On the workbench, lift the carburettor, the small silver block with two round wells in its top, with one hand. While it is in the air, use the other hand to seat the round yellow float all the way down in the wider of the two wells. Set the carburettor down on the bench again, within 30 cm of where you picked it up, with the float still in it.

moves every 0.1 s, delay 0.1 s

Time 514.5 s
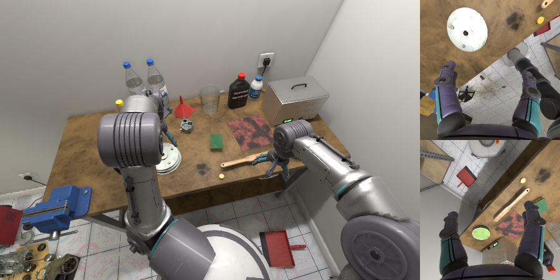C555 R541621305500600500415500553083t500450596i508549597m492549597e555567252 L456626337500600500585500447083t500550596i508451597m492451597e466558288

hold
R499501500500502501500t500504500i500496500m500496500 L500501501
R497504502500506501500t500507500i500493500m500493500 L501502503502500499500
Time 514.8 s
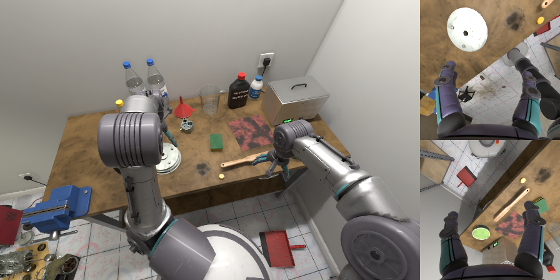C555 R541621305500600500416499554083t500451596i508548597m492548597e555567252 L456626337500600500585500447083t500550596i508451597m492451597e466558289

R494509504500513502500t500510500i500490500m500490500 L501504506504499498500
R492513506501519504500t500511500i500490500m500490500 L501507509505498497500
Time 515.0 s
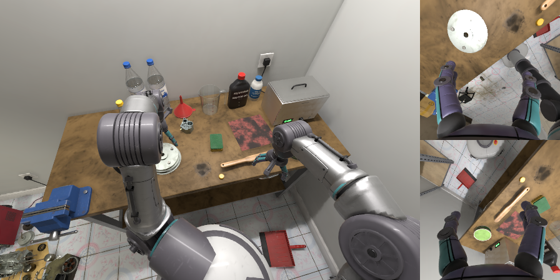C555 R540623306498600500421498561074t500457596i508542597m492542597e554568253 L456627339501600503585500447083t500550596i508451597m492451597e465558289

R490516507501523505500t500509500i500489500m500489500 L502510513507498496500
R489517508501525505500t500507500i500489500m500489500 L502512517510498496500
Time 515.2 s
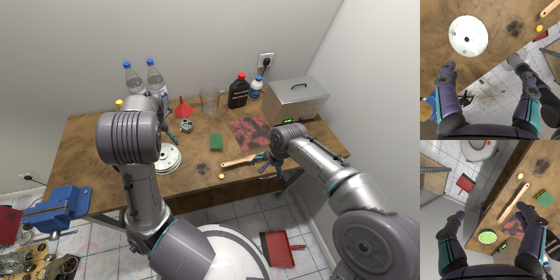C555 R538626308495600502433495574062t500463596i508536597m492536597e553569255 L457629342504600508586500449083t500550596i508451597m492451597e464559291

R488518508501526506500t500505500i500489500m500489500 L503514520511498495500
R488518508501526506500t500505500i500491500m500491500 L503516521512498494500
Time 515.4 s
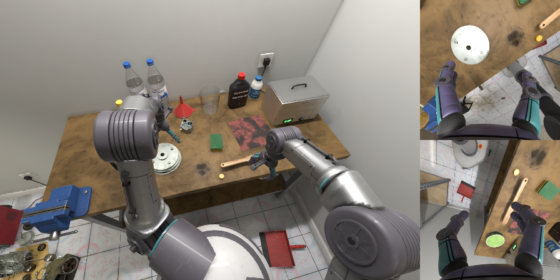C555 R535630310491600504449492585052t500466597i508530597m492530597e551570256 L457632346508598516587501450083t500550596i508451597m492451597e462560293

R488517508501526505500t500506500i500496500m500496500 L503516522513497494500
R489517508501525505500t500507500i500496500m500496500 L503516522513497494500
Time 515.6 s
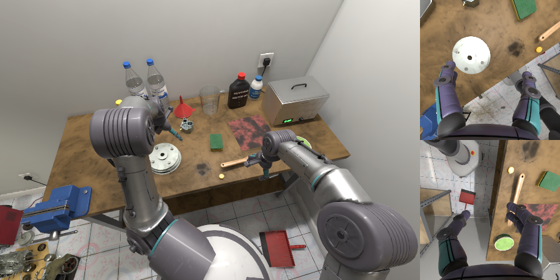C555 R532634311488599506467490594045t500469597i508525597m492525597e549571258 L458636351512596525588502452083t500550596i508451597m492451597e458562295

R489518508501525506500t500500499i500497499m500497499 L503516521512497494500
R488518508501526506500t500511498i500487497m500487497 L504517521512498494500
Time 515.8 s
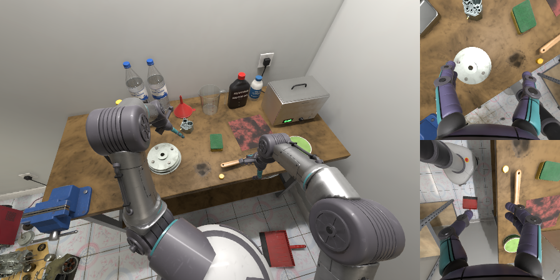C555 R530638313485598509486488598040t500472596i508524597m492524597e547573260 L459639356515593534589502454083t500550596i508451597m492451597e455564298

R488518508501526505500t500499500i500499500m500499500e492507507 L504517522512498495500
R488518508501526505500t500502500e496509508 L503516522512497494500
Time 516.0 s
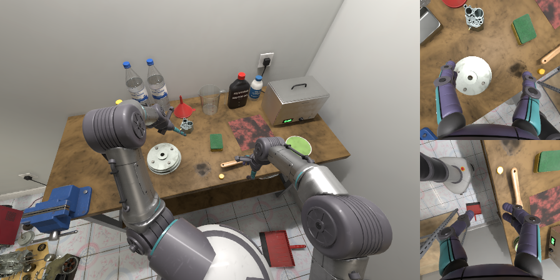C555 R527642315484598513506488599030t500476596i508518596m492518596e545574261 L460643361518589543590503456083t500550596i508451597m492451597e451567302

R488517508501525506500t500500501e498510508 L504516521512497494500
R488517507501525506500t500502500e497510508 L504517522513497494500
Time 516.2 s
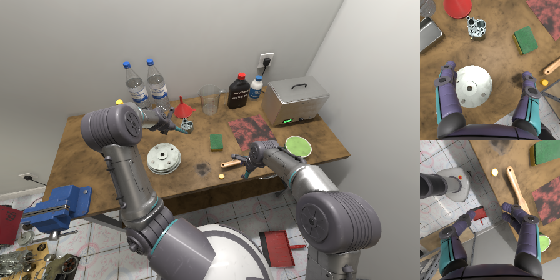C555 R525646317482597517525488596036t500475596i508522597m492522597e545576263 L461647366521583551591502458083t500550596i508451597m492451597e446572305

R489518508501526505500e495510508 L503517522513498494500
R488518508501526505500e493511508 L503516521512498494500
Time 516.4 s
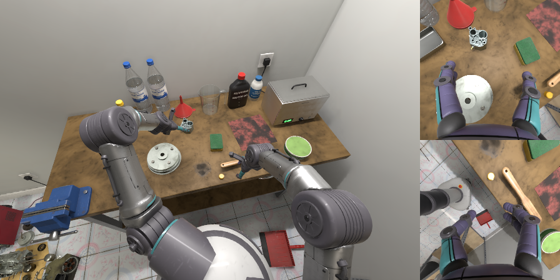C555 R522650319482596521544488589035t500476596i508523597m492523597e544579265 L461650371524577559592502460083t500550596i508451597m492451597e440578308

R488517508501526505500e491511507 L504517521512497494500
R488517507501526506500e492512508 L505517521512497494500
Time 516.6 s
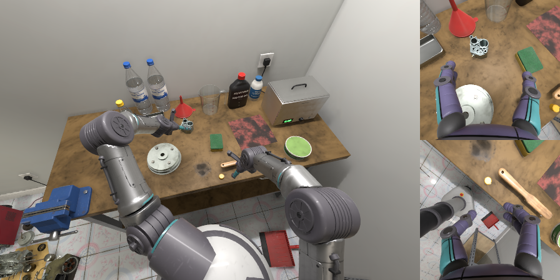C555 R520654321483595525561490579035t500476596i508523597m492523597e542581266 L462654376526570566593501462083t500550596i508451597m492451597e435585310

R488518508501526506500e498515509 L504518520511498495500
R488518508501526506500e503519510 L504519517509498496500
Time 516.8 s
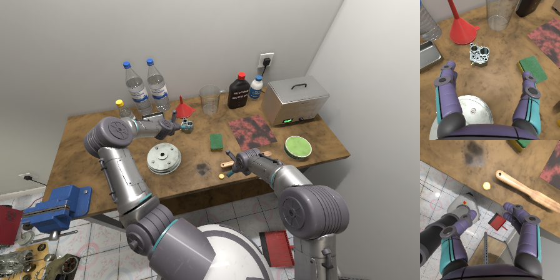C555 R517658322484594529575492566035t500476596i508523597m492523597e541585269 L463658380527564572593501464083t500550596i508451597m492451597e432594312

R488518508501526505500e505522510 L504520514507498497500
R489518507501526505500e505525510 L503520512506499497500
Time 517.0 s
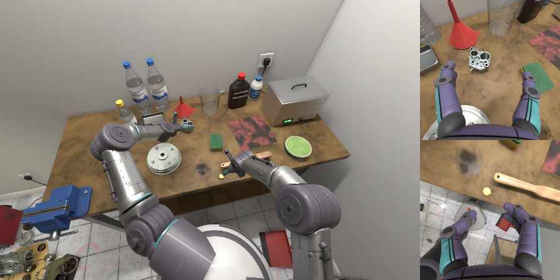C555 R514662324487594532586495550035t500476596i508523597m492523597e542589271 L464662384527559576594501466083t500550596i508451597m492451597e431601314

R490521507501522505500e506528509 L502518508
R493526505501517504500e504532510 L502516505
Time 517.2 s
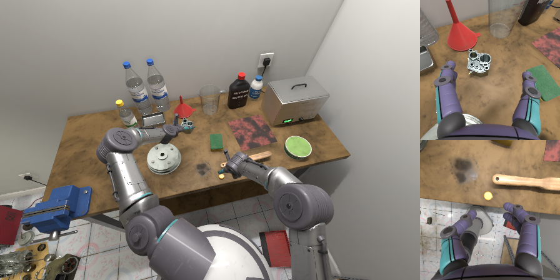C555 R512666326489593535594499535035t500476596i508523597m492523597e543595273 L464666386528556578594500466083t500550596i508451597m492451597e431607315

R496525503501511502500e503528507 L503512503
R498520501e502521504 L502508501
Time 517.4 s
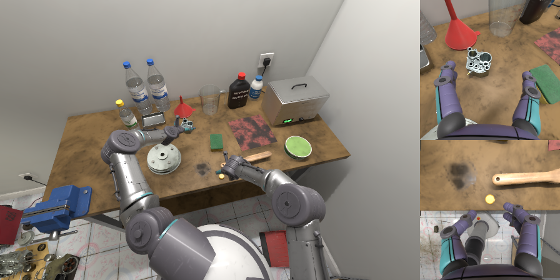C555 R511672327490593536596500526035t500476596i508523597m492523597e544602274 L465669387528556578594500466083t500550596i508451597m492451597e432609316

R500512500500501500500e502513502 L501504500
R500506499e501507501
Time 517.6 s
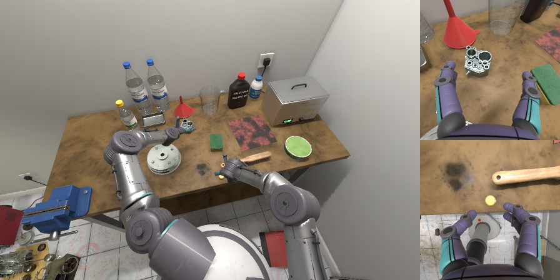C555 R511675327490593536597500525035t500476596i508523597m492523597e545605275 L465670387528556578594500466083t500550596i508451597m492451597e432610316

Re502503500
R500500500
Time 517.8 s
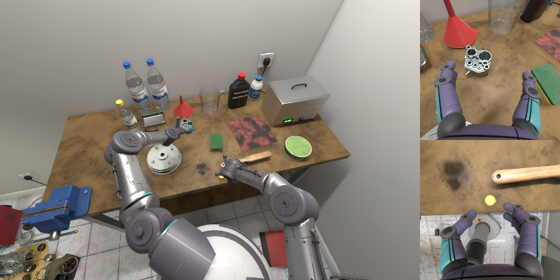C555 R511675327490593536597500525035t500476596i508523597m492523597e545606275 L465670387528556578594500466083t500550596i508451597m492451597e432610316

hold
hold
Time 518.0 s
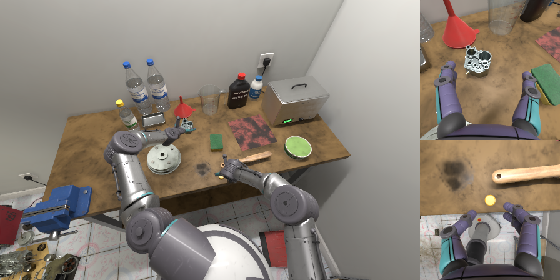C555 R511676327490593536597500525035t500476596i508523597m492523597e545606275 L465670387528556578594500466083t500550596i508451597m492451597e432610316

hold
R500502499 L500502500
R500509499e500509500 L500509500e500511500
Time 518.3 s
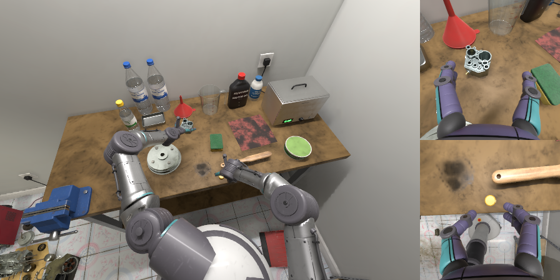C555 R511676327490593536597500525035t500476596i508523597m492523597e545606275 L465671387528556578594500466083t500550596i508451597m492451597e432611316

R500518500e500518500 L500518500e500520499
R500522500e500522500 L500523500e500523500
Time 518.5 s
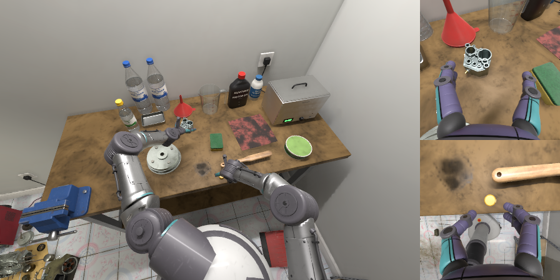C555 R511676327490593536597500525035t500476596i508523597m492523597e545606275 L465671387528556578594500466083t500550596i508451597m492451597e432611316

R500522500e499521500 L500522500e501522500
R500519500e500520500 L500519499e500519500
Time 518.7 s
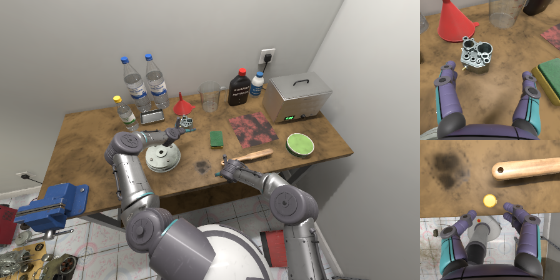C555 R511677327490593536597500525035t500476596i508523597m492523597e545606275 L465672387528556578594500466083t500550596i508451597m492451597e432611316

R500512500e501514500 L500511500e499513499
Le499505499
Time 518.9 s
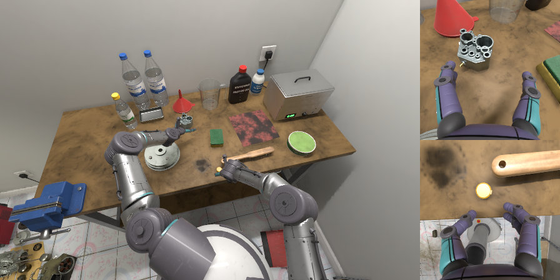C555 R511676327490593536597500525035t500476596i508523597m492523597e545606275 L465671387528556578594500466083t500550596i508451597m492451597e432611316

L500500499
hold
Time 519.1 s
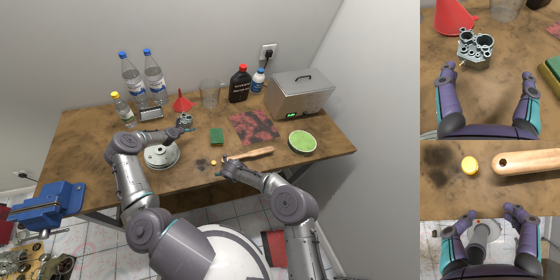C555 R511676327490593536597500525035t500476596i508523597m492523597e545606275 L465671387528556578594500466083t500550596i508451597m492451597e432611316

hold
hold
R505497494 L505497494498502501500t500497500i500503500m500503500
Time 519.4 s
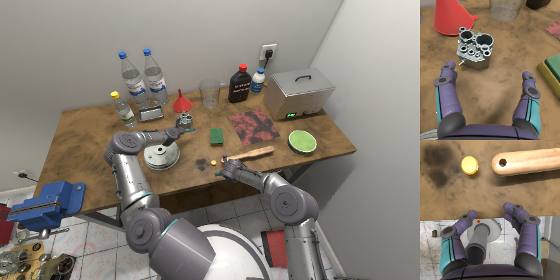C555 R511676327490593536597500525035t500476596i508523597m492523597e545606275 L465671387528556578594500466083t500550596i508451597m492451597e432611316

R511494488e517491497 L511493487496505504500t500493500i500507500m500507500
R519491480e530488493 L519488477492510507500t500490500i500510500m500510500
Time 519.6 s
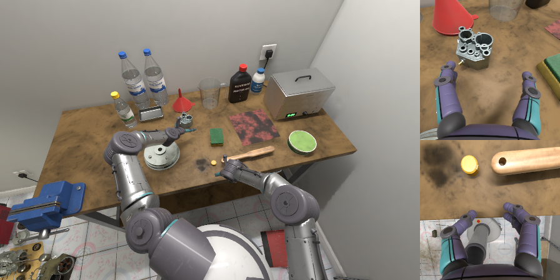C555 R512675325490593536597500525035t500476596i508523597m492523597e548604274 L467670385529558576593501464083t500548596i508452597m492452597e433607316

R525487473e533480489 L525486469488513510500t500489500i500511500m500511500
R528485470e531474485 L527488465486514511500t500490500i500511500m500511500
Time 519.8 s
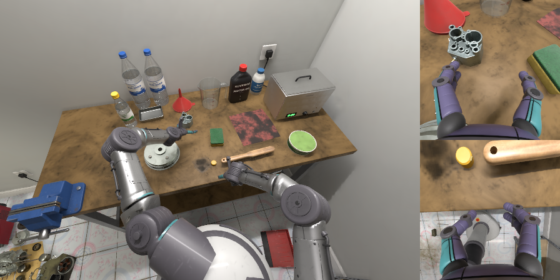C555 R517673320490593536597500525035t500476596i508523597m492523597e556599272 L471667379532565569589503455071t500542596i508459597m492459597e437598316

R527486471e527475483 L527492465485515512500t500492500i500511500m500511500
R521490477 L526496465485515512500t500494500i500511500m500511500
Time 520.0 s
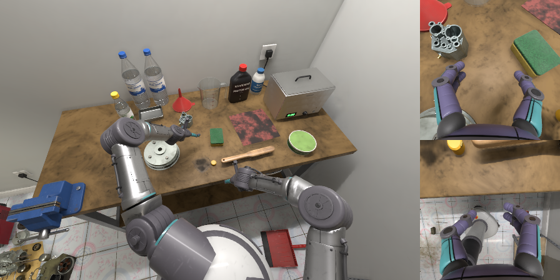C555 R523669314490593537597500525035t500476596i508523597m492523597e561594269 L477665371533575558584505446059t500536596i508465597m492465597e445589317

R513493485 L527498465485515512500t500495500i500510500m500510500
R506496493 L528500465485515512500t500495500i500504500m500504500
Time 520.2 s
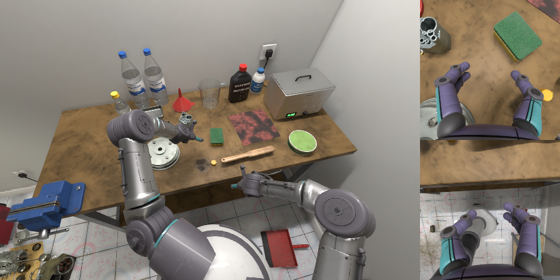C555 R527667310490593536597500525035t500476596i508523597m492523597e564591266 L483664364531583545576506436050t500533596i508472597m492472597e454582316

L528502465486515511500t500493500i500504500m500504500
L528506466487514510500t500501500
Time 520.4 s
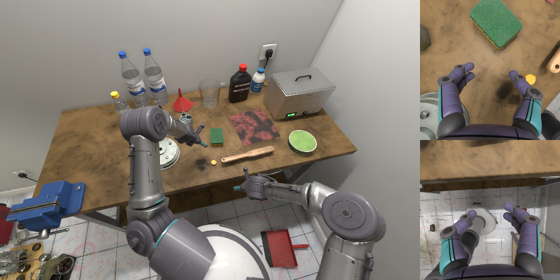C555 R528666309490593536597500525035t500476596i508523597m492523597e565591266 L489665356528590532568505427044t500530596i508475597m492475597e465579314

R500500499 L526509469489511509500t500491499i500512498m500512498
L520509476492508506500t500501500i500501500m500501500
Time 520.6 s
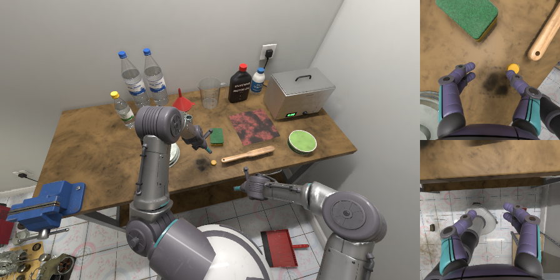C555 R528666308490593536597500525035t500476596i508523597m492523597e565591266 L495666349524595521560503420041t500528597i508476597m492476597e474578312

R500500500 L513507484495505503500t500497500
L506504492497503502500t500499500
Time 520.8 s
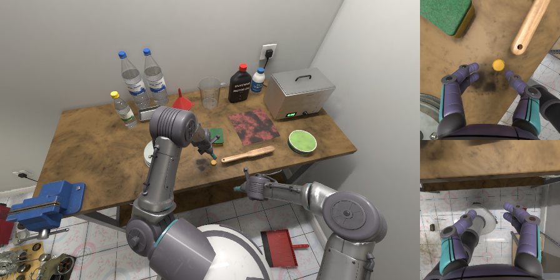C555 R528667308490593536597500525035t500476596i508523597m492523597e564591266 L499668344521597515556501417034t500526596i508481597m492481597e477579312

L502502497
hold
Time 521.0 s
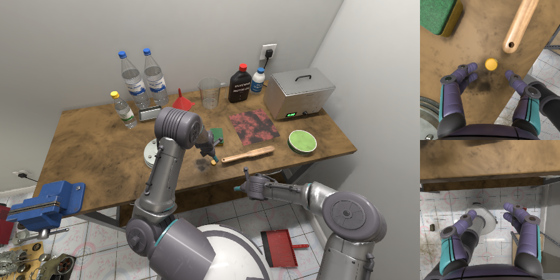C555 R528667308490593536597500525035t500476596i508523597m492523597e565591266 L500669342520597513554500416036t500525596i508478597m492478597e479579311

hold
hold
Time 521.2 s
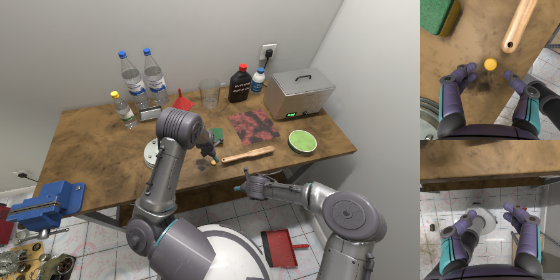C555 R528667308490593536597500525035t500476596i508523597m492523597e565591266 L500669342520597513554500416036t500524596i508477597m492477597e479579311

L500502499
L501506499
L501512499
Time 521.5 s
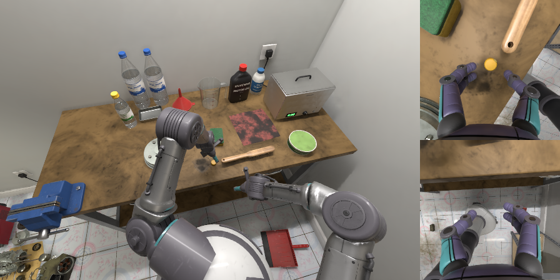C555 R528667308490593536597500525035t500476596i508523597m492523597e565591266 L500670342520597513554500416036t500524596i508477597m492477597e479580312

L501516498
L501517499
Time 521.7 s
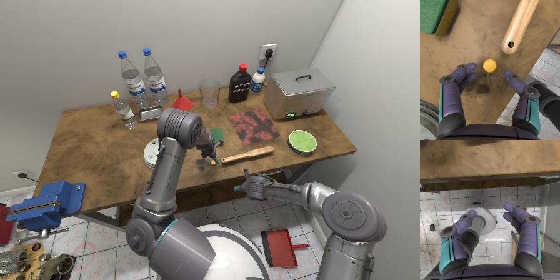C555 R528667308490593536597500525035t500476596i508523597m492523597e565591266 L500673342520597513555500416036t500524596i508477597m492477597e479583314

L501516499
L500514499
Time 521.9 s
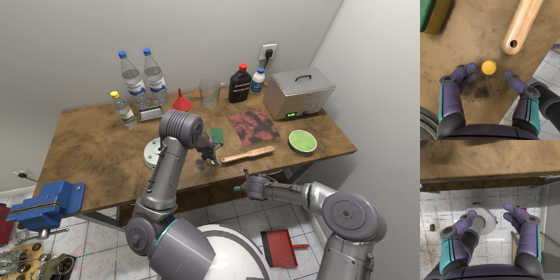C555 R528667308490593536597500525035t500476596i508523597m492523597e565591266 L500677342520597513555500416036t500524596i508477597m492477597e479586315

L500511499
L500508500
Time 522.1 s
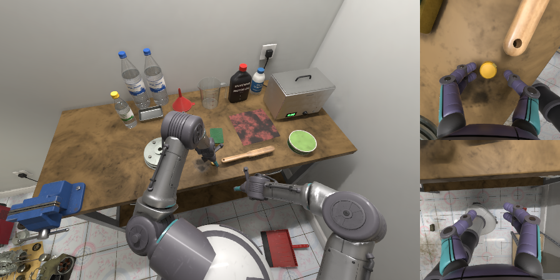C555 R528667308490593536597500525035t500476596i508523597m492523597e565591266 L500680341520597513555500416036t500524596i508477597m492477597e479588316

L500505500
hold
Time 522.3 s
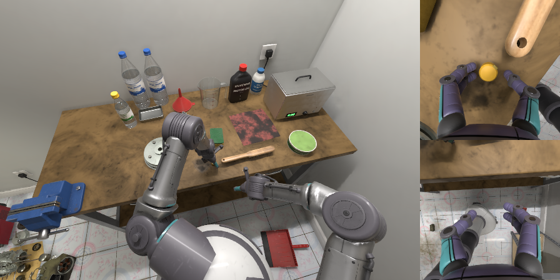C555 R528667308490593536597500525035t500476596i508523597m492523597e565591266 L500681342520597513555500416036t500524596i508477597m492477597e479589317

hold
hold
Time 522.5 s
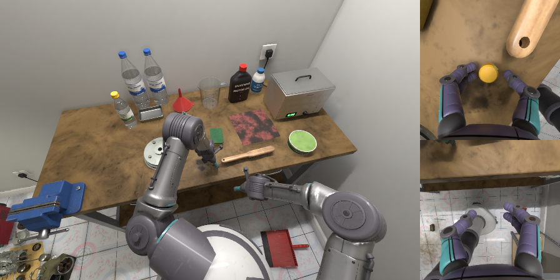C555 R528667308490593536597500525035t500476596i508523597m492523597e565591266 L500682342520597513555500416036t500524596i508477597m492477597e479589317

L500500500
hold
L500501500
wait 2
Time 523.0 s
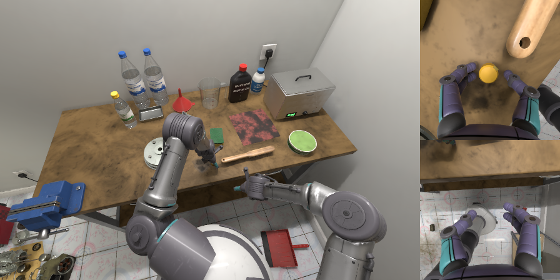C555 R528667308490593536597500525035t500476596i508523597m492523597e565591266 L500682342520597513555500416036t500524596i508477597m492477597e479589317

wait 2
Lt500496500i500504500m500504500
Lt500495500i500505500m500505500
Lt500495500i500505500m500505500
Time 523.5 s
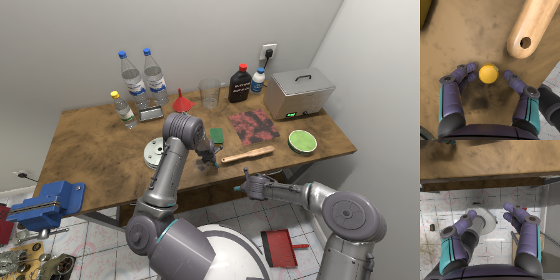C555 R528667308490593536597500525035t500476596i508523597m492523597e565591266 L500682342520597513555500416033t500523596i508478597m492478597e479589317

Lt500494500i500506500m500506500
Lt500495499i500504499m500504499
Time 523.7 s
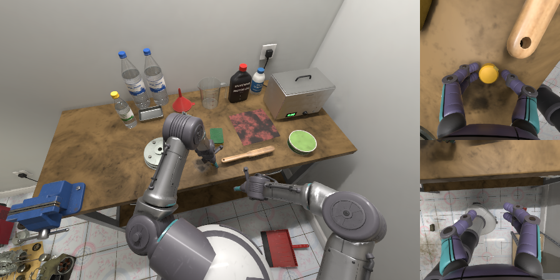C555 R528667308490593536597500525035t500476596i508523597m492523597e565591266 L500682342520597513555500416027t500520596i508481597m492481597e479589317

Lt500486495i500511497m500511497
Lt500479491i500516494m500517494
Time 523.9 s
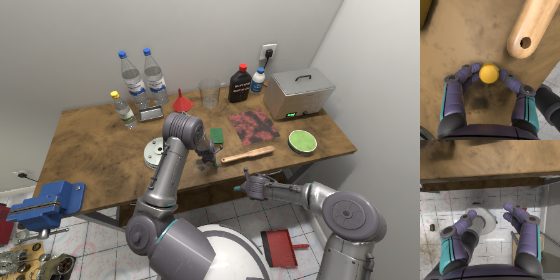C555 R528667308490593536597500525035t500476596i508523597m492523597e565591266 L500682342520597513555500416021t500517596i508484597m492484597e479589317

Lt500487495i500510497m500511497
Lt500493498i500506498m500507498
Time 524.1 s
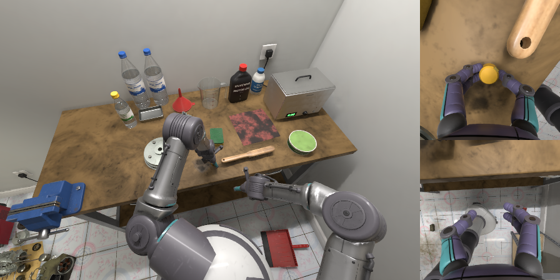C555 R528667308490593536597500525035t500476596i508523597m492523597e565591266 L500682342520597513555500416017t500514595i508486596m492485596e479589317

Lt500495499i500505499m500505499
Lt500495499i500504499
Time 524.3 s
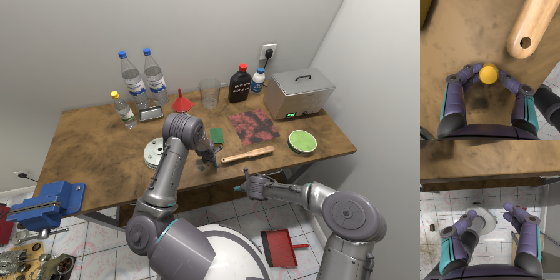C555 R528667308490593536597500525035t500476596i508523597m492523597e565591266 L500682342520597513555500416018t500515596i508486596m492485597e479589317

Lt500495498
Lt500495498i500503499m500504499
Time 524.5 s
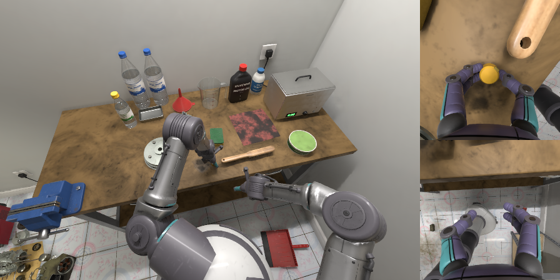C555 R528667308490593536597500525035t500476596i508523597m492523597e565591266 L500682342520597513555500416019t500515596i508486596m492485597e479589317

L500499499t500497499i500502500m500503500
L500497499m500503499
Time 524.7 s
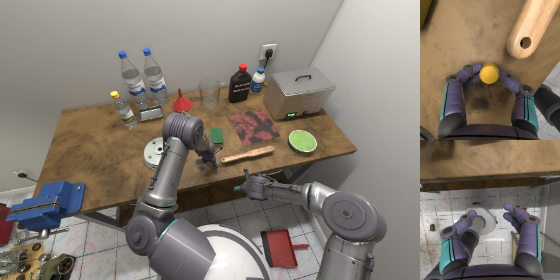C555 R528667308490593536597500525035t500476596i508523597m492523597e565591266 L500682342520597513555500416019t500516596i508485596m492485597e479589317

L501494496t500496499i500503499m500504499
L503492492
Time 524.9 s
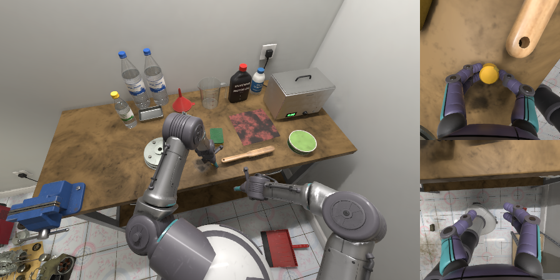C555 R528667308490593536597500525035t500476596i508523597m492523597e565591266 L501681341520597513555500416020t500516596i508485597m492484597e479588316

L506492486m500503499
L509494479
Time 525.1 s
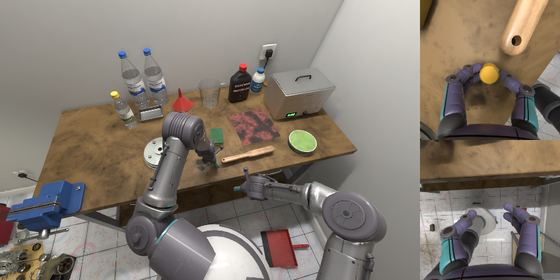C555 R528667308490593536597500525035t500476596i508523597m492523597e565591266 L501679339520597513555500416019t500516596i508485596m492485597e480586315

L510498477
L509503479m500504499
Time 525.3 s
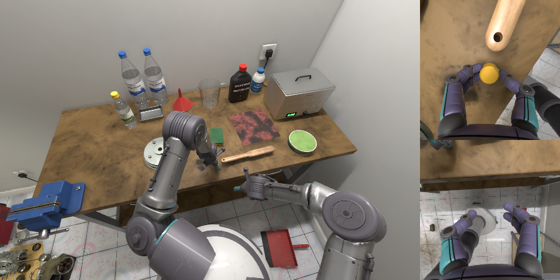C555 R528667308490593536597500525035t500476596i508523597m492523597e565591266 L504678334520597513554500416019t500516596i508485596m492484597e482584314

L506506484t500495499
L504507489
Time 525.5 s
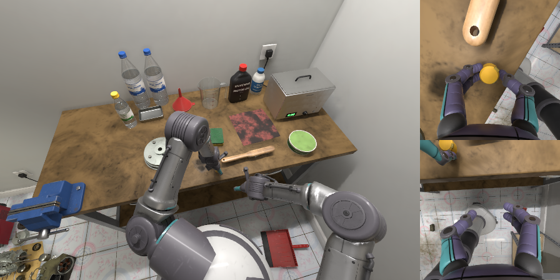C555 R528667308490593536597500525035t500476596i508523597m492523597e565591266 L505679330520597513555500416019t500516596i508485596m492485597e483585313

L502507494
L501504498
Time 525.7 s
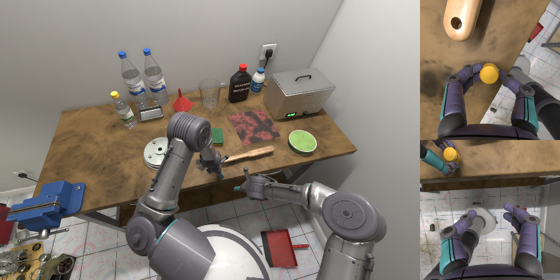C555 R528667308490593536597500525035t500476596i508523597m492523597e565591266 L506681328520597513555500416019t500516596i508485596m492485597e484586314

L500502500t500496499
hold
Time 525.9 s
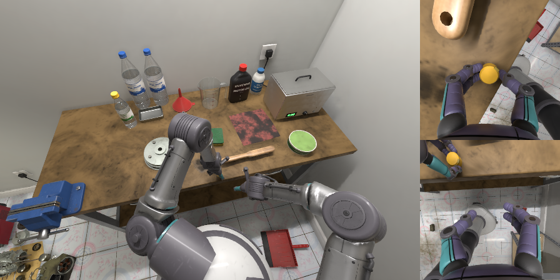C555 R528667308490593536597500525035t500476596i508523597m492523597e565591266 L506682328520597513555500416019t500516596i508485596m492485597e484587314

L500500500t500497499i500502500m500503499
hold
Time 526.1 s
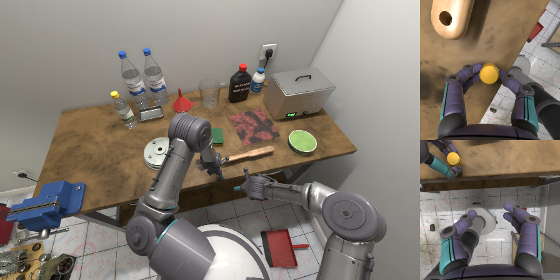C555 R528667308490593536597500525035t500476596i508523597m492523597e565591266 L506682328520597513555500416019t500516596i508485596m492485597e484587314

hold
L500499500t500498500i500501500m500501500
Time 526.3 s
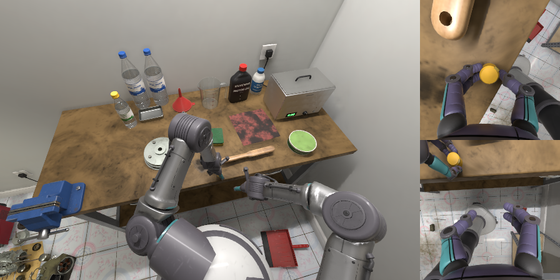C555 R528667308490593536597500525035t500476596i508523597m492523597e565591266 L506682328520597513555500416020t500516596i508485597m492484597e484587314

L500498500t500499500i500500499m500500501
L500495500t500501500m500499500
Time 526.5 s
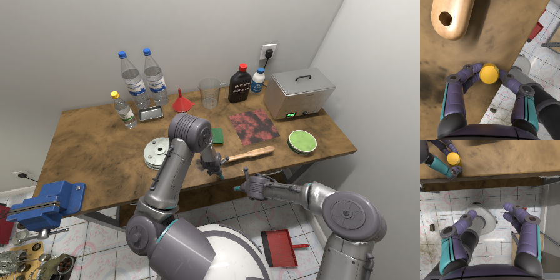C555 R528667308490593536597500525035t500476596i508523597m492523597e565591266 L506682328520597513555500416020t500516596i508485597m492484597e484587314

L500492500i500499500
L498487502501499499500t500501499i500499500m500499499
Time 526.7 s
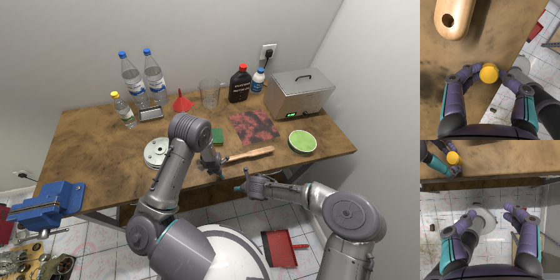C555 R528667308490593536597500525035t500476596i508523597m492523597e565591266 L506680328520597513555500416021t500517596i508484596m492483597e484585313

R499500500 L495481506502498498500t500502500i500498500m500498500
R494500505 L489476514504496497500t500505500i500495500m500495500
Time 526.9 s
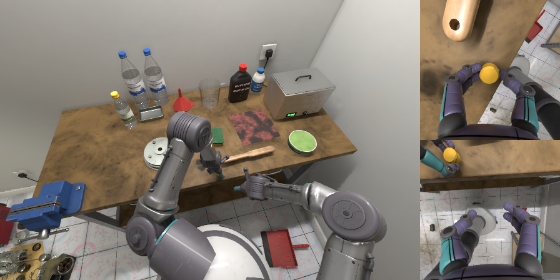C555 R528667308490593536597500525035t500476596i508523597m492523597e564591266 L506677329521597514555500417022t500517596i508484597m492483597e482582312

R488501511499499500500 L482474524506494495500t500508500i500492500m500492500
R477503520 L476480532509492493500t500510500i500489500m500489500
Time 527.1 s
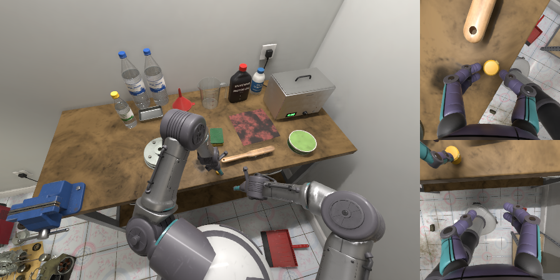C555 R526667310490593536597500526035t500476596i508523597m492523597e562592268 L503672333523596519558502419027t500520596i508482596m492481597e476578311

R468504528499499499500 L472487538511489491500t500512500i500488500m500488500
R464505532499498499500 L470492541513488490500t500512500i500487500m500488500
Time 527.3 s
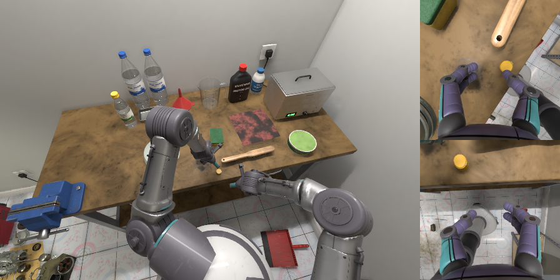C555 R521668315490593535596500526035t500476596i508523597m492523597e556596271 L497668341527592527564504423039t500526596i508475597m492475597e466578313

R465504532499498500500e468530514 L470495542513488490500t500512500i500487500m500488500
R473503524499499500500e476527508 L470496542513488490500t500512500i500487500m500488500
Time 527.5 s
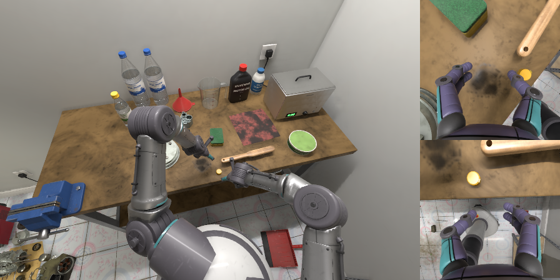C555 R513669322490594534596500528035t500476596i508523597m492523597e549602274 L491666350531587538571506430054t500533596i508468597m492467597e455581315

R482502515499499500500e482521505 L470496543513487490500t500511500i500488500m500488500
R491501507 L470495542513487490500t500510500i500490500m500490500
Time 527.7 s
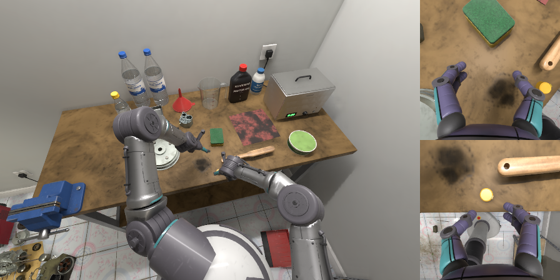C555 R508670327490594533596500529035t500476596i508523597m492523597e545607275 L484666359533580549578506437069t500540596i508460597m492460597e446586316

L470495542513488490500t500507500
L471496542513488490500
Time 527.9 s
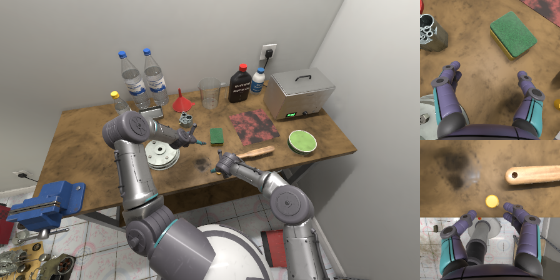C555 R506670328490594532596500529035t500476596i508523597m492523597e544608275 L478664369534573560584506446082t500546596i508453597m492453597e438593315

L471497542513488491500
L472497540512489491500
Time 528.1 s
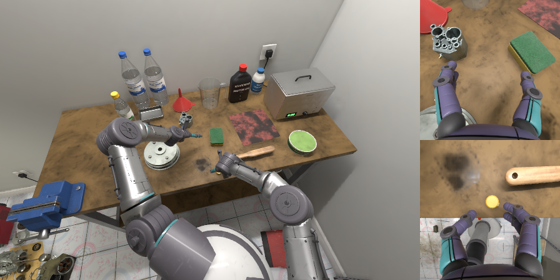C555 R506670328490594533596500529035t500476596i508523597m492523597e544608275 L471664378533564570589504454083t500549596i508452597m492452597e433600315

L474498537510491492500
R500499500 L480499527507493495500
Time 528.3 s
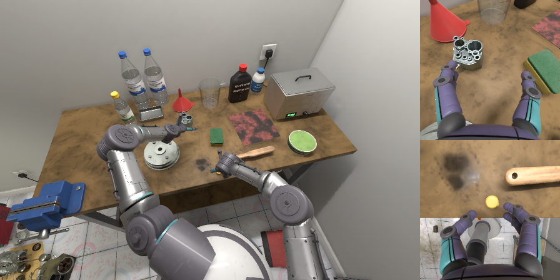C555 R506670328490594533596500529035t500476596i508523597m492523597e544608275 L465663387531555577592502462083t500549596i508452597m492452597e431607315

L488500517504496497500
L495499508502498498500
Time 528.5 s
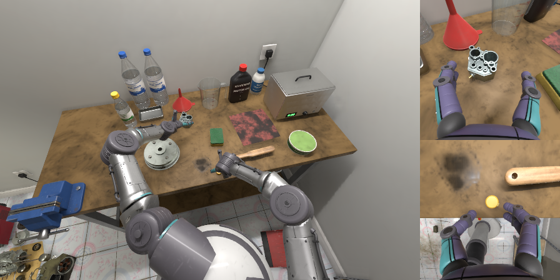C555 R506670328490594533596500529035t500476596i508523597m492523597e544608275 L461663393529551581594501466083t500549596i508452597m492452597e431610315

L498499503
hold
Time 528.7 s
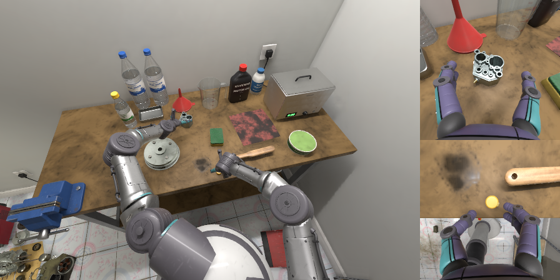C555 R506670328490594533596500529035t500476596i508523597m492523597e544608275 L460663394528550582594500467083t500549596i508452597m492452597e431611315

hold
hold
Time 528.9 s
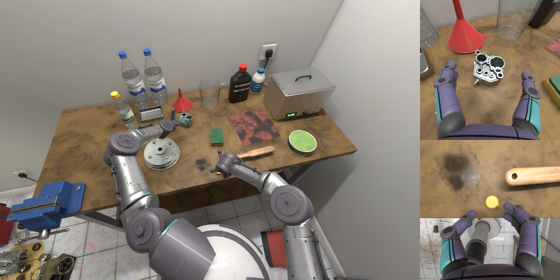C555 R506670328490594533596500529035t500476596i508523597m492523597e544608275 L460663394529550582594500467083t500549596i508452597m492452597e431611315

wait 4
R500501503500501500500 L501503502
R499504506501502500500e499511500 L502508504
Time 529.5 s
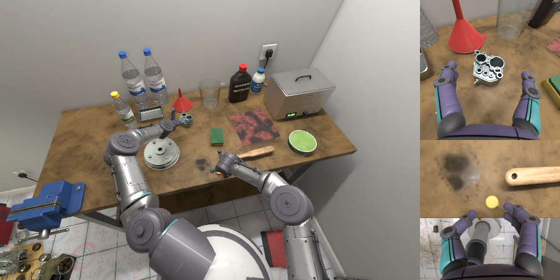C555 R506670328490594533596500529035t500476596i508523597m492523597e544608275 L460663394529550582594500467083t500549596i508452597m492452597e431612316

R499509507501503500500e499519501 L504515508
R499513506501503500500 L506520512500501500500
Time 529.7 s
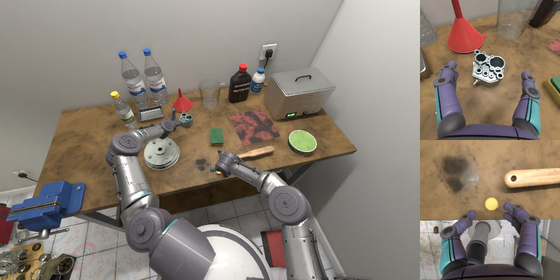C555 R506671330491594534596500527035t500476596i508523597m492523597e544612275 L461665396529550582594500467083t500549596i508452597m492452597e433615317

R500516504501502500500 L505521512
R500517501e501525498 L504519511
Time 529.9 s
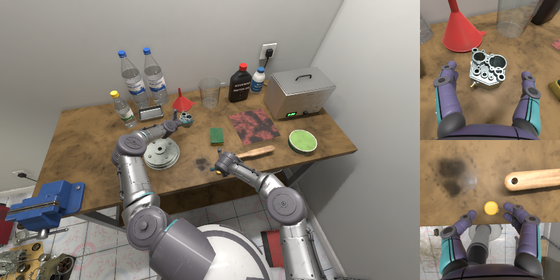C555 R506673331491594534597500525035t500476596i508523597m492523597e542615275 L462669398529550581594500466083t500549596i508452597m492452597e436620318

R500516500e501525497 L504516509501500500500
R501513500e499518497 L502514506
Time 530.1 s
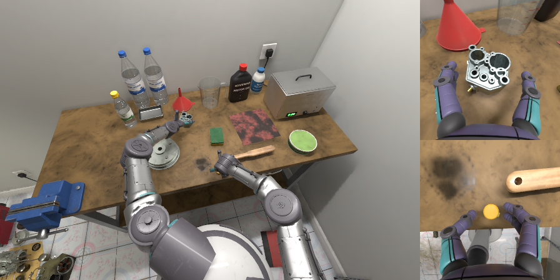C555 R506678331491593534597500525035t500476596i508523597m492523597e543621275 L463674401529550581594500466083t500549596i508452597m492452597e440627318

R500508499e499510499 L501509503500500500500
R500505499e500506499 L501505502
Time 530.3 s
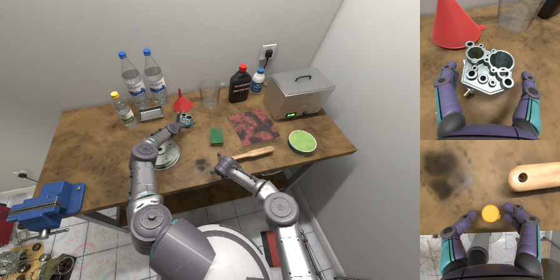C555 R506681331491593535597500525035t500476596i508523597m492523597e543624274 L463677402529550582594500466083t500549596i508452597m492452597e442631318

hold
hold
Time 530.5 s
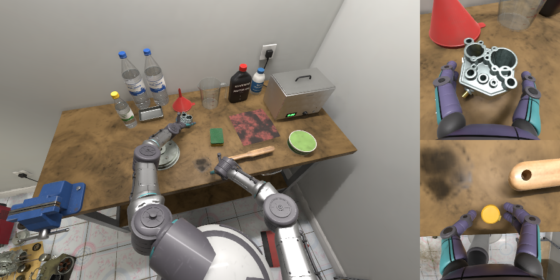C555 R506682331491593535597500525035t500476596i508523597m492523597e543625274 L463678402529550581594500466083t500549596i508452597m492452597e443631318

L500499500
R500500500
hold
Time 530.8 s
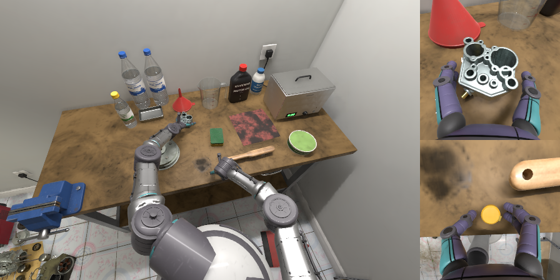C555 R506682331491593535597500525035t500476596i508523597m492523597e542625274 L463678402529550582594500466083t500549596i508452597m492452597e443631318

hold
Rt500502500i500498500m500498500 Lt500499500i500502500m500501500
Rt500505500i500495500m500495500 Lt500496500i500505500m500504500
Rt500505500i500495500m500495500 Lt500496500
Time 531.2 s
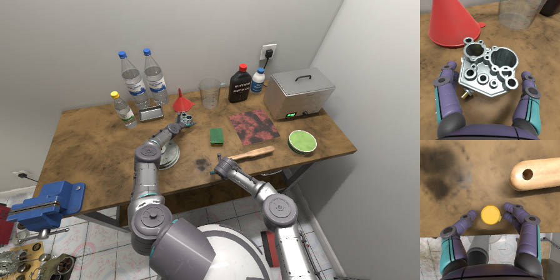C555 R506682331491593535597500525034t500477596i508522597m492522597e542625274 L463678402529550582594500466083t500548596i508453597m492453597e443631318

Rt500505500i500494500m500494500 Lt500496500i500504500m500504500
Rt500502500i500498500m500498500 Lt500496500i500504500m500504500
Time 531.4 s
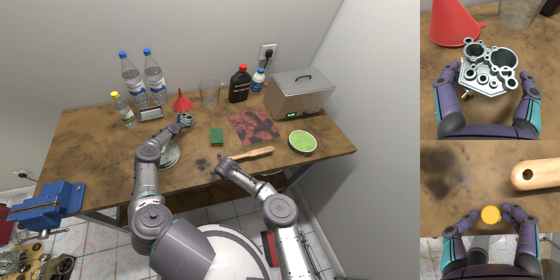C555 R506682331491593535597500525027t500480596i508519597m492519597e542625274 L463678402529550582594500466078t500545596i508457597m492456597e443631318

Rt500509497i500493498m500493498 Li500504500
Rt500502500i500498500m500498500 Lt500497500i500504500m500503500
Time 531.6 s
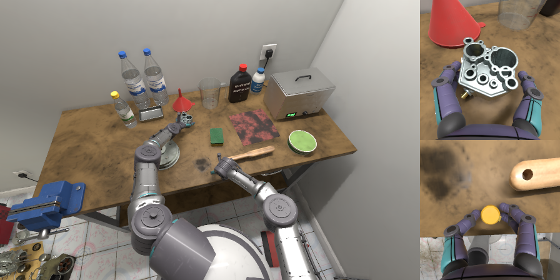C555 R506682331491593535597500525024t500482596i508517597m492517597e542625274 L463678402529550582594500466073t500543597i508459597m492458597e443631318

Rt500503499i500497499m500497499 Lt500497500i500504500m500503500
Rt500508498i500494499m500492498 Li500504500m500503500
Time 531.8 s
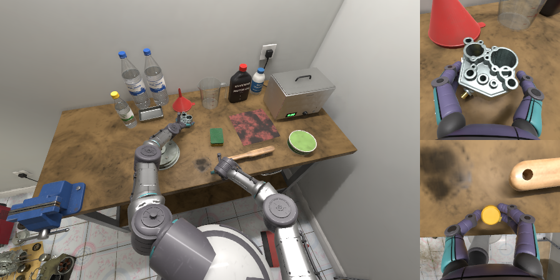C555 R506682331491593535597500525021t500484596i508515597m492517597e542625274 L463678402529550582594500466070t500541597i508461597m492460597e443631318

Rt500513495i500490497m500488496 Lt500497500i500499500m500503500
Rt500512496i500492497m500490497 Lm500503500
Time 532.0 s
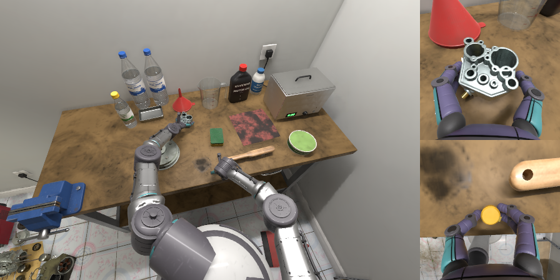C555 R506682331491593535597500525019t500485596i508514596m492516597e542625274 L463678402529550582594500466067t500540597i508461597m492461597e443631318

Rt500507498i500496499m500493498 Lt500497500m500500499
Rt500505499i500497500m500494499 Lm500499500
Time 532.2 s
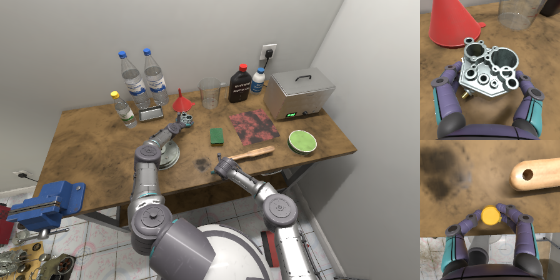C555 R506682331491593535597500525018t500485595i508513596m492516597e542625274 L463678402529550582594500466066t500538597i508460597m492462597e443631318

Ri500498500m500495499 Lt500497500m500499500
Rt500504499 Lt500498499
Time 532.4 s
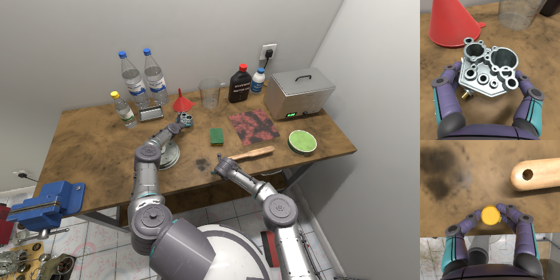C555 R506682331491593535597500525019t500484596i508513597m492516597e542625274 L463678402529550582594500466065t500537597i508460597m492461597e443631318

Ri500498499m500496499 Lt500498499
Rt500504499
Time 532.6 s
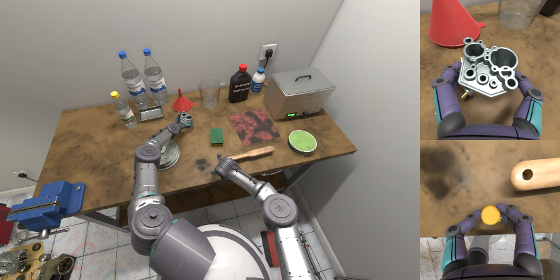C555 R506682331491593535597500525019t500484596i508513597m492516597e542625274 L463678402529550582594500466064t500535596i508460597m492460597e443631318

Rt500503499i500499499 Lt500499500
Rm500497499 Lt500498500
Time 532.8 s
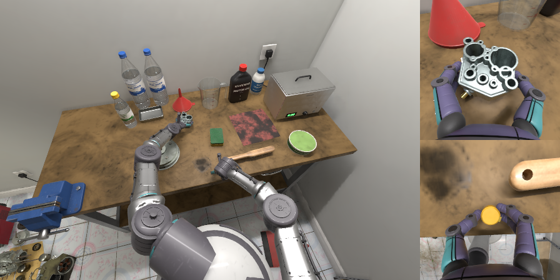C555 R506682331491593535597500525019t500484596i508514596m492516597e542625274 L463678402529550582594500466063t500535596i508460597m492460597e443631318

Ri500499500m500496499
Rt500504499i500498500 Lt500502500i500501500m500501500
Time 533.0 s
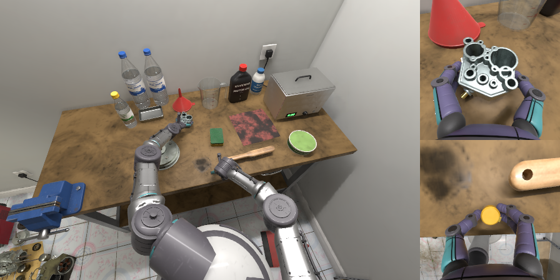C555 R506682331491593535597500525020t500484596i508514596m492516597e542625274 L463678402529550582594500466063t500534596i508460597m492460597e443631318

Rm500495499 Lt500489500i500511501m500511501
Lt500476497i500522500m500522500
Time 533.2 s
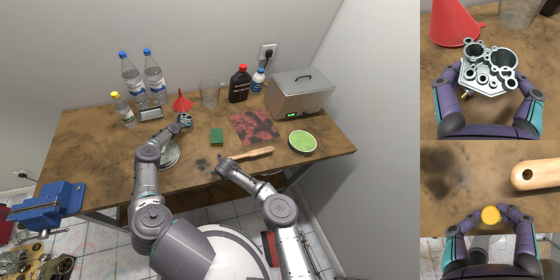C555 R506682331491593535597500525020t500484596i508514597m492516597e542625274 L463678402529550582594500466062t500534596i508461597m492461597e443631318

Lt500467492i500528498m500528498
hold
Lt500468491i500527497m500527497
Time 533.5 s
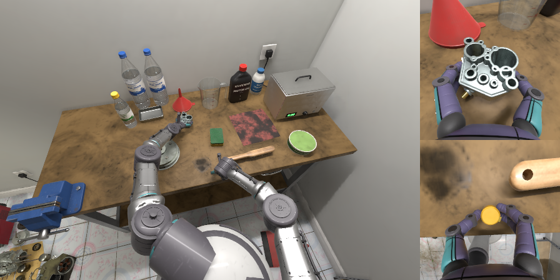C555 R506682331491593535597500525019t500484596i508514597m492516597e542625274 L463678402529550582594500466058t500533596i508463597m492463597e443631318

Li500528497
Lm500528497
Rm500496499
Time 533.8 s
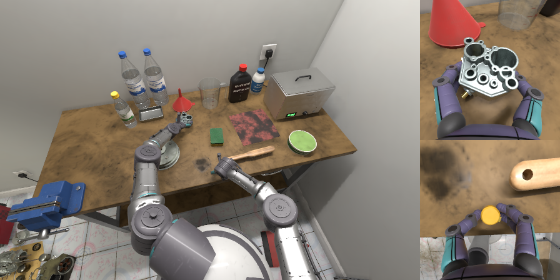C555 R506682331491593535597500525019t500484596i508514597m492516597e542625274 L463678402529550582594500466058t500533596i508463597m492463597e443631318

R500499500t500503499i500499499 L500499500
R500497500 L501496500
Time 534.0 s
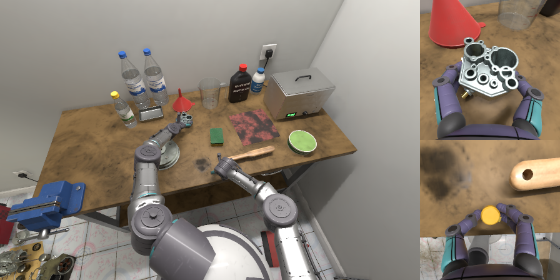C555 R506682331491593535597500525019t500484596i508514597m492516597e542625274 L463678402529550582594500466058t500533596i508463597m492463597e443631318

R500492500 L502491499
R503483499500499500500t500504499i500498500 L506482495500502500500
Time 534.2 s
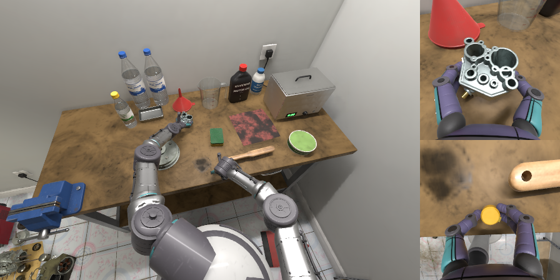C555 R506680331491593535597500525020t500484596i508514596m492516597e543624274 L464676402529550581594500466058t500533596i508463597m492463597e442629318

R508474498500498500500 L511475489500506500500
R519469497500496500500t500505499m500495499 L519476479500511500500
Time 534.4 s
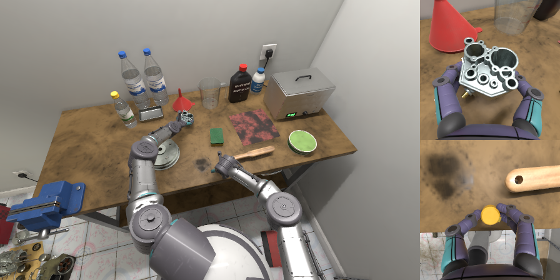C555 R507675331491593534596500526020t500484596i508514596m492516597e546620275 L466671400533550580593500462058t500533596i508463597m492463597e439623319

R529468496500494500500 L527481472500516500500
R535468495500493501500t500504499e538483492 L533487468500520500500
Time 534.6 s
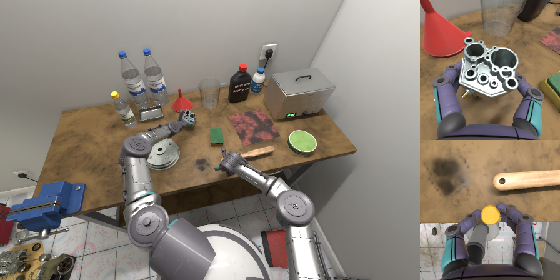C555 R513668330489593534595500530019t500484596i508514597m492516597e553615274 L472667394542550576588500452058t500533596i508463597m492463597e435618317

R539469494500493500500m500496499e538486489 L537492466500523500500
R541470494500493500500 L538494465500525500500
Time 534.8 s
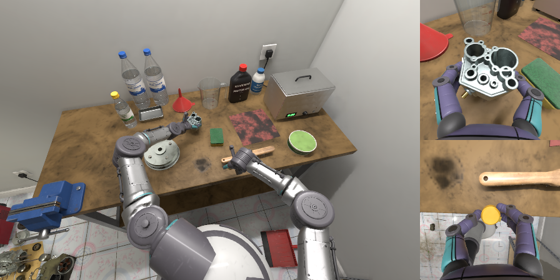C555 R522661329487593534594500535019t500484596i508514597m492516597e562612272 L480666387554550568578500438058t500533596i508463597m492463597e432617316

R540470494500492500500t500503499i500499499 L538495465500525500500
R537473495500493500500t500502499m500497499 L538495466500525500500e499510499
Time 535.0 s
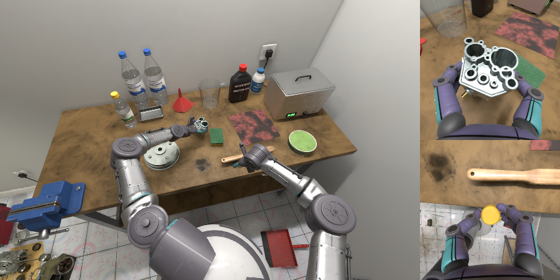C555 R530655328485593533591500541019t500484596i508514597m492516597e569609268 L489665379565550556565500424058t500533596i508463597m492463597e431618315

R533477496500494500500 L538495465500525500500
R523486497500496500500t500503499i500499500m500496499 L538495465500525500500
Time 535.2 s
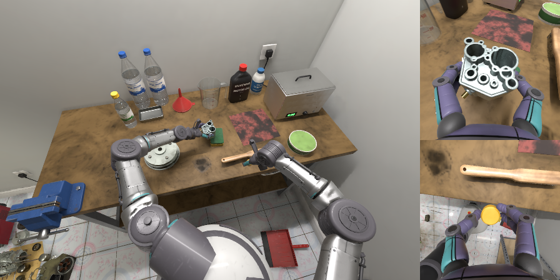C555 R538649327484593532589500545020t500484596i508514596m492516597e573606265 L497664372575551543550500413058t500533596i508463597m492463597e431619315

R513493498500498500500t500504499 L539495466500525499500
R506498498t500506499i500497500m500494499 L538495466500525499500
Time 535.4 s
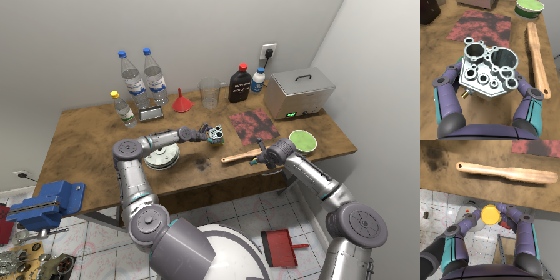C555 R541647327483593532588500547020t500484596i508514596m492516597e575606264 L506663364582550528533500406058t500533596i508463597m492463597e433621316

Ri500497499 L538495466500524500500
L538496466500523500500
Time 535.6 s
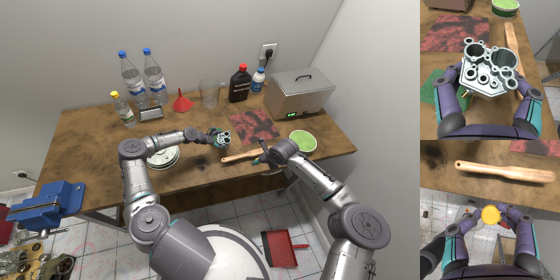C555 R541647326483593532588500547019t500484596i508514597m492516597e575605264 L514662356586550513515500401058t500533596i508463597m492463597e437621318

Rt500504499m500496499 L538497466500521500500
Ri500499500 L537497467500519500500
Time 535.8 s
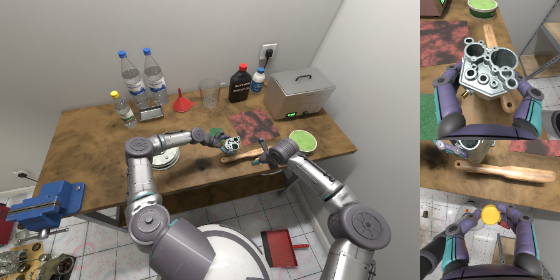C555 R541647326483593532588500547019t500484596i508513596m492516597e575605264 L523662349587550499499500400058t500533596i508463597m492463597e442622320

Rt500503499 L534498469500516500500
Rt500502499i500500501m500497499 L525499477500511500500e519506504
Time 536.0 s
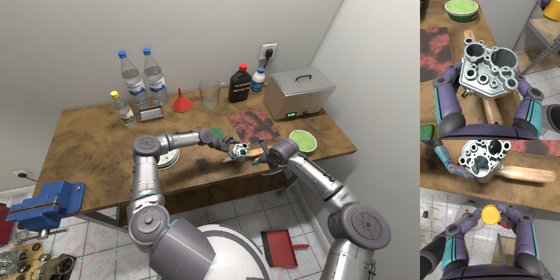C555 R541647326483593532588500547019t500484596i508514597m492516597e575605264 L530662342586550488486500401058t500533596i508463597m492463597e447622322

R500499500500499500500 L516499485500507500500e511505501
Rt500501500 L508499492500504500500
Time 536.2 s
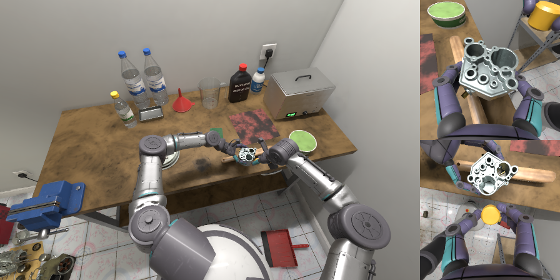C555 R541648326483593532588500547020t500484596i508514597m492516597e575606264 L534662338585550483481500402058t500533596i508463597m492463597e450624322

Ri500500499m500498499 L503499497
hold
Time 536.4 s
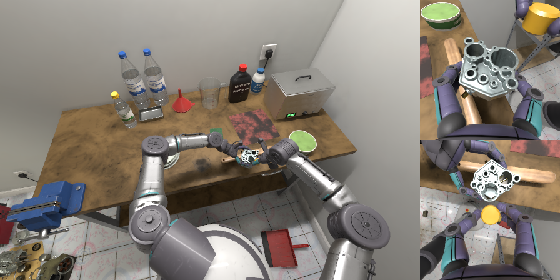C555 R541648326483593532588500547020t500483596i508514597m492516597e575606264 L535662338584550482479500402058t500533596i508463597m492463597e451624322

hold
Rt500503499i500499500m500497500
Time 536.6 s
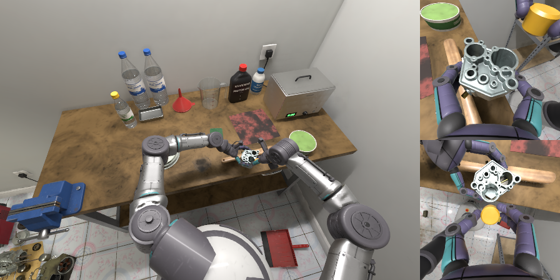C555 R541648326483593531588500547021t500483596i508514596m492516597e575606264 L535662338584550482479500402058t500533596i508463597m492463597e451624322

Rt500505498i500498499m500496499
Ri500497499m500495499
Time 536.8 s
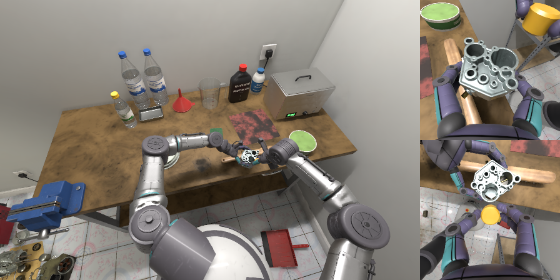C555 R541648326483593532588500547020t500484596i508514596m492516597e575606264 L535662338584550482479500402058t500533596i508463597m492463597e451624322

hold
Rt500504499
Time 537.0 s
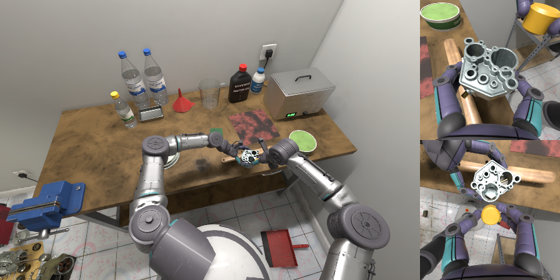C555 R541648326483593532588500547019t500484596i508514596m492516597e575606264 L535662338584550482479500402058t500533596i508463597m492463597e451624322

Ri500498500
Rm500494499 L499499499
hold
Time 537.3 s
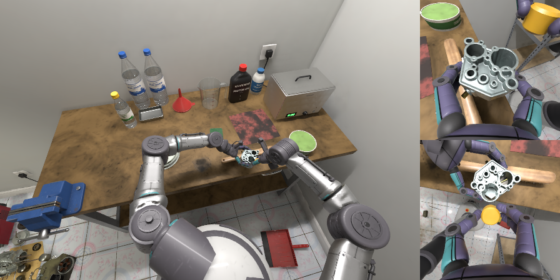C555 R541648326483593532588500547019t500484596i508514596m492516597e575606264 L535662338584550482479500402058t500533596i508463597m492463597e451624322

hold
hold
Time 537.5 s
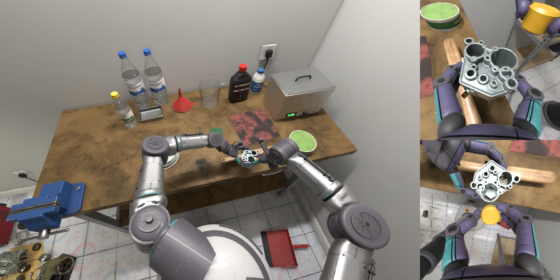C555 R541648326483593532588500547019t500484596i508514596m492516597e575606264 L535662338584550482479500402058t500533596i508463597m492463597e451624322

R499501502
R497502504t500504499m500496499
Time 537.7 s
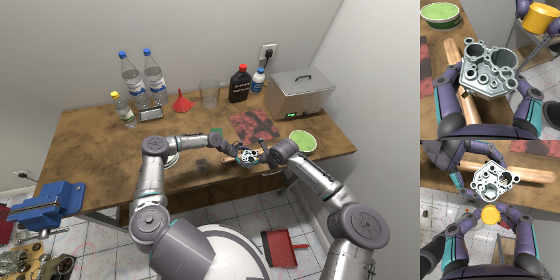C555 R541648327483593532588500547019t500484596i508513596m492516597e575606264 L535662338584550482479500402058t500533596i508463597m492463597e451624322

R495503508499500499500t500503500i500499500
R493504511m500497499
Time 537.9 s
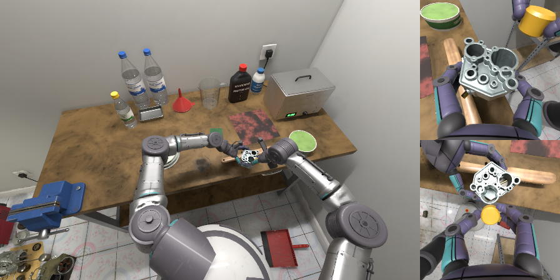C555 R540649328483593531588500547019t500484596i508513596m492516597e573606266 L535662338584550482479500402058t500533596i508463597m492463597e451624322

R493505512t500502499
R494506511500500499500t500502499i500500499
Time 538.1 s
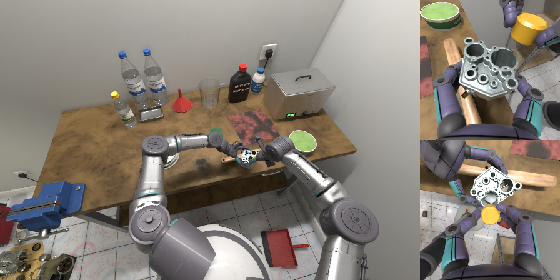C555 R539650330484594530588500547020t500484596i508514597m492516597e569607268 L535662338584550482479500402058t500533596i508463597m492463597e451624322

R496507507i500501500m500498499
R498507503
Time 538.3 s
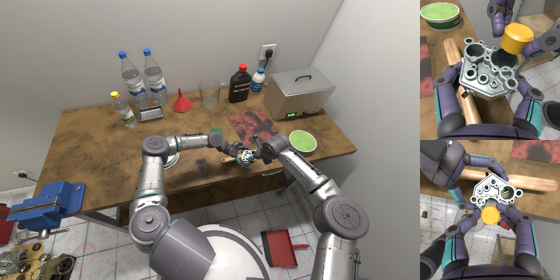C555 R538651333484594530588499547020t500483596i508514596m492516597e567608269 L535662338584550482479500402058t500533596i508463597m492463597e451624322

R500506501t500505499i500498500m500496499
R500505500m500495499e499506502
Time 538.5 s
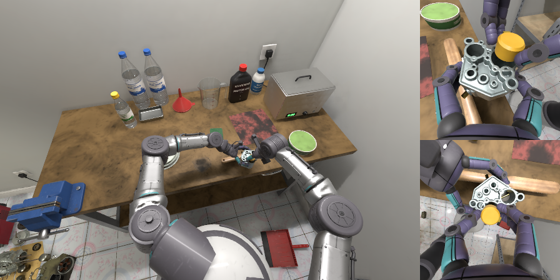C555 R538653333484594530588499547020t500484596i508514597m492516597e567609269 L535662338584550482479500402058t500533596i508463597m492463597e451624322

R500504500i500497499m500494499e501506499
hold
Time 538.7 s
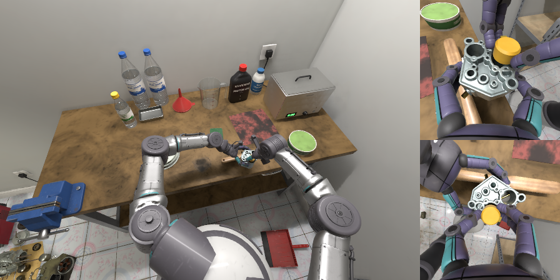C555 R538654333484594530588499547019t500484596i508514597m492516597e567611269 L535662338584550482479500402058t500533596i508463597m492463597e451624322

Rm500495499
R499500499t500504499i500499500m500496499
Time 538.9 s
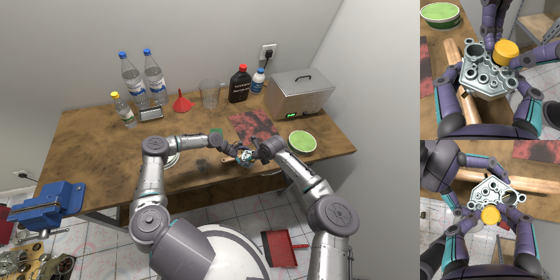C555 R538654334485594531588499547019t500484596i508513596m492516597e567611269 L535662338584550482479500402058t500533596i508463597m492463597e451624322

Rt500503499
Rt500502499i500500501m500497499
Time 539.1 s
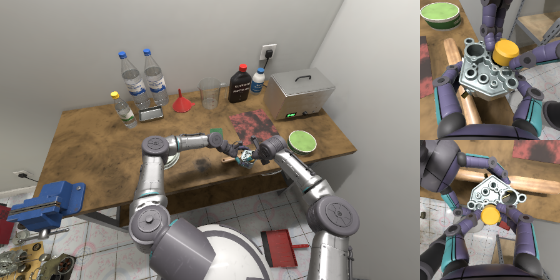C555 R538654333485594530588499547019t500484596i508514596m492516597e567611269 L535662338584550482479500402058t500533596i508463597m492463597e451624322

R500500500
hold
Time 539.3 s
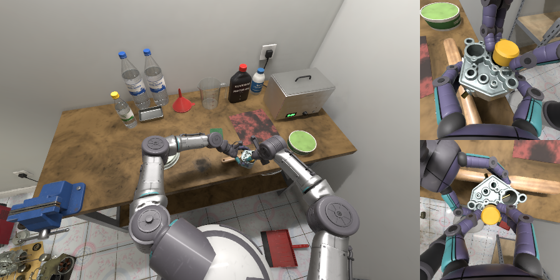C555 R538654333485594530588499547020t500484596i508514597m492516597e567611269 L535662338584550482479500402058t500533596i508463597m492463597e451624322

Rt500501500m500499500
Rt500501500m500500501
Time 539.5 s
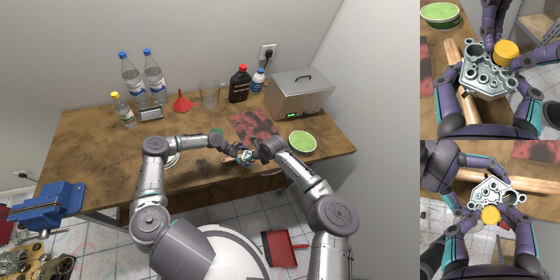C555 R538655334485594530588499547020t500484596i508514597m492516597e567611269 L535662338584550482479500402058t500533596i508463597m492463597e451624322

Rt500499500i500501499m500501500
Rm500501500
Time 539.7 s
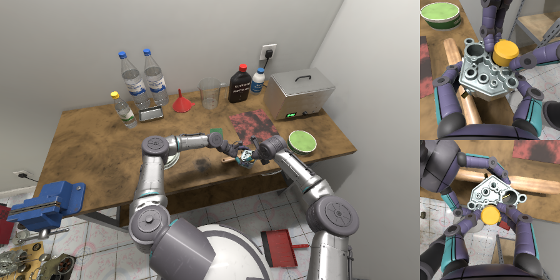C555 R538655334485594530588499547021t500483596i508514597m492517597e567611270 L535662338584550482479500402058t500533596i508463597m492463597e451624322

Rt500499500i500502500m500502500
Rt500499500i500502500
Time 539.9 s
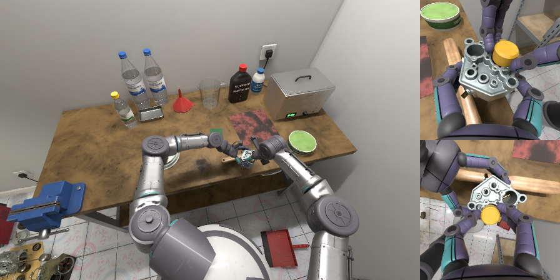C555 R538655334485594530588499547022t500483596i508515597m492517597e566611270 L535662338584550482479500402058t500533596i508463597m492463597e451624322

Rt500495500i500506500m500506500
Rt500496500i500506500m500507500
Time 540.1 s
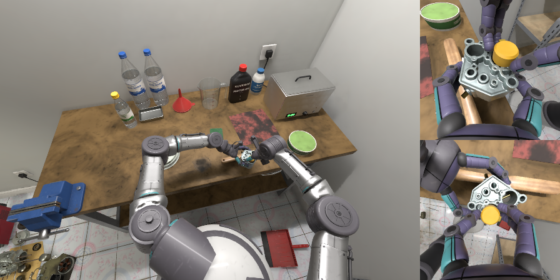C555 R538655334485594530588499547023t500482596i508516597m492517597e566611270 L535662338584550482479500402058t500533596i508463597m492463597e451624322

hold
hold
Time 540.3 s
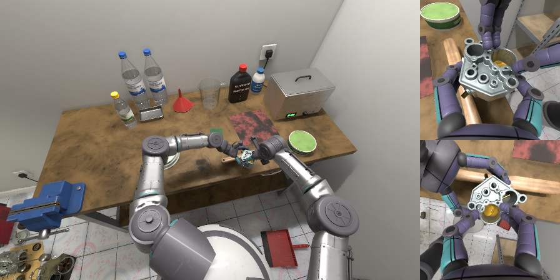C555 R538655334485594530588499547030t500479596i508520597m492522597e567611270 L535662338584550482479500402058t500533596i508463597m492463597e451624322

Rm500499500
hold
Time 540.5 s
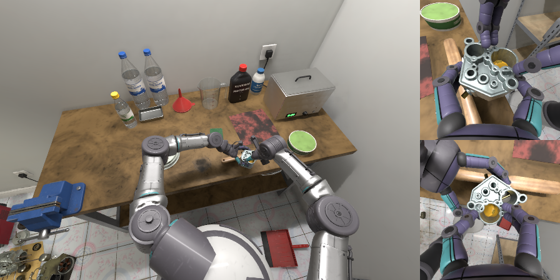C555 R538655334485594530588499547032t500478596i508521597m492524597e567611270 L535662338584550482479500402058t500533596i508463597m492463597e451624322

hold
R500498499t500496500i500504500m500502500
R500496499t500492500i500507500m500506500
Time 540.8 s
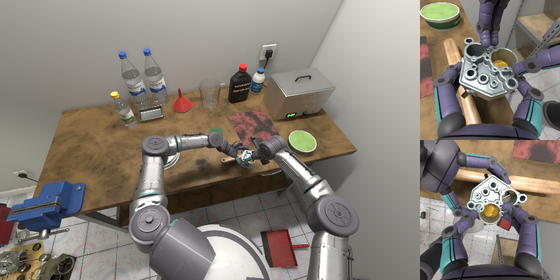C555 R538655334485594530588499547032t500478596i508521597m492522597e567611269 L535662338584550482479500402058t500533596i508463597m492463597e451624322

R500494500499501500500t500489500i500510500m500510500
R500494500499501499500t500488500i500512500m500512500
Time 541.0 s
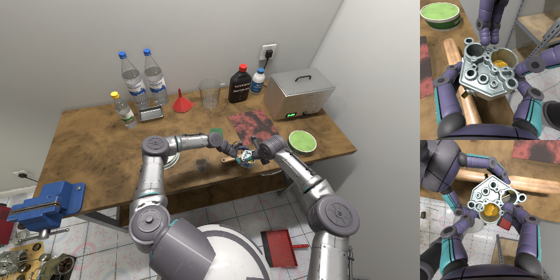C555 R538654333485594530588499547040t500474596i508525597m492525597e566610270 L535662338584550482479500402058t500533596i508463597m492463597e451624322

R500495501499501499500t500488500i500512500m500512500 L498499500
R500498501498501499500t500488500i500512500m500512500 L497499499
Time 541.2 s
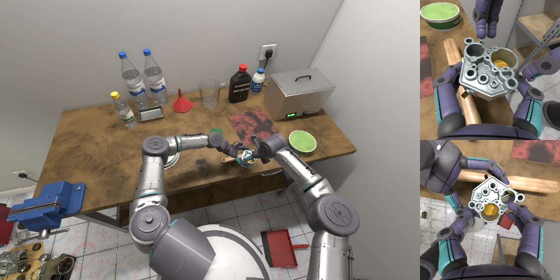C555 R538652334486594530589499546054t500467596i508532597m492532597e566609270 L535662338584550482479500402058t500533596i508463597m492463597e451624322

R501500502497501499500t500488500i500512500m500512500 L495499498
R501502502497501499500t500489500i500512500m500512500 L493499497
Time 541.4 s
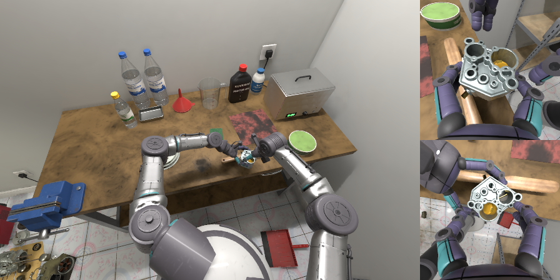C555 R538652334486595528589499546069t500459596i508539597m492539597e564609271 L534662337584550482479500402058t500533596i508463597m492463597e450624322

R502503502498501499500m500508499 L492499496
R502503502498501499500 L492498497
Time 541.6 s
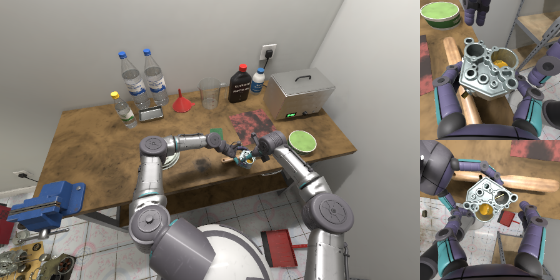C555 R538653335487596526589500545083t500452596i508547597m492548597e562610271 L533662337584550482479500402058t500533596i508463597m492463597e448624322

R501502501 L492498497
R500502501499500500500 L492499497
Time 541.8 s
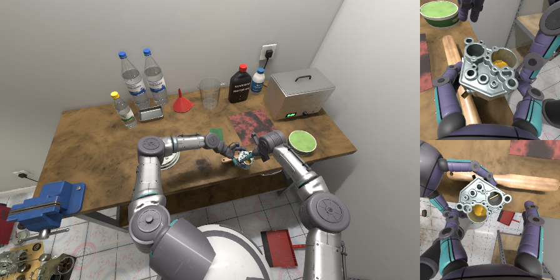C555 R539654335488596525590500544083t500450596i508550597m492549597e561610272 L531662336584550482479500402058t500533596i508463597m492463597e446623321

R500502500499500500500 L492499497
L492499497
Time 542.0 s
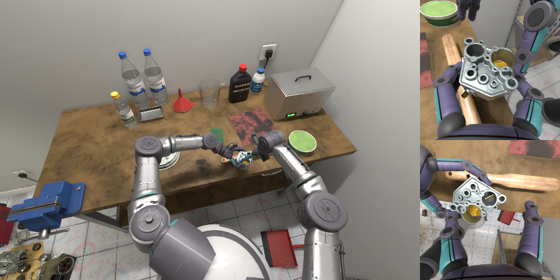C555 R539654335488596524590500545083t500450596i508550597m492549597e561611272 L529662336584550482479500402058t500533596i508463597m492463597e445623321

R500501500 L493499496
L493499497
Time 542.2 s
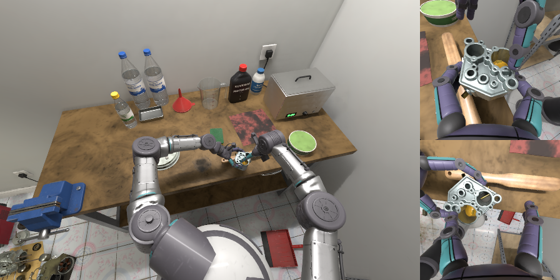C555 R539654335488596524590500544083t500450596i508550597m492549597e560611272 L528662335585550482479500402058t500533596i508463597m492463597e443623320

L495499498
L496499499
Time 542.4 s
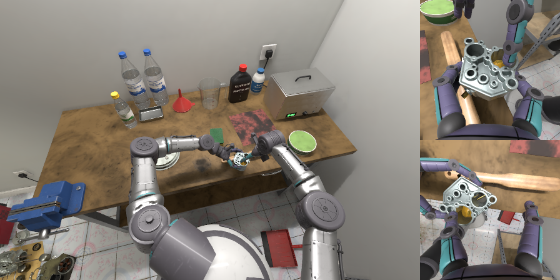C555 R539655335488596524590500544083t500450596i508550597m492549597e560611272 L526662334585550482479500402058t500533596i508463597m492463597e442623320

hold
hold
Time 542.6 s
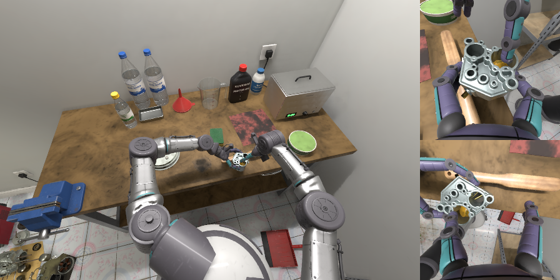C555 R539655335488596524590500544083t500450596i508550597m492549597e560611272 L526662334584550482479500402058t500533596i508463597m492463597e442623320

hold
R500501499
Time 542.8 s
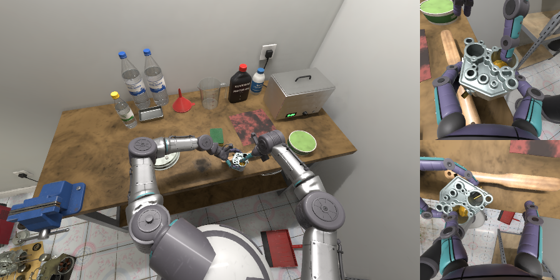C555 R539655335488596524590500544083t500450596i508550597m492549597e560611272 L526662334584550482479500402058t500533596i508463597m492463597e442623320

R500502499
R500504499
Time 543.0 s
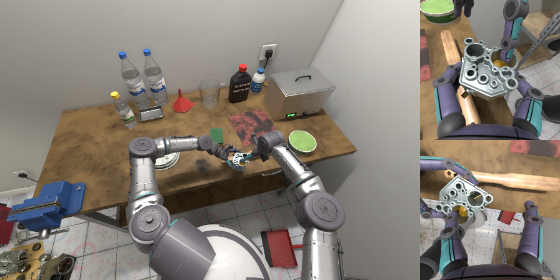C555 R539655335488596524590500544083t500450596i508550597m492549597e560611272 L526662334584550482479500402058t500533596i508463597m492463597e442623320

R500505500
R500506500
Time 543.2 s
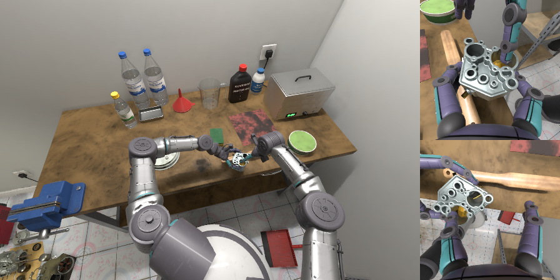C555 R539656335488596524590500544083t500450596i508550597m492549597e560612272 L526662334584550482479500402058t500533596i508463597m492463597e442623320

R500506500
R501504500
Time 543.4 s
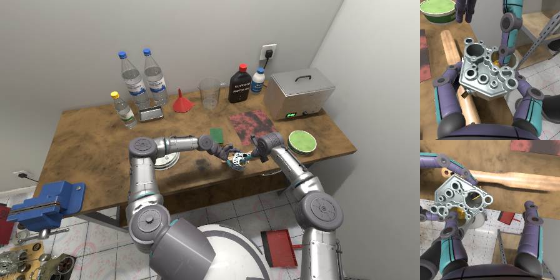C555 R539658335488596524590500544083t500450596i508550597m492549597e560612272 L526662334584550482479500402058t500533596i508463597m492463597e442623320

R501503499
R501502499
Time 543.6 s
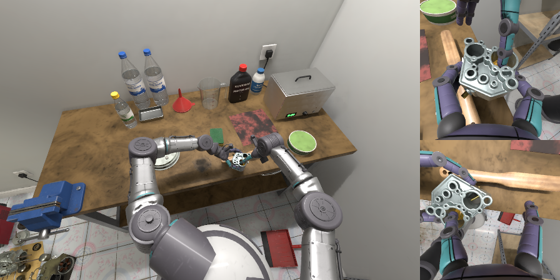C555 R539658335488596524590500544083t500450596i508550597m492549597e560613272 L526662334584550482479500402058t500533596i508463597m492463597e442623320

R501501500
R501501500
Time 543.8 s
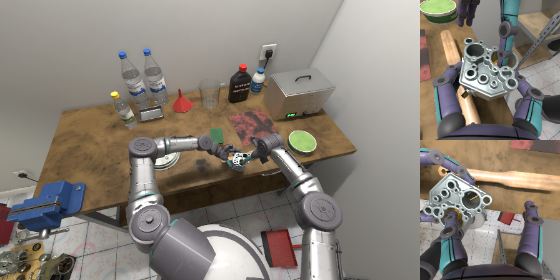C555 R539659336488596524590500544083t500450596i508550597m492549597e560613272 L526662334584550482479500402058t500533596i508463597m492463597e442623320

hold
hold
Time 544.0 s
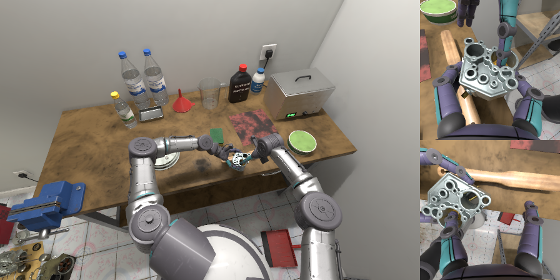C555 R540659336488596524590500544083t500450596i508550597m492549597e560613272 L526662334584550482479500402058t500533596i508463597m492463597e442623320

hold
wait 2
R500500500
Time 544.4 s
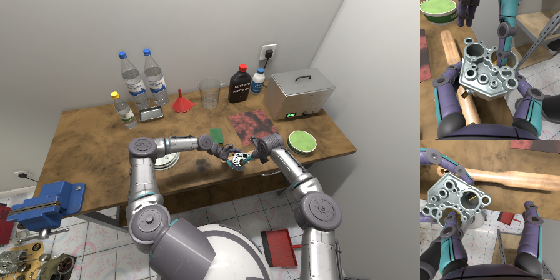C555 R540659336488596524590500544083t500450596i508550597m492549597e560613272 L526662334584550482479500402058t500533596i508463597m492463597e442623320

R501501500
hold
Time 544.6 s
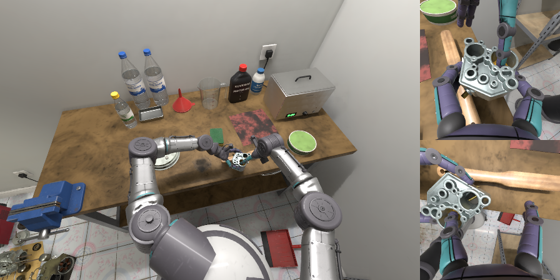C555 R540659336488596524590500544083t500450596i508550597m492549597e560613272 L526662334584550482479500402058t500533596i508463597m492463597e442623320

R501501499
R501501499
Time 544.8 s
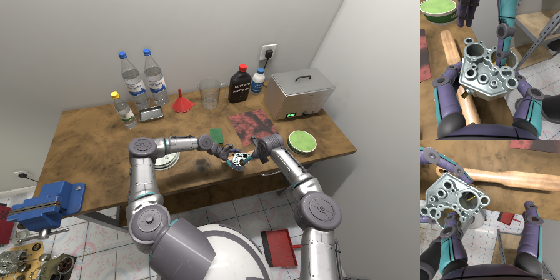C555 R540660336488596524590500544083t500450596i508550597m492549597e560613272 L526662334584550482479500402058t500533596i508463597m492463597e442623320

R501501500
hold
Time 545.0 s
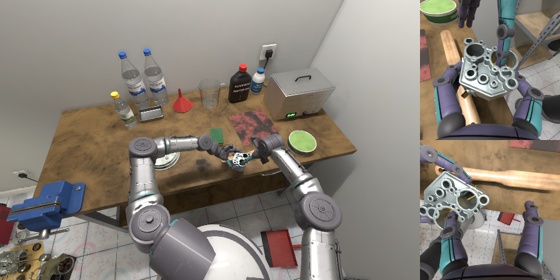C555 R540660336488596524590500544083t500450596i508550597m492549597e560613272 L526662334584550482479500402058t500533596i508463597m492463597e442623320

hold
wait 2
R500498499
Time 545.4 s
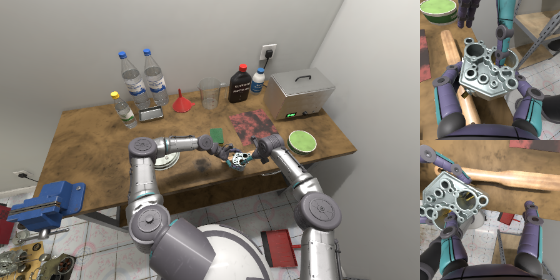C555 R540660336488596524590500544083t500450596i508550597m492549597e560613272 L526662334584550482479500402058t500533596i508463597m492463597e442623320

R500496499
R500493498
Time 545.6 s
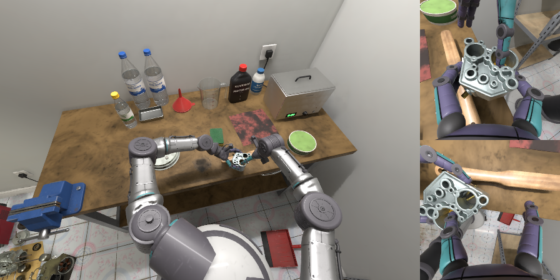C555 R540659336488596524590500544083t500450596i508550597m492549597e560613272 L526662334584550482479500402058t500533596i508463597m492463597e442623320

R500489497
R500487496
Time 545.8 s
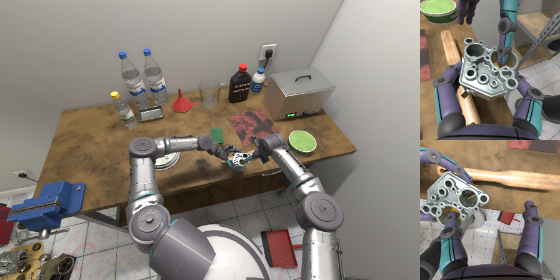C555 R540657335488596524590500544083t500450596i508550597m492549597e561612272 L526662334584550482479500402058t500533596i508463597m492463597e442623320

R501487495499500499500
R502489496
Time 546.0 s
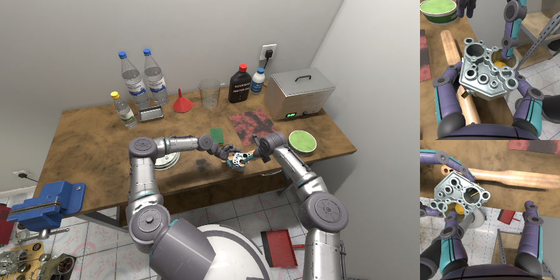C555 R540654334489597523590500544083t500450596i508550597m492549597e562610271 L526662334584550482479500402058t500533596i508463597m492463597e442623320

R502493497500500500500
R501496498
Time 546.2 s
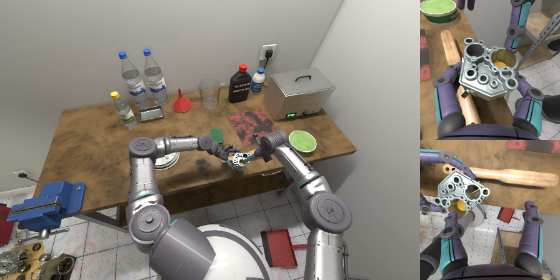C555 R541653334489597523590500544083t500450596i508550597m492549597e563609271 L526662334584550482479500402058t500533596i508463597m492463597e442623320

hold
hold
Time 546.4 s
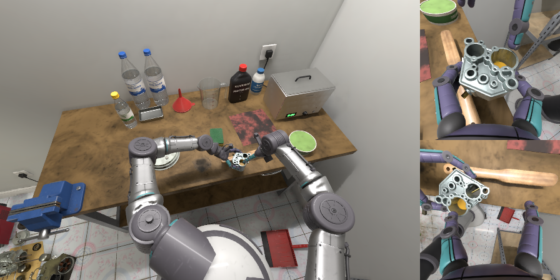C555 R541652333489597523590500544083t500450596i508550597m492549597e563608271 L526662334584550482479500402058t500533596i508463597m492463597e442623320

hold
R501497498
R502493495500501500500e506499498 L499499500
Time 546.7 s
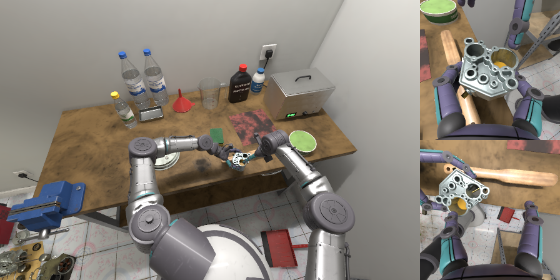C555 R541652333489597523590500544083t500450596i508550597m492549597e564608271 L526662334584550482479500402058t500533596i508463597m492463597e442623320

R505489488500503500500 L494499505501497499500
R508487480500506500500 L488498512501494499500
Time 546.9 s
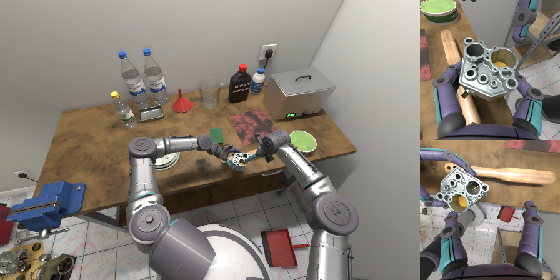C555 R542650331489597523591500542083t500450596i508549597m492549597e567607269 L525662335585550484481500402058t500533596i508463597m492463597e441623319

R511488468500511500500 L479498522500489500500
R513490460500516500500 L471499530500485500500
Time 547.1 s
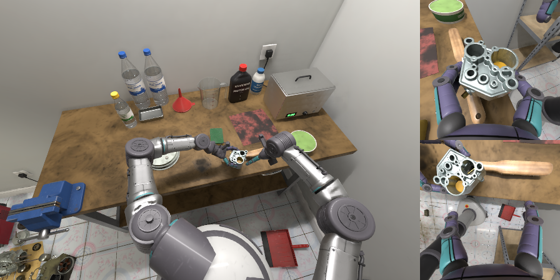C555 R544647325491597524594500535083t500450596i508549597m492549597e574604265 L520662340586550490488500401058t500533596i508463597m492463597e438622318

R513493457500519500500e532488471 L466500534500482500500
R511496458500519500500e527492472 L465501536500479500500
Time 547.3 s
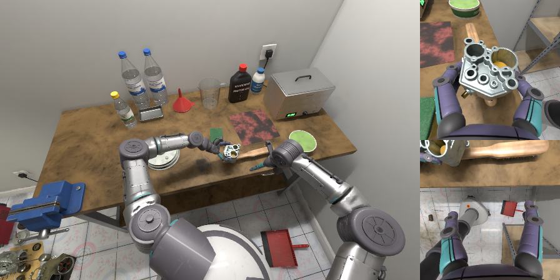C555 R548645316495597526598500522083t500450596i508549597m492549597e581601258 L513662348587550502502500400058t500533596i508463597m492463597e434622316

R508497467500515500500e518494479 L465502536500477500500
R505498479499510500500e510496487 L466503535500476500500
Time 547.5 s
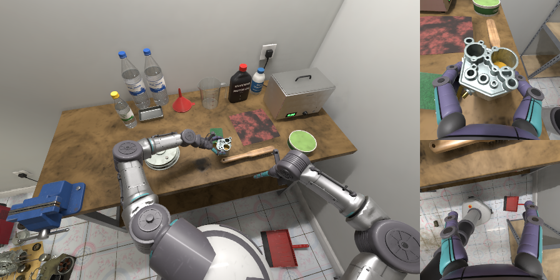C555 R549645308498596526600500510083t500450596i508549597m492549597e585599253 L506663356585550516519500402058t500533596i508463597m492463597e430621315

R502499490 L466503535500475500500
L466503535500475500500
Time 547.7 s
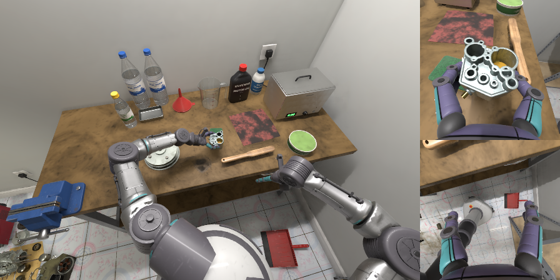C555 R550644306499597526600500506083t500450596i508549597m492549597e586599252 L498664364581550532537500407058t500533596i508463597m492463597e428620313

R500500499500500500500 L467502535500475500500
L467502535500476500500
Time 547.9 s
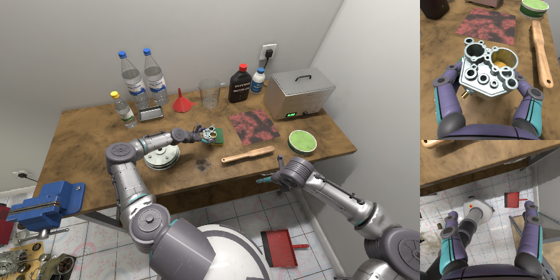C555 R550644305499597526600500506083t500450596i508549597m492549597e586599252 L491664372573550546554500416058t500533596i508463597m492463597e427620313

L467503535501476500500
L467503536500475500500
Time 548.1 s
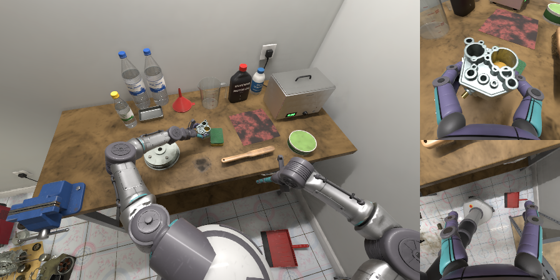C555 R550644305499597526600500506083t500450596i508549597m492549597e586599252 L483665380564550559568500427058t500533596i508463597m492463597e428619313

L467503536500475500500
L468503535500476501500
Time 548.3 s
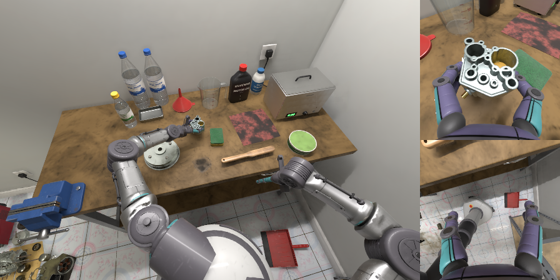C555 R550644305499597526600500506083t500450596i508549597m492549597e586599252 L476666388552550570581499441058t500533596i508463597m492463597e431618315

L471507531500479501500
L476511527501483500500
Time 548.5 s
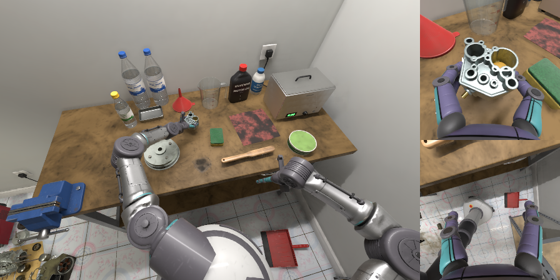C555 R550644305499597526600500506083t500450596i508549597m492549597e586599252 L469667395539550577589500455058t500533596i508463597m492463597e434618317

L483517520501489500500
L489520513500494500500
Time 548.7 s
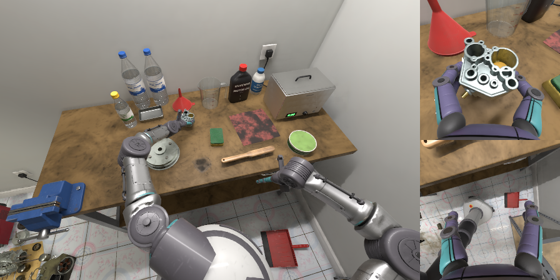C555 R550644305499597526600500506083t500450596i508549597m492549597e586599252 L465671400532550581593500463058t500533596i508463597m492463597e438623318

L494518507500496500500
L496514503
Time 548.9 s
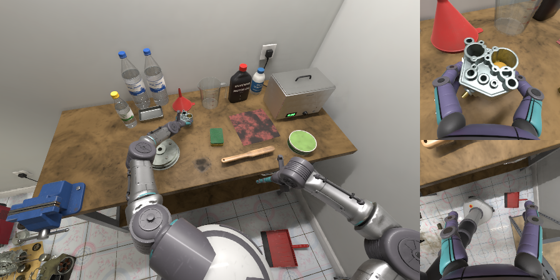C555 R550644305499597526600500506083t500450596i508549597m492549597e586599252 L463675402530550581594500466058t500533596i508463597m492463597e441628318

L498508500
L498504499
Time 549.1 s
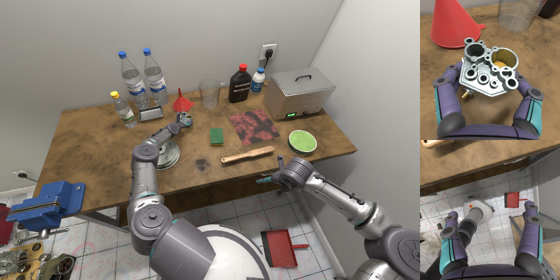C555 R550644305499597526600500506083t500450596i508549597m492549597e586599252 L463677402529550582594500466058t500533596i508463597m492463597e442631318

L500501500
hold
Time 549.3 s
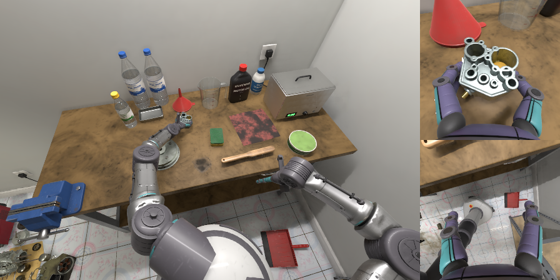C555 R550644306499597526600500506083t500450596i508549597m492549597e586599252 L463678402529550582594500466058t500533596i508463597m492463597e442632318

hold
L500501500t500475495i500521499m500520499
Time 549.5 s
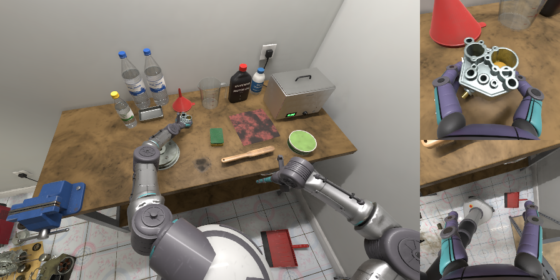C555 R550644306499597526600500506083t500450596i508549597m492549597e586599252 L463678402529550582594500466058t500533596i508463597m492463597e442632318

Lt500491500i500507501m500507501
Lt500501500i500499500m500499500
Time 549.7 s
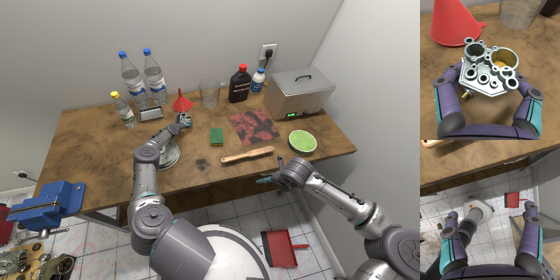C555 R550644306499597526600500506083t500450596i508549597m492549597e586599252 L463678402529549582594500466059t500533596i508463597m492463597e442632318

hold
Li500499500m500499500
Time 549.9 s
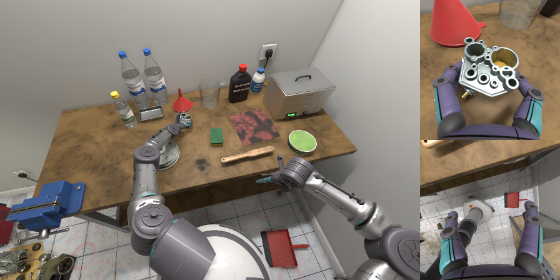C555 R550644306499597526600500506083t500450596i508549597m492549597e586599252 L463678402529550582594500466062t500535596i508461597m492462597e443632318

Lt500501500
Lt500502500i500497500m500497500
Lt500508500i500494500m500494500
Lt500512500i500491500m500491500
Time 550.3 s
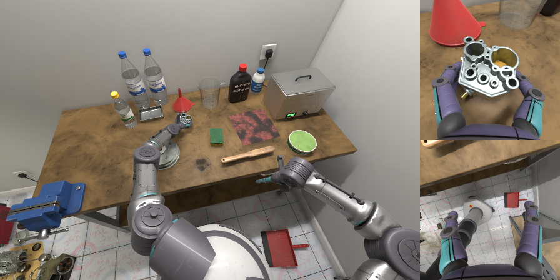C555 R550644306499597526600500506083t500450596i508549597m492549597e586599252 L463678402529550582594500466065t500536596i508459597m492460597e443632318

Lt500512500m500492500
hold
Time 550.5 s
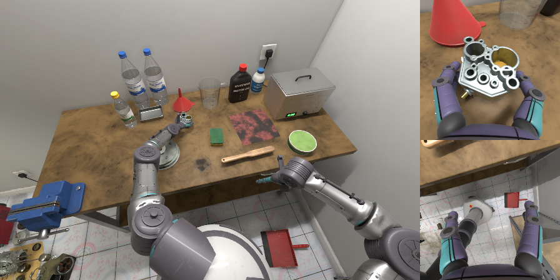C555 R550644306499597526600500506083t500450596i508549597m492549597e586599252 L463678402529550582594500466079t500544596i508453597m492454597e443632318

Lt500503500i500499500
L500498499
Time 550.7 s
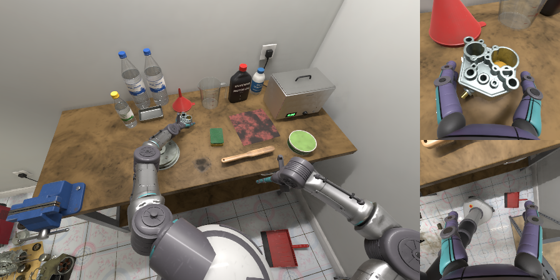C555 R550644306499597526600500506083t500450596i508549597m492549597e586599252 L463678402529550582594500466083t500549596i508451597m492451597e443632318

L500496498i500501500m500501500
L499493495
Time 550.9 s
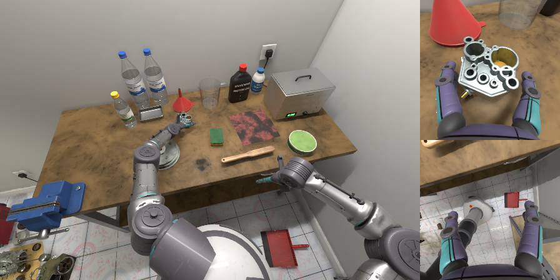C555 R550644306499597526600500506083t500450596i508549597m492549597e586599252 L463678402529550582594500466083t500549596i508451597m492451597e442631318

L498487491
L495483486
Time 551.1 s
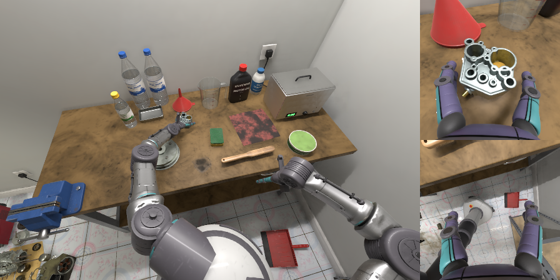C555 R550644305499597526600500506083t500450596i508549597m492549597e586599252 L463676401529550582594500466083t500549596i508452597m492452597e438626318

L492479481
L490476477
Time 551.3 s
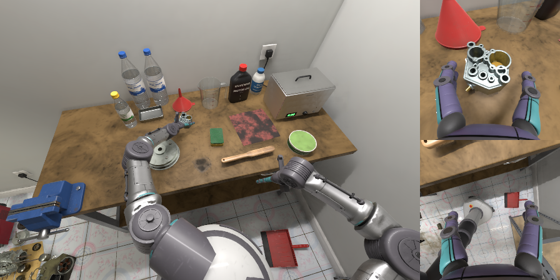C555 R550644306499597526600500506083t500450596i508549597m492549597e586599252 L461672397530549582594500466083t500549596i508452597m492452597e433619317

Re500500500 L489475474e476465486
Re500499500 L490476474500500501500e477472483
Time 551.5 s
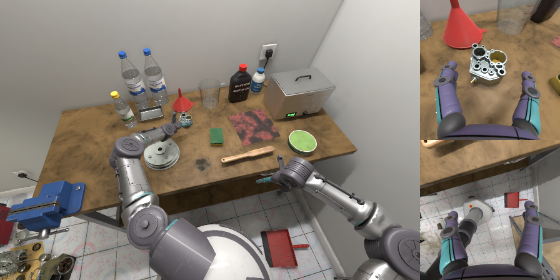C555 R550644306499597526600500506083t500450596i508549597m492549597e586599252 L459666392529549582594500466083t500549596i508452597m492452597e428612314

L492481480
L496489487499500500500
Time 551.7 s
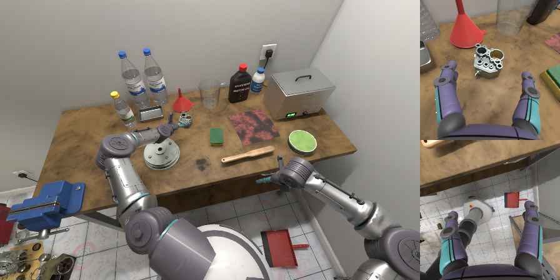C555 R550645306499597526600500506083t500450596i508549597m492549597e586599252 L457662387529550582594500466083t500549596i508452597m492452597e424608310

L498494494
L499497498
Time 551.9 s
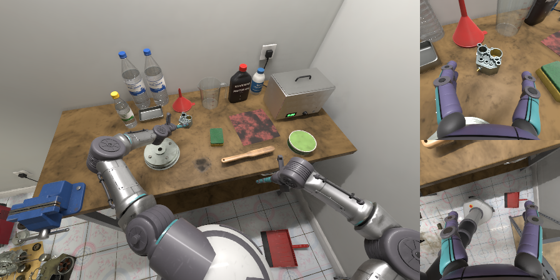C555 R550645306499597526600500506083t500450596i508549597m492549597e586599252 L457660385529550582594500466083t500549596i508452597m492452597e423607309

hold
hold
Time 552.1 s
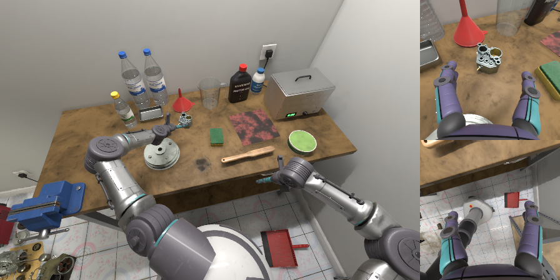C555 R550645306499597526600500506083t500450596i508549597m492549597e586599252 L456659384529550581594500466083t500549596i508452597m492452597e422607309

hold
hold
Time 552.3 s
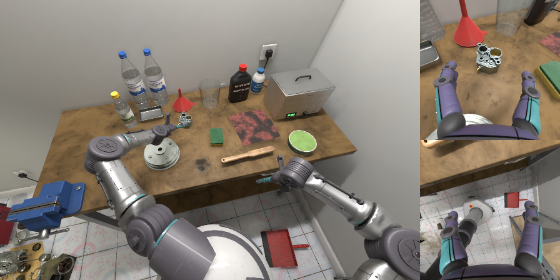C555 R550645306499597526600500506083t500450596i508549597m492549597e586599252 L456659384529550581594500466083t500549596i508452597m492452597e422607309

hold
hold
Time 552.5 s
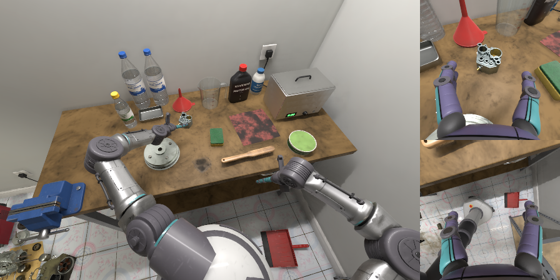C555 R550645306499597526600500506083t500450596i508549597m492549597e586599252 L456659384529550581594500466083t500549596i508452597m492452597e422607309

hold
hold
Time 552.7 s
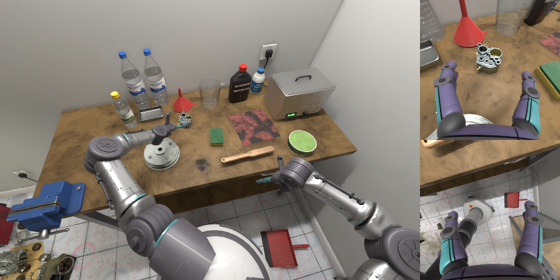C555 R550645306499597526600500506083t500450596i508549597m492549597e586599252 L456659384529550581594500466083t500549596i508452597m492452597e422607309

hold
hold
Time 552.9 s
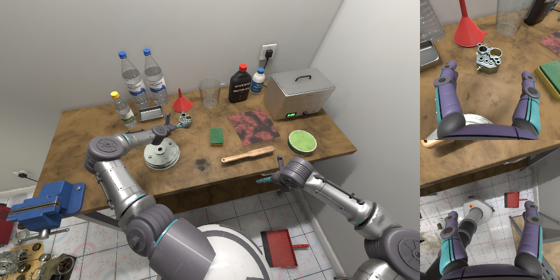C555 R550645306499597526600500506083t500450596i508549597m492549597e586599252 L456659384529550581594500466083t500549596i508452597m492452597e422607309

done
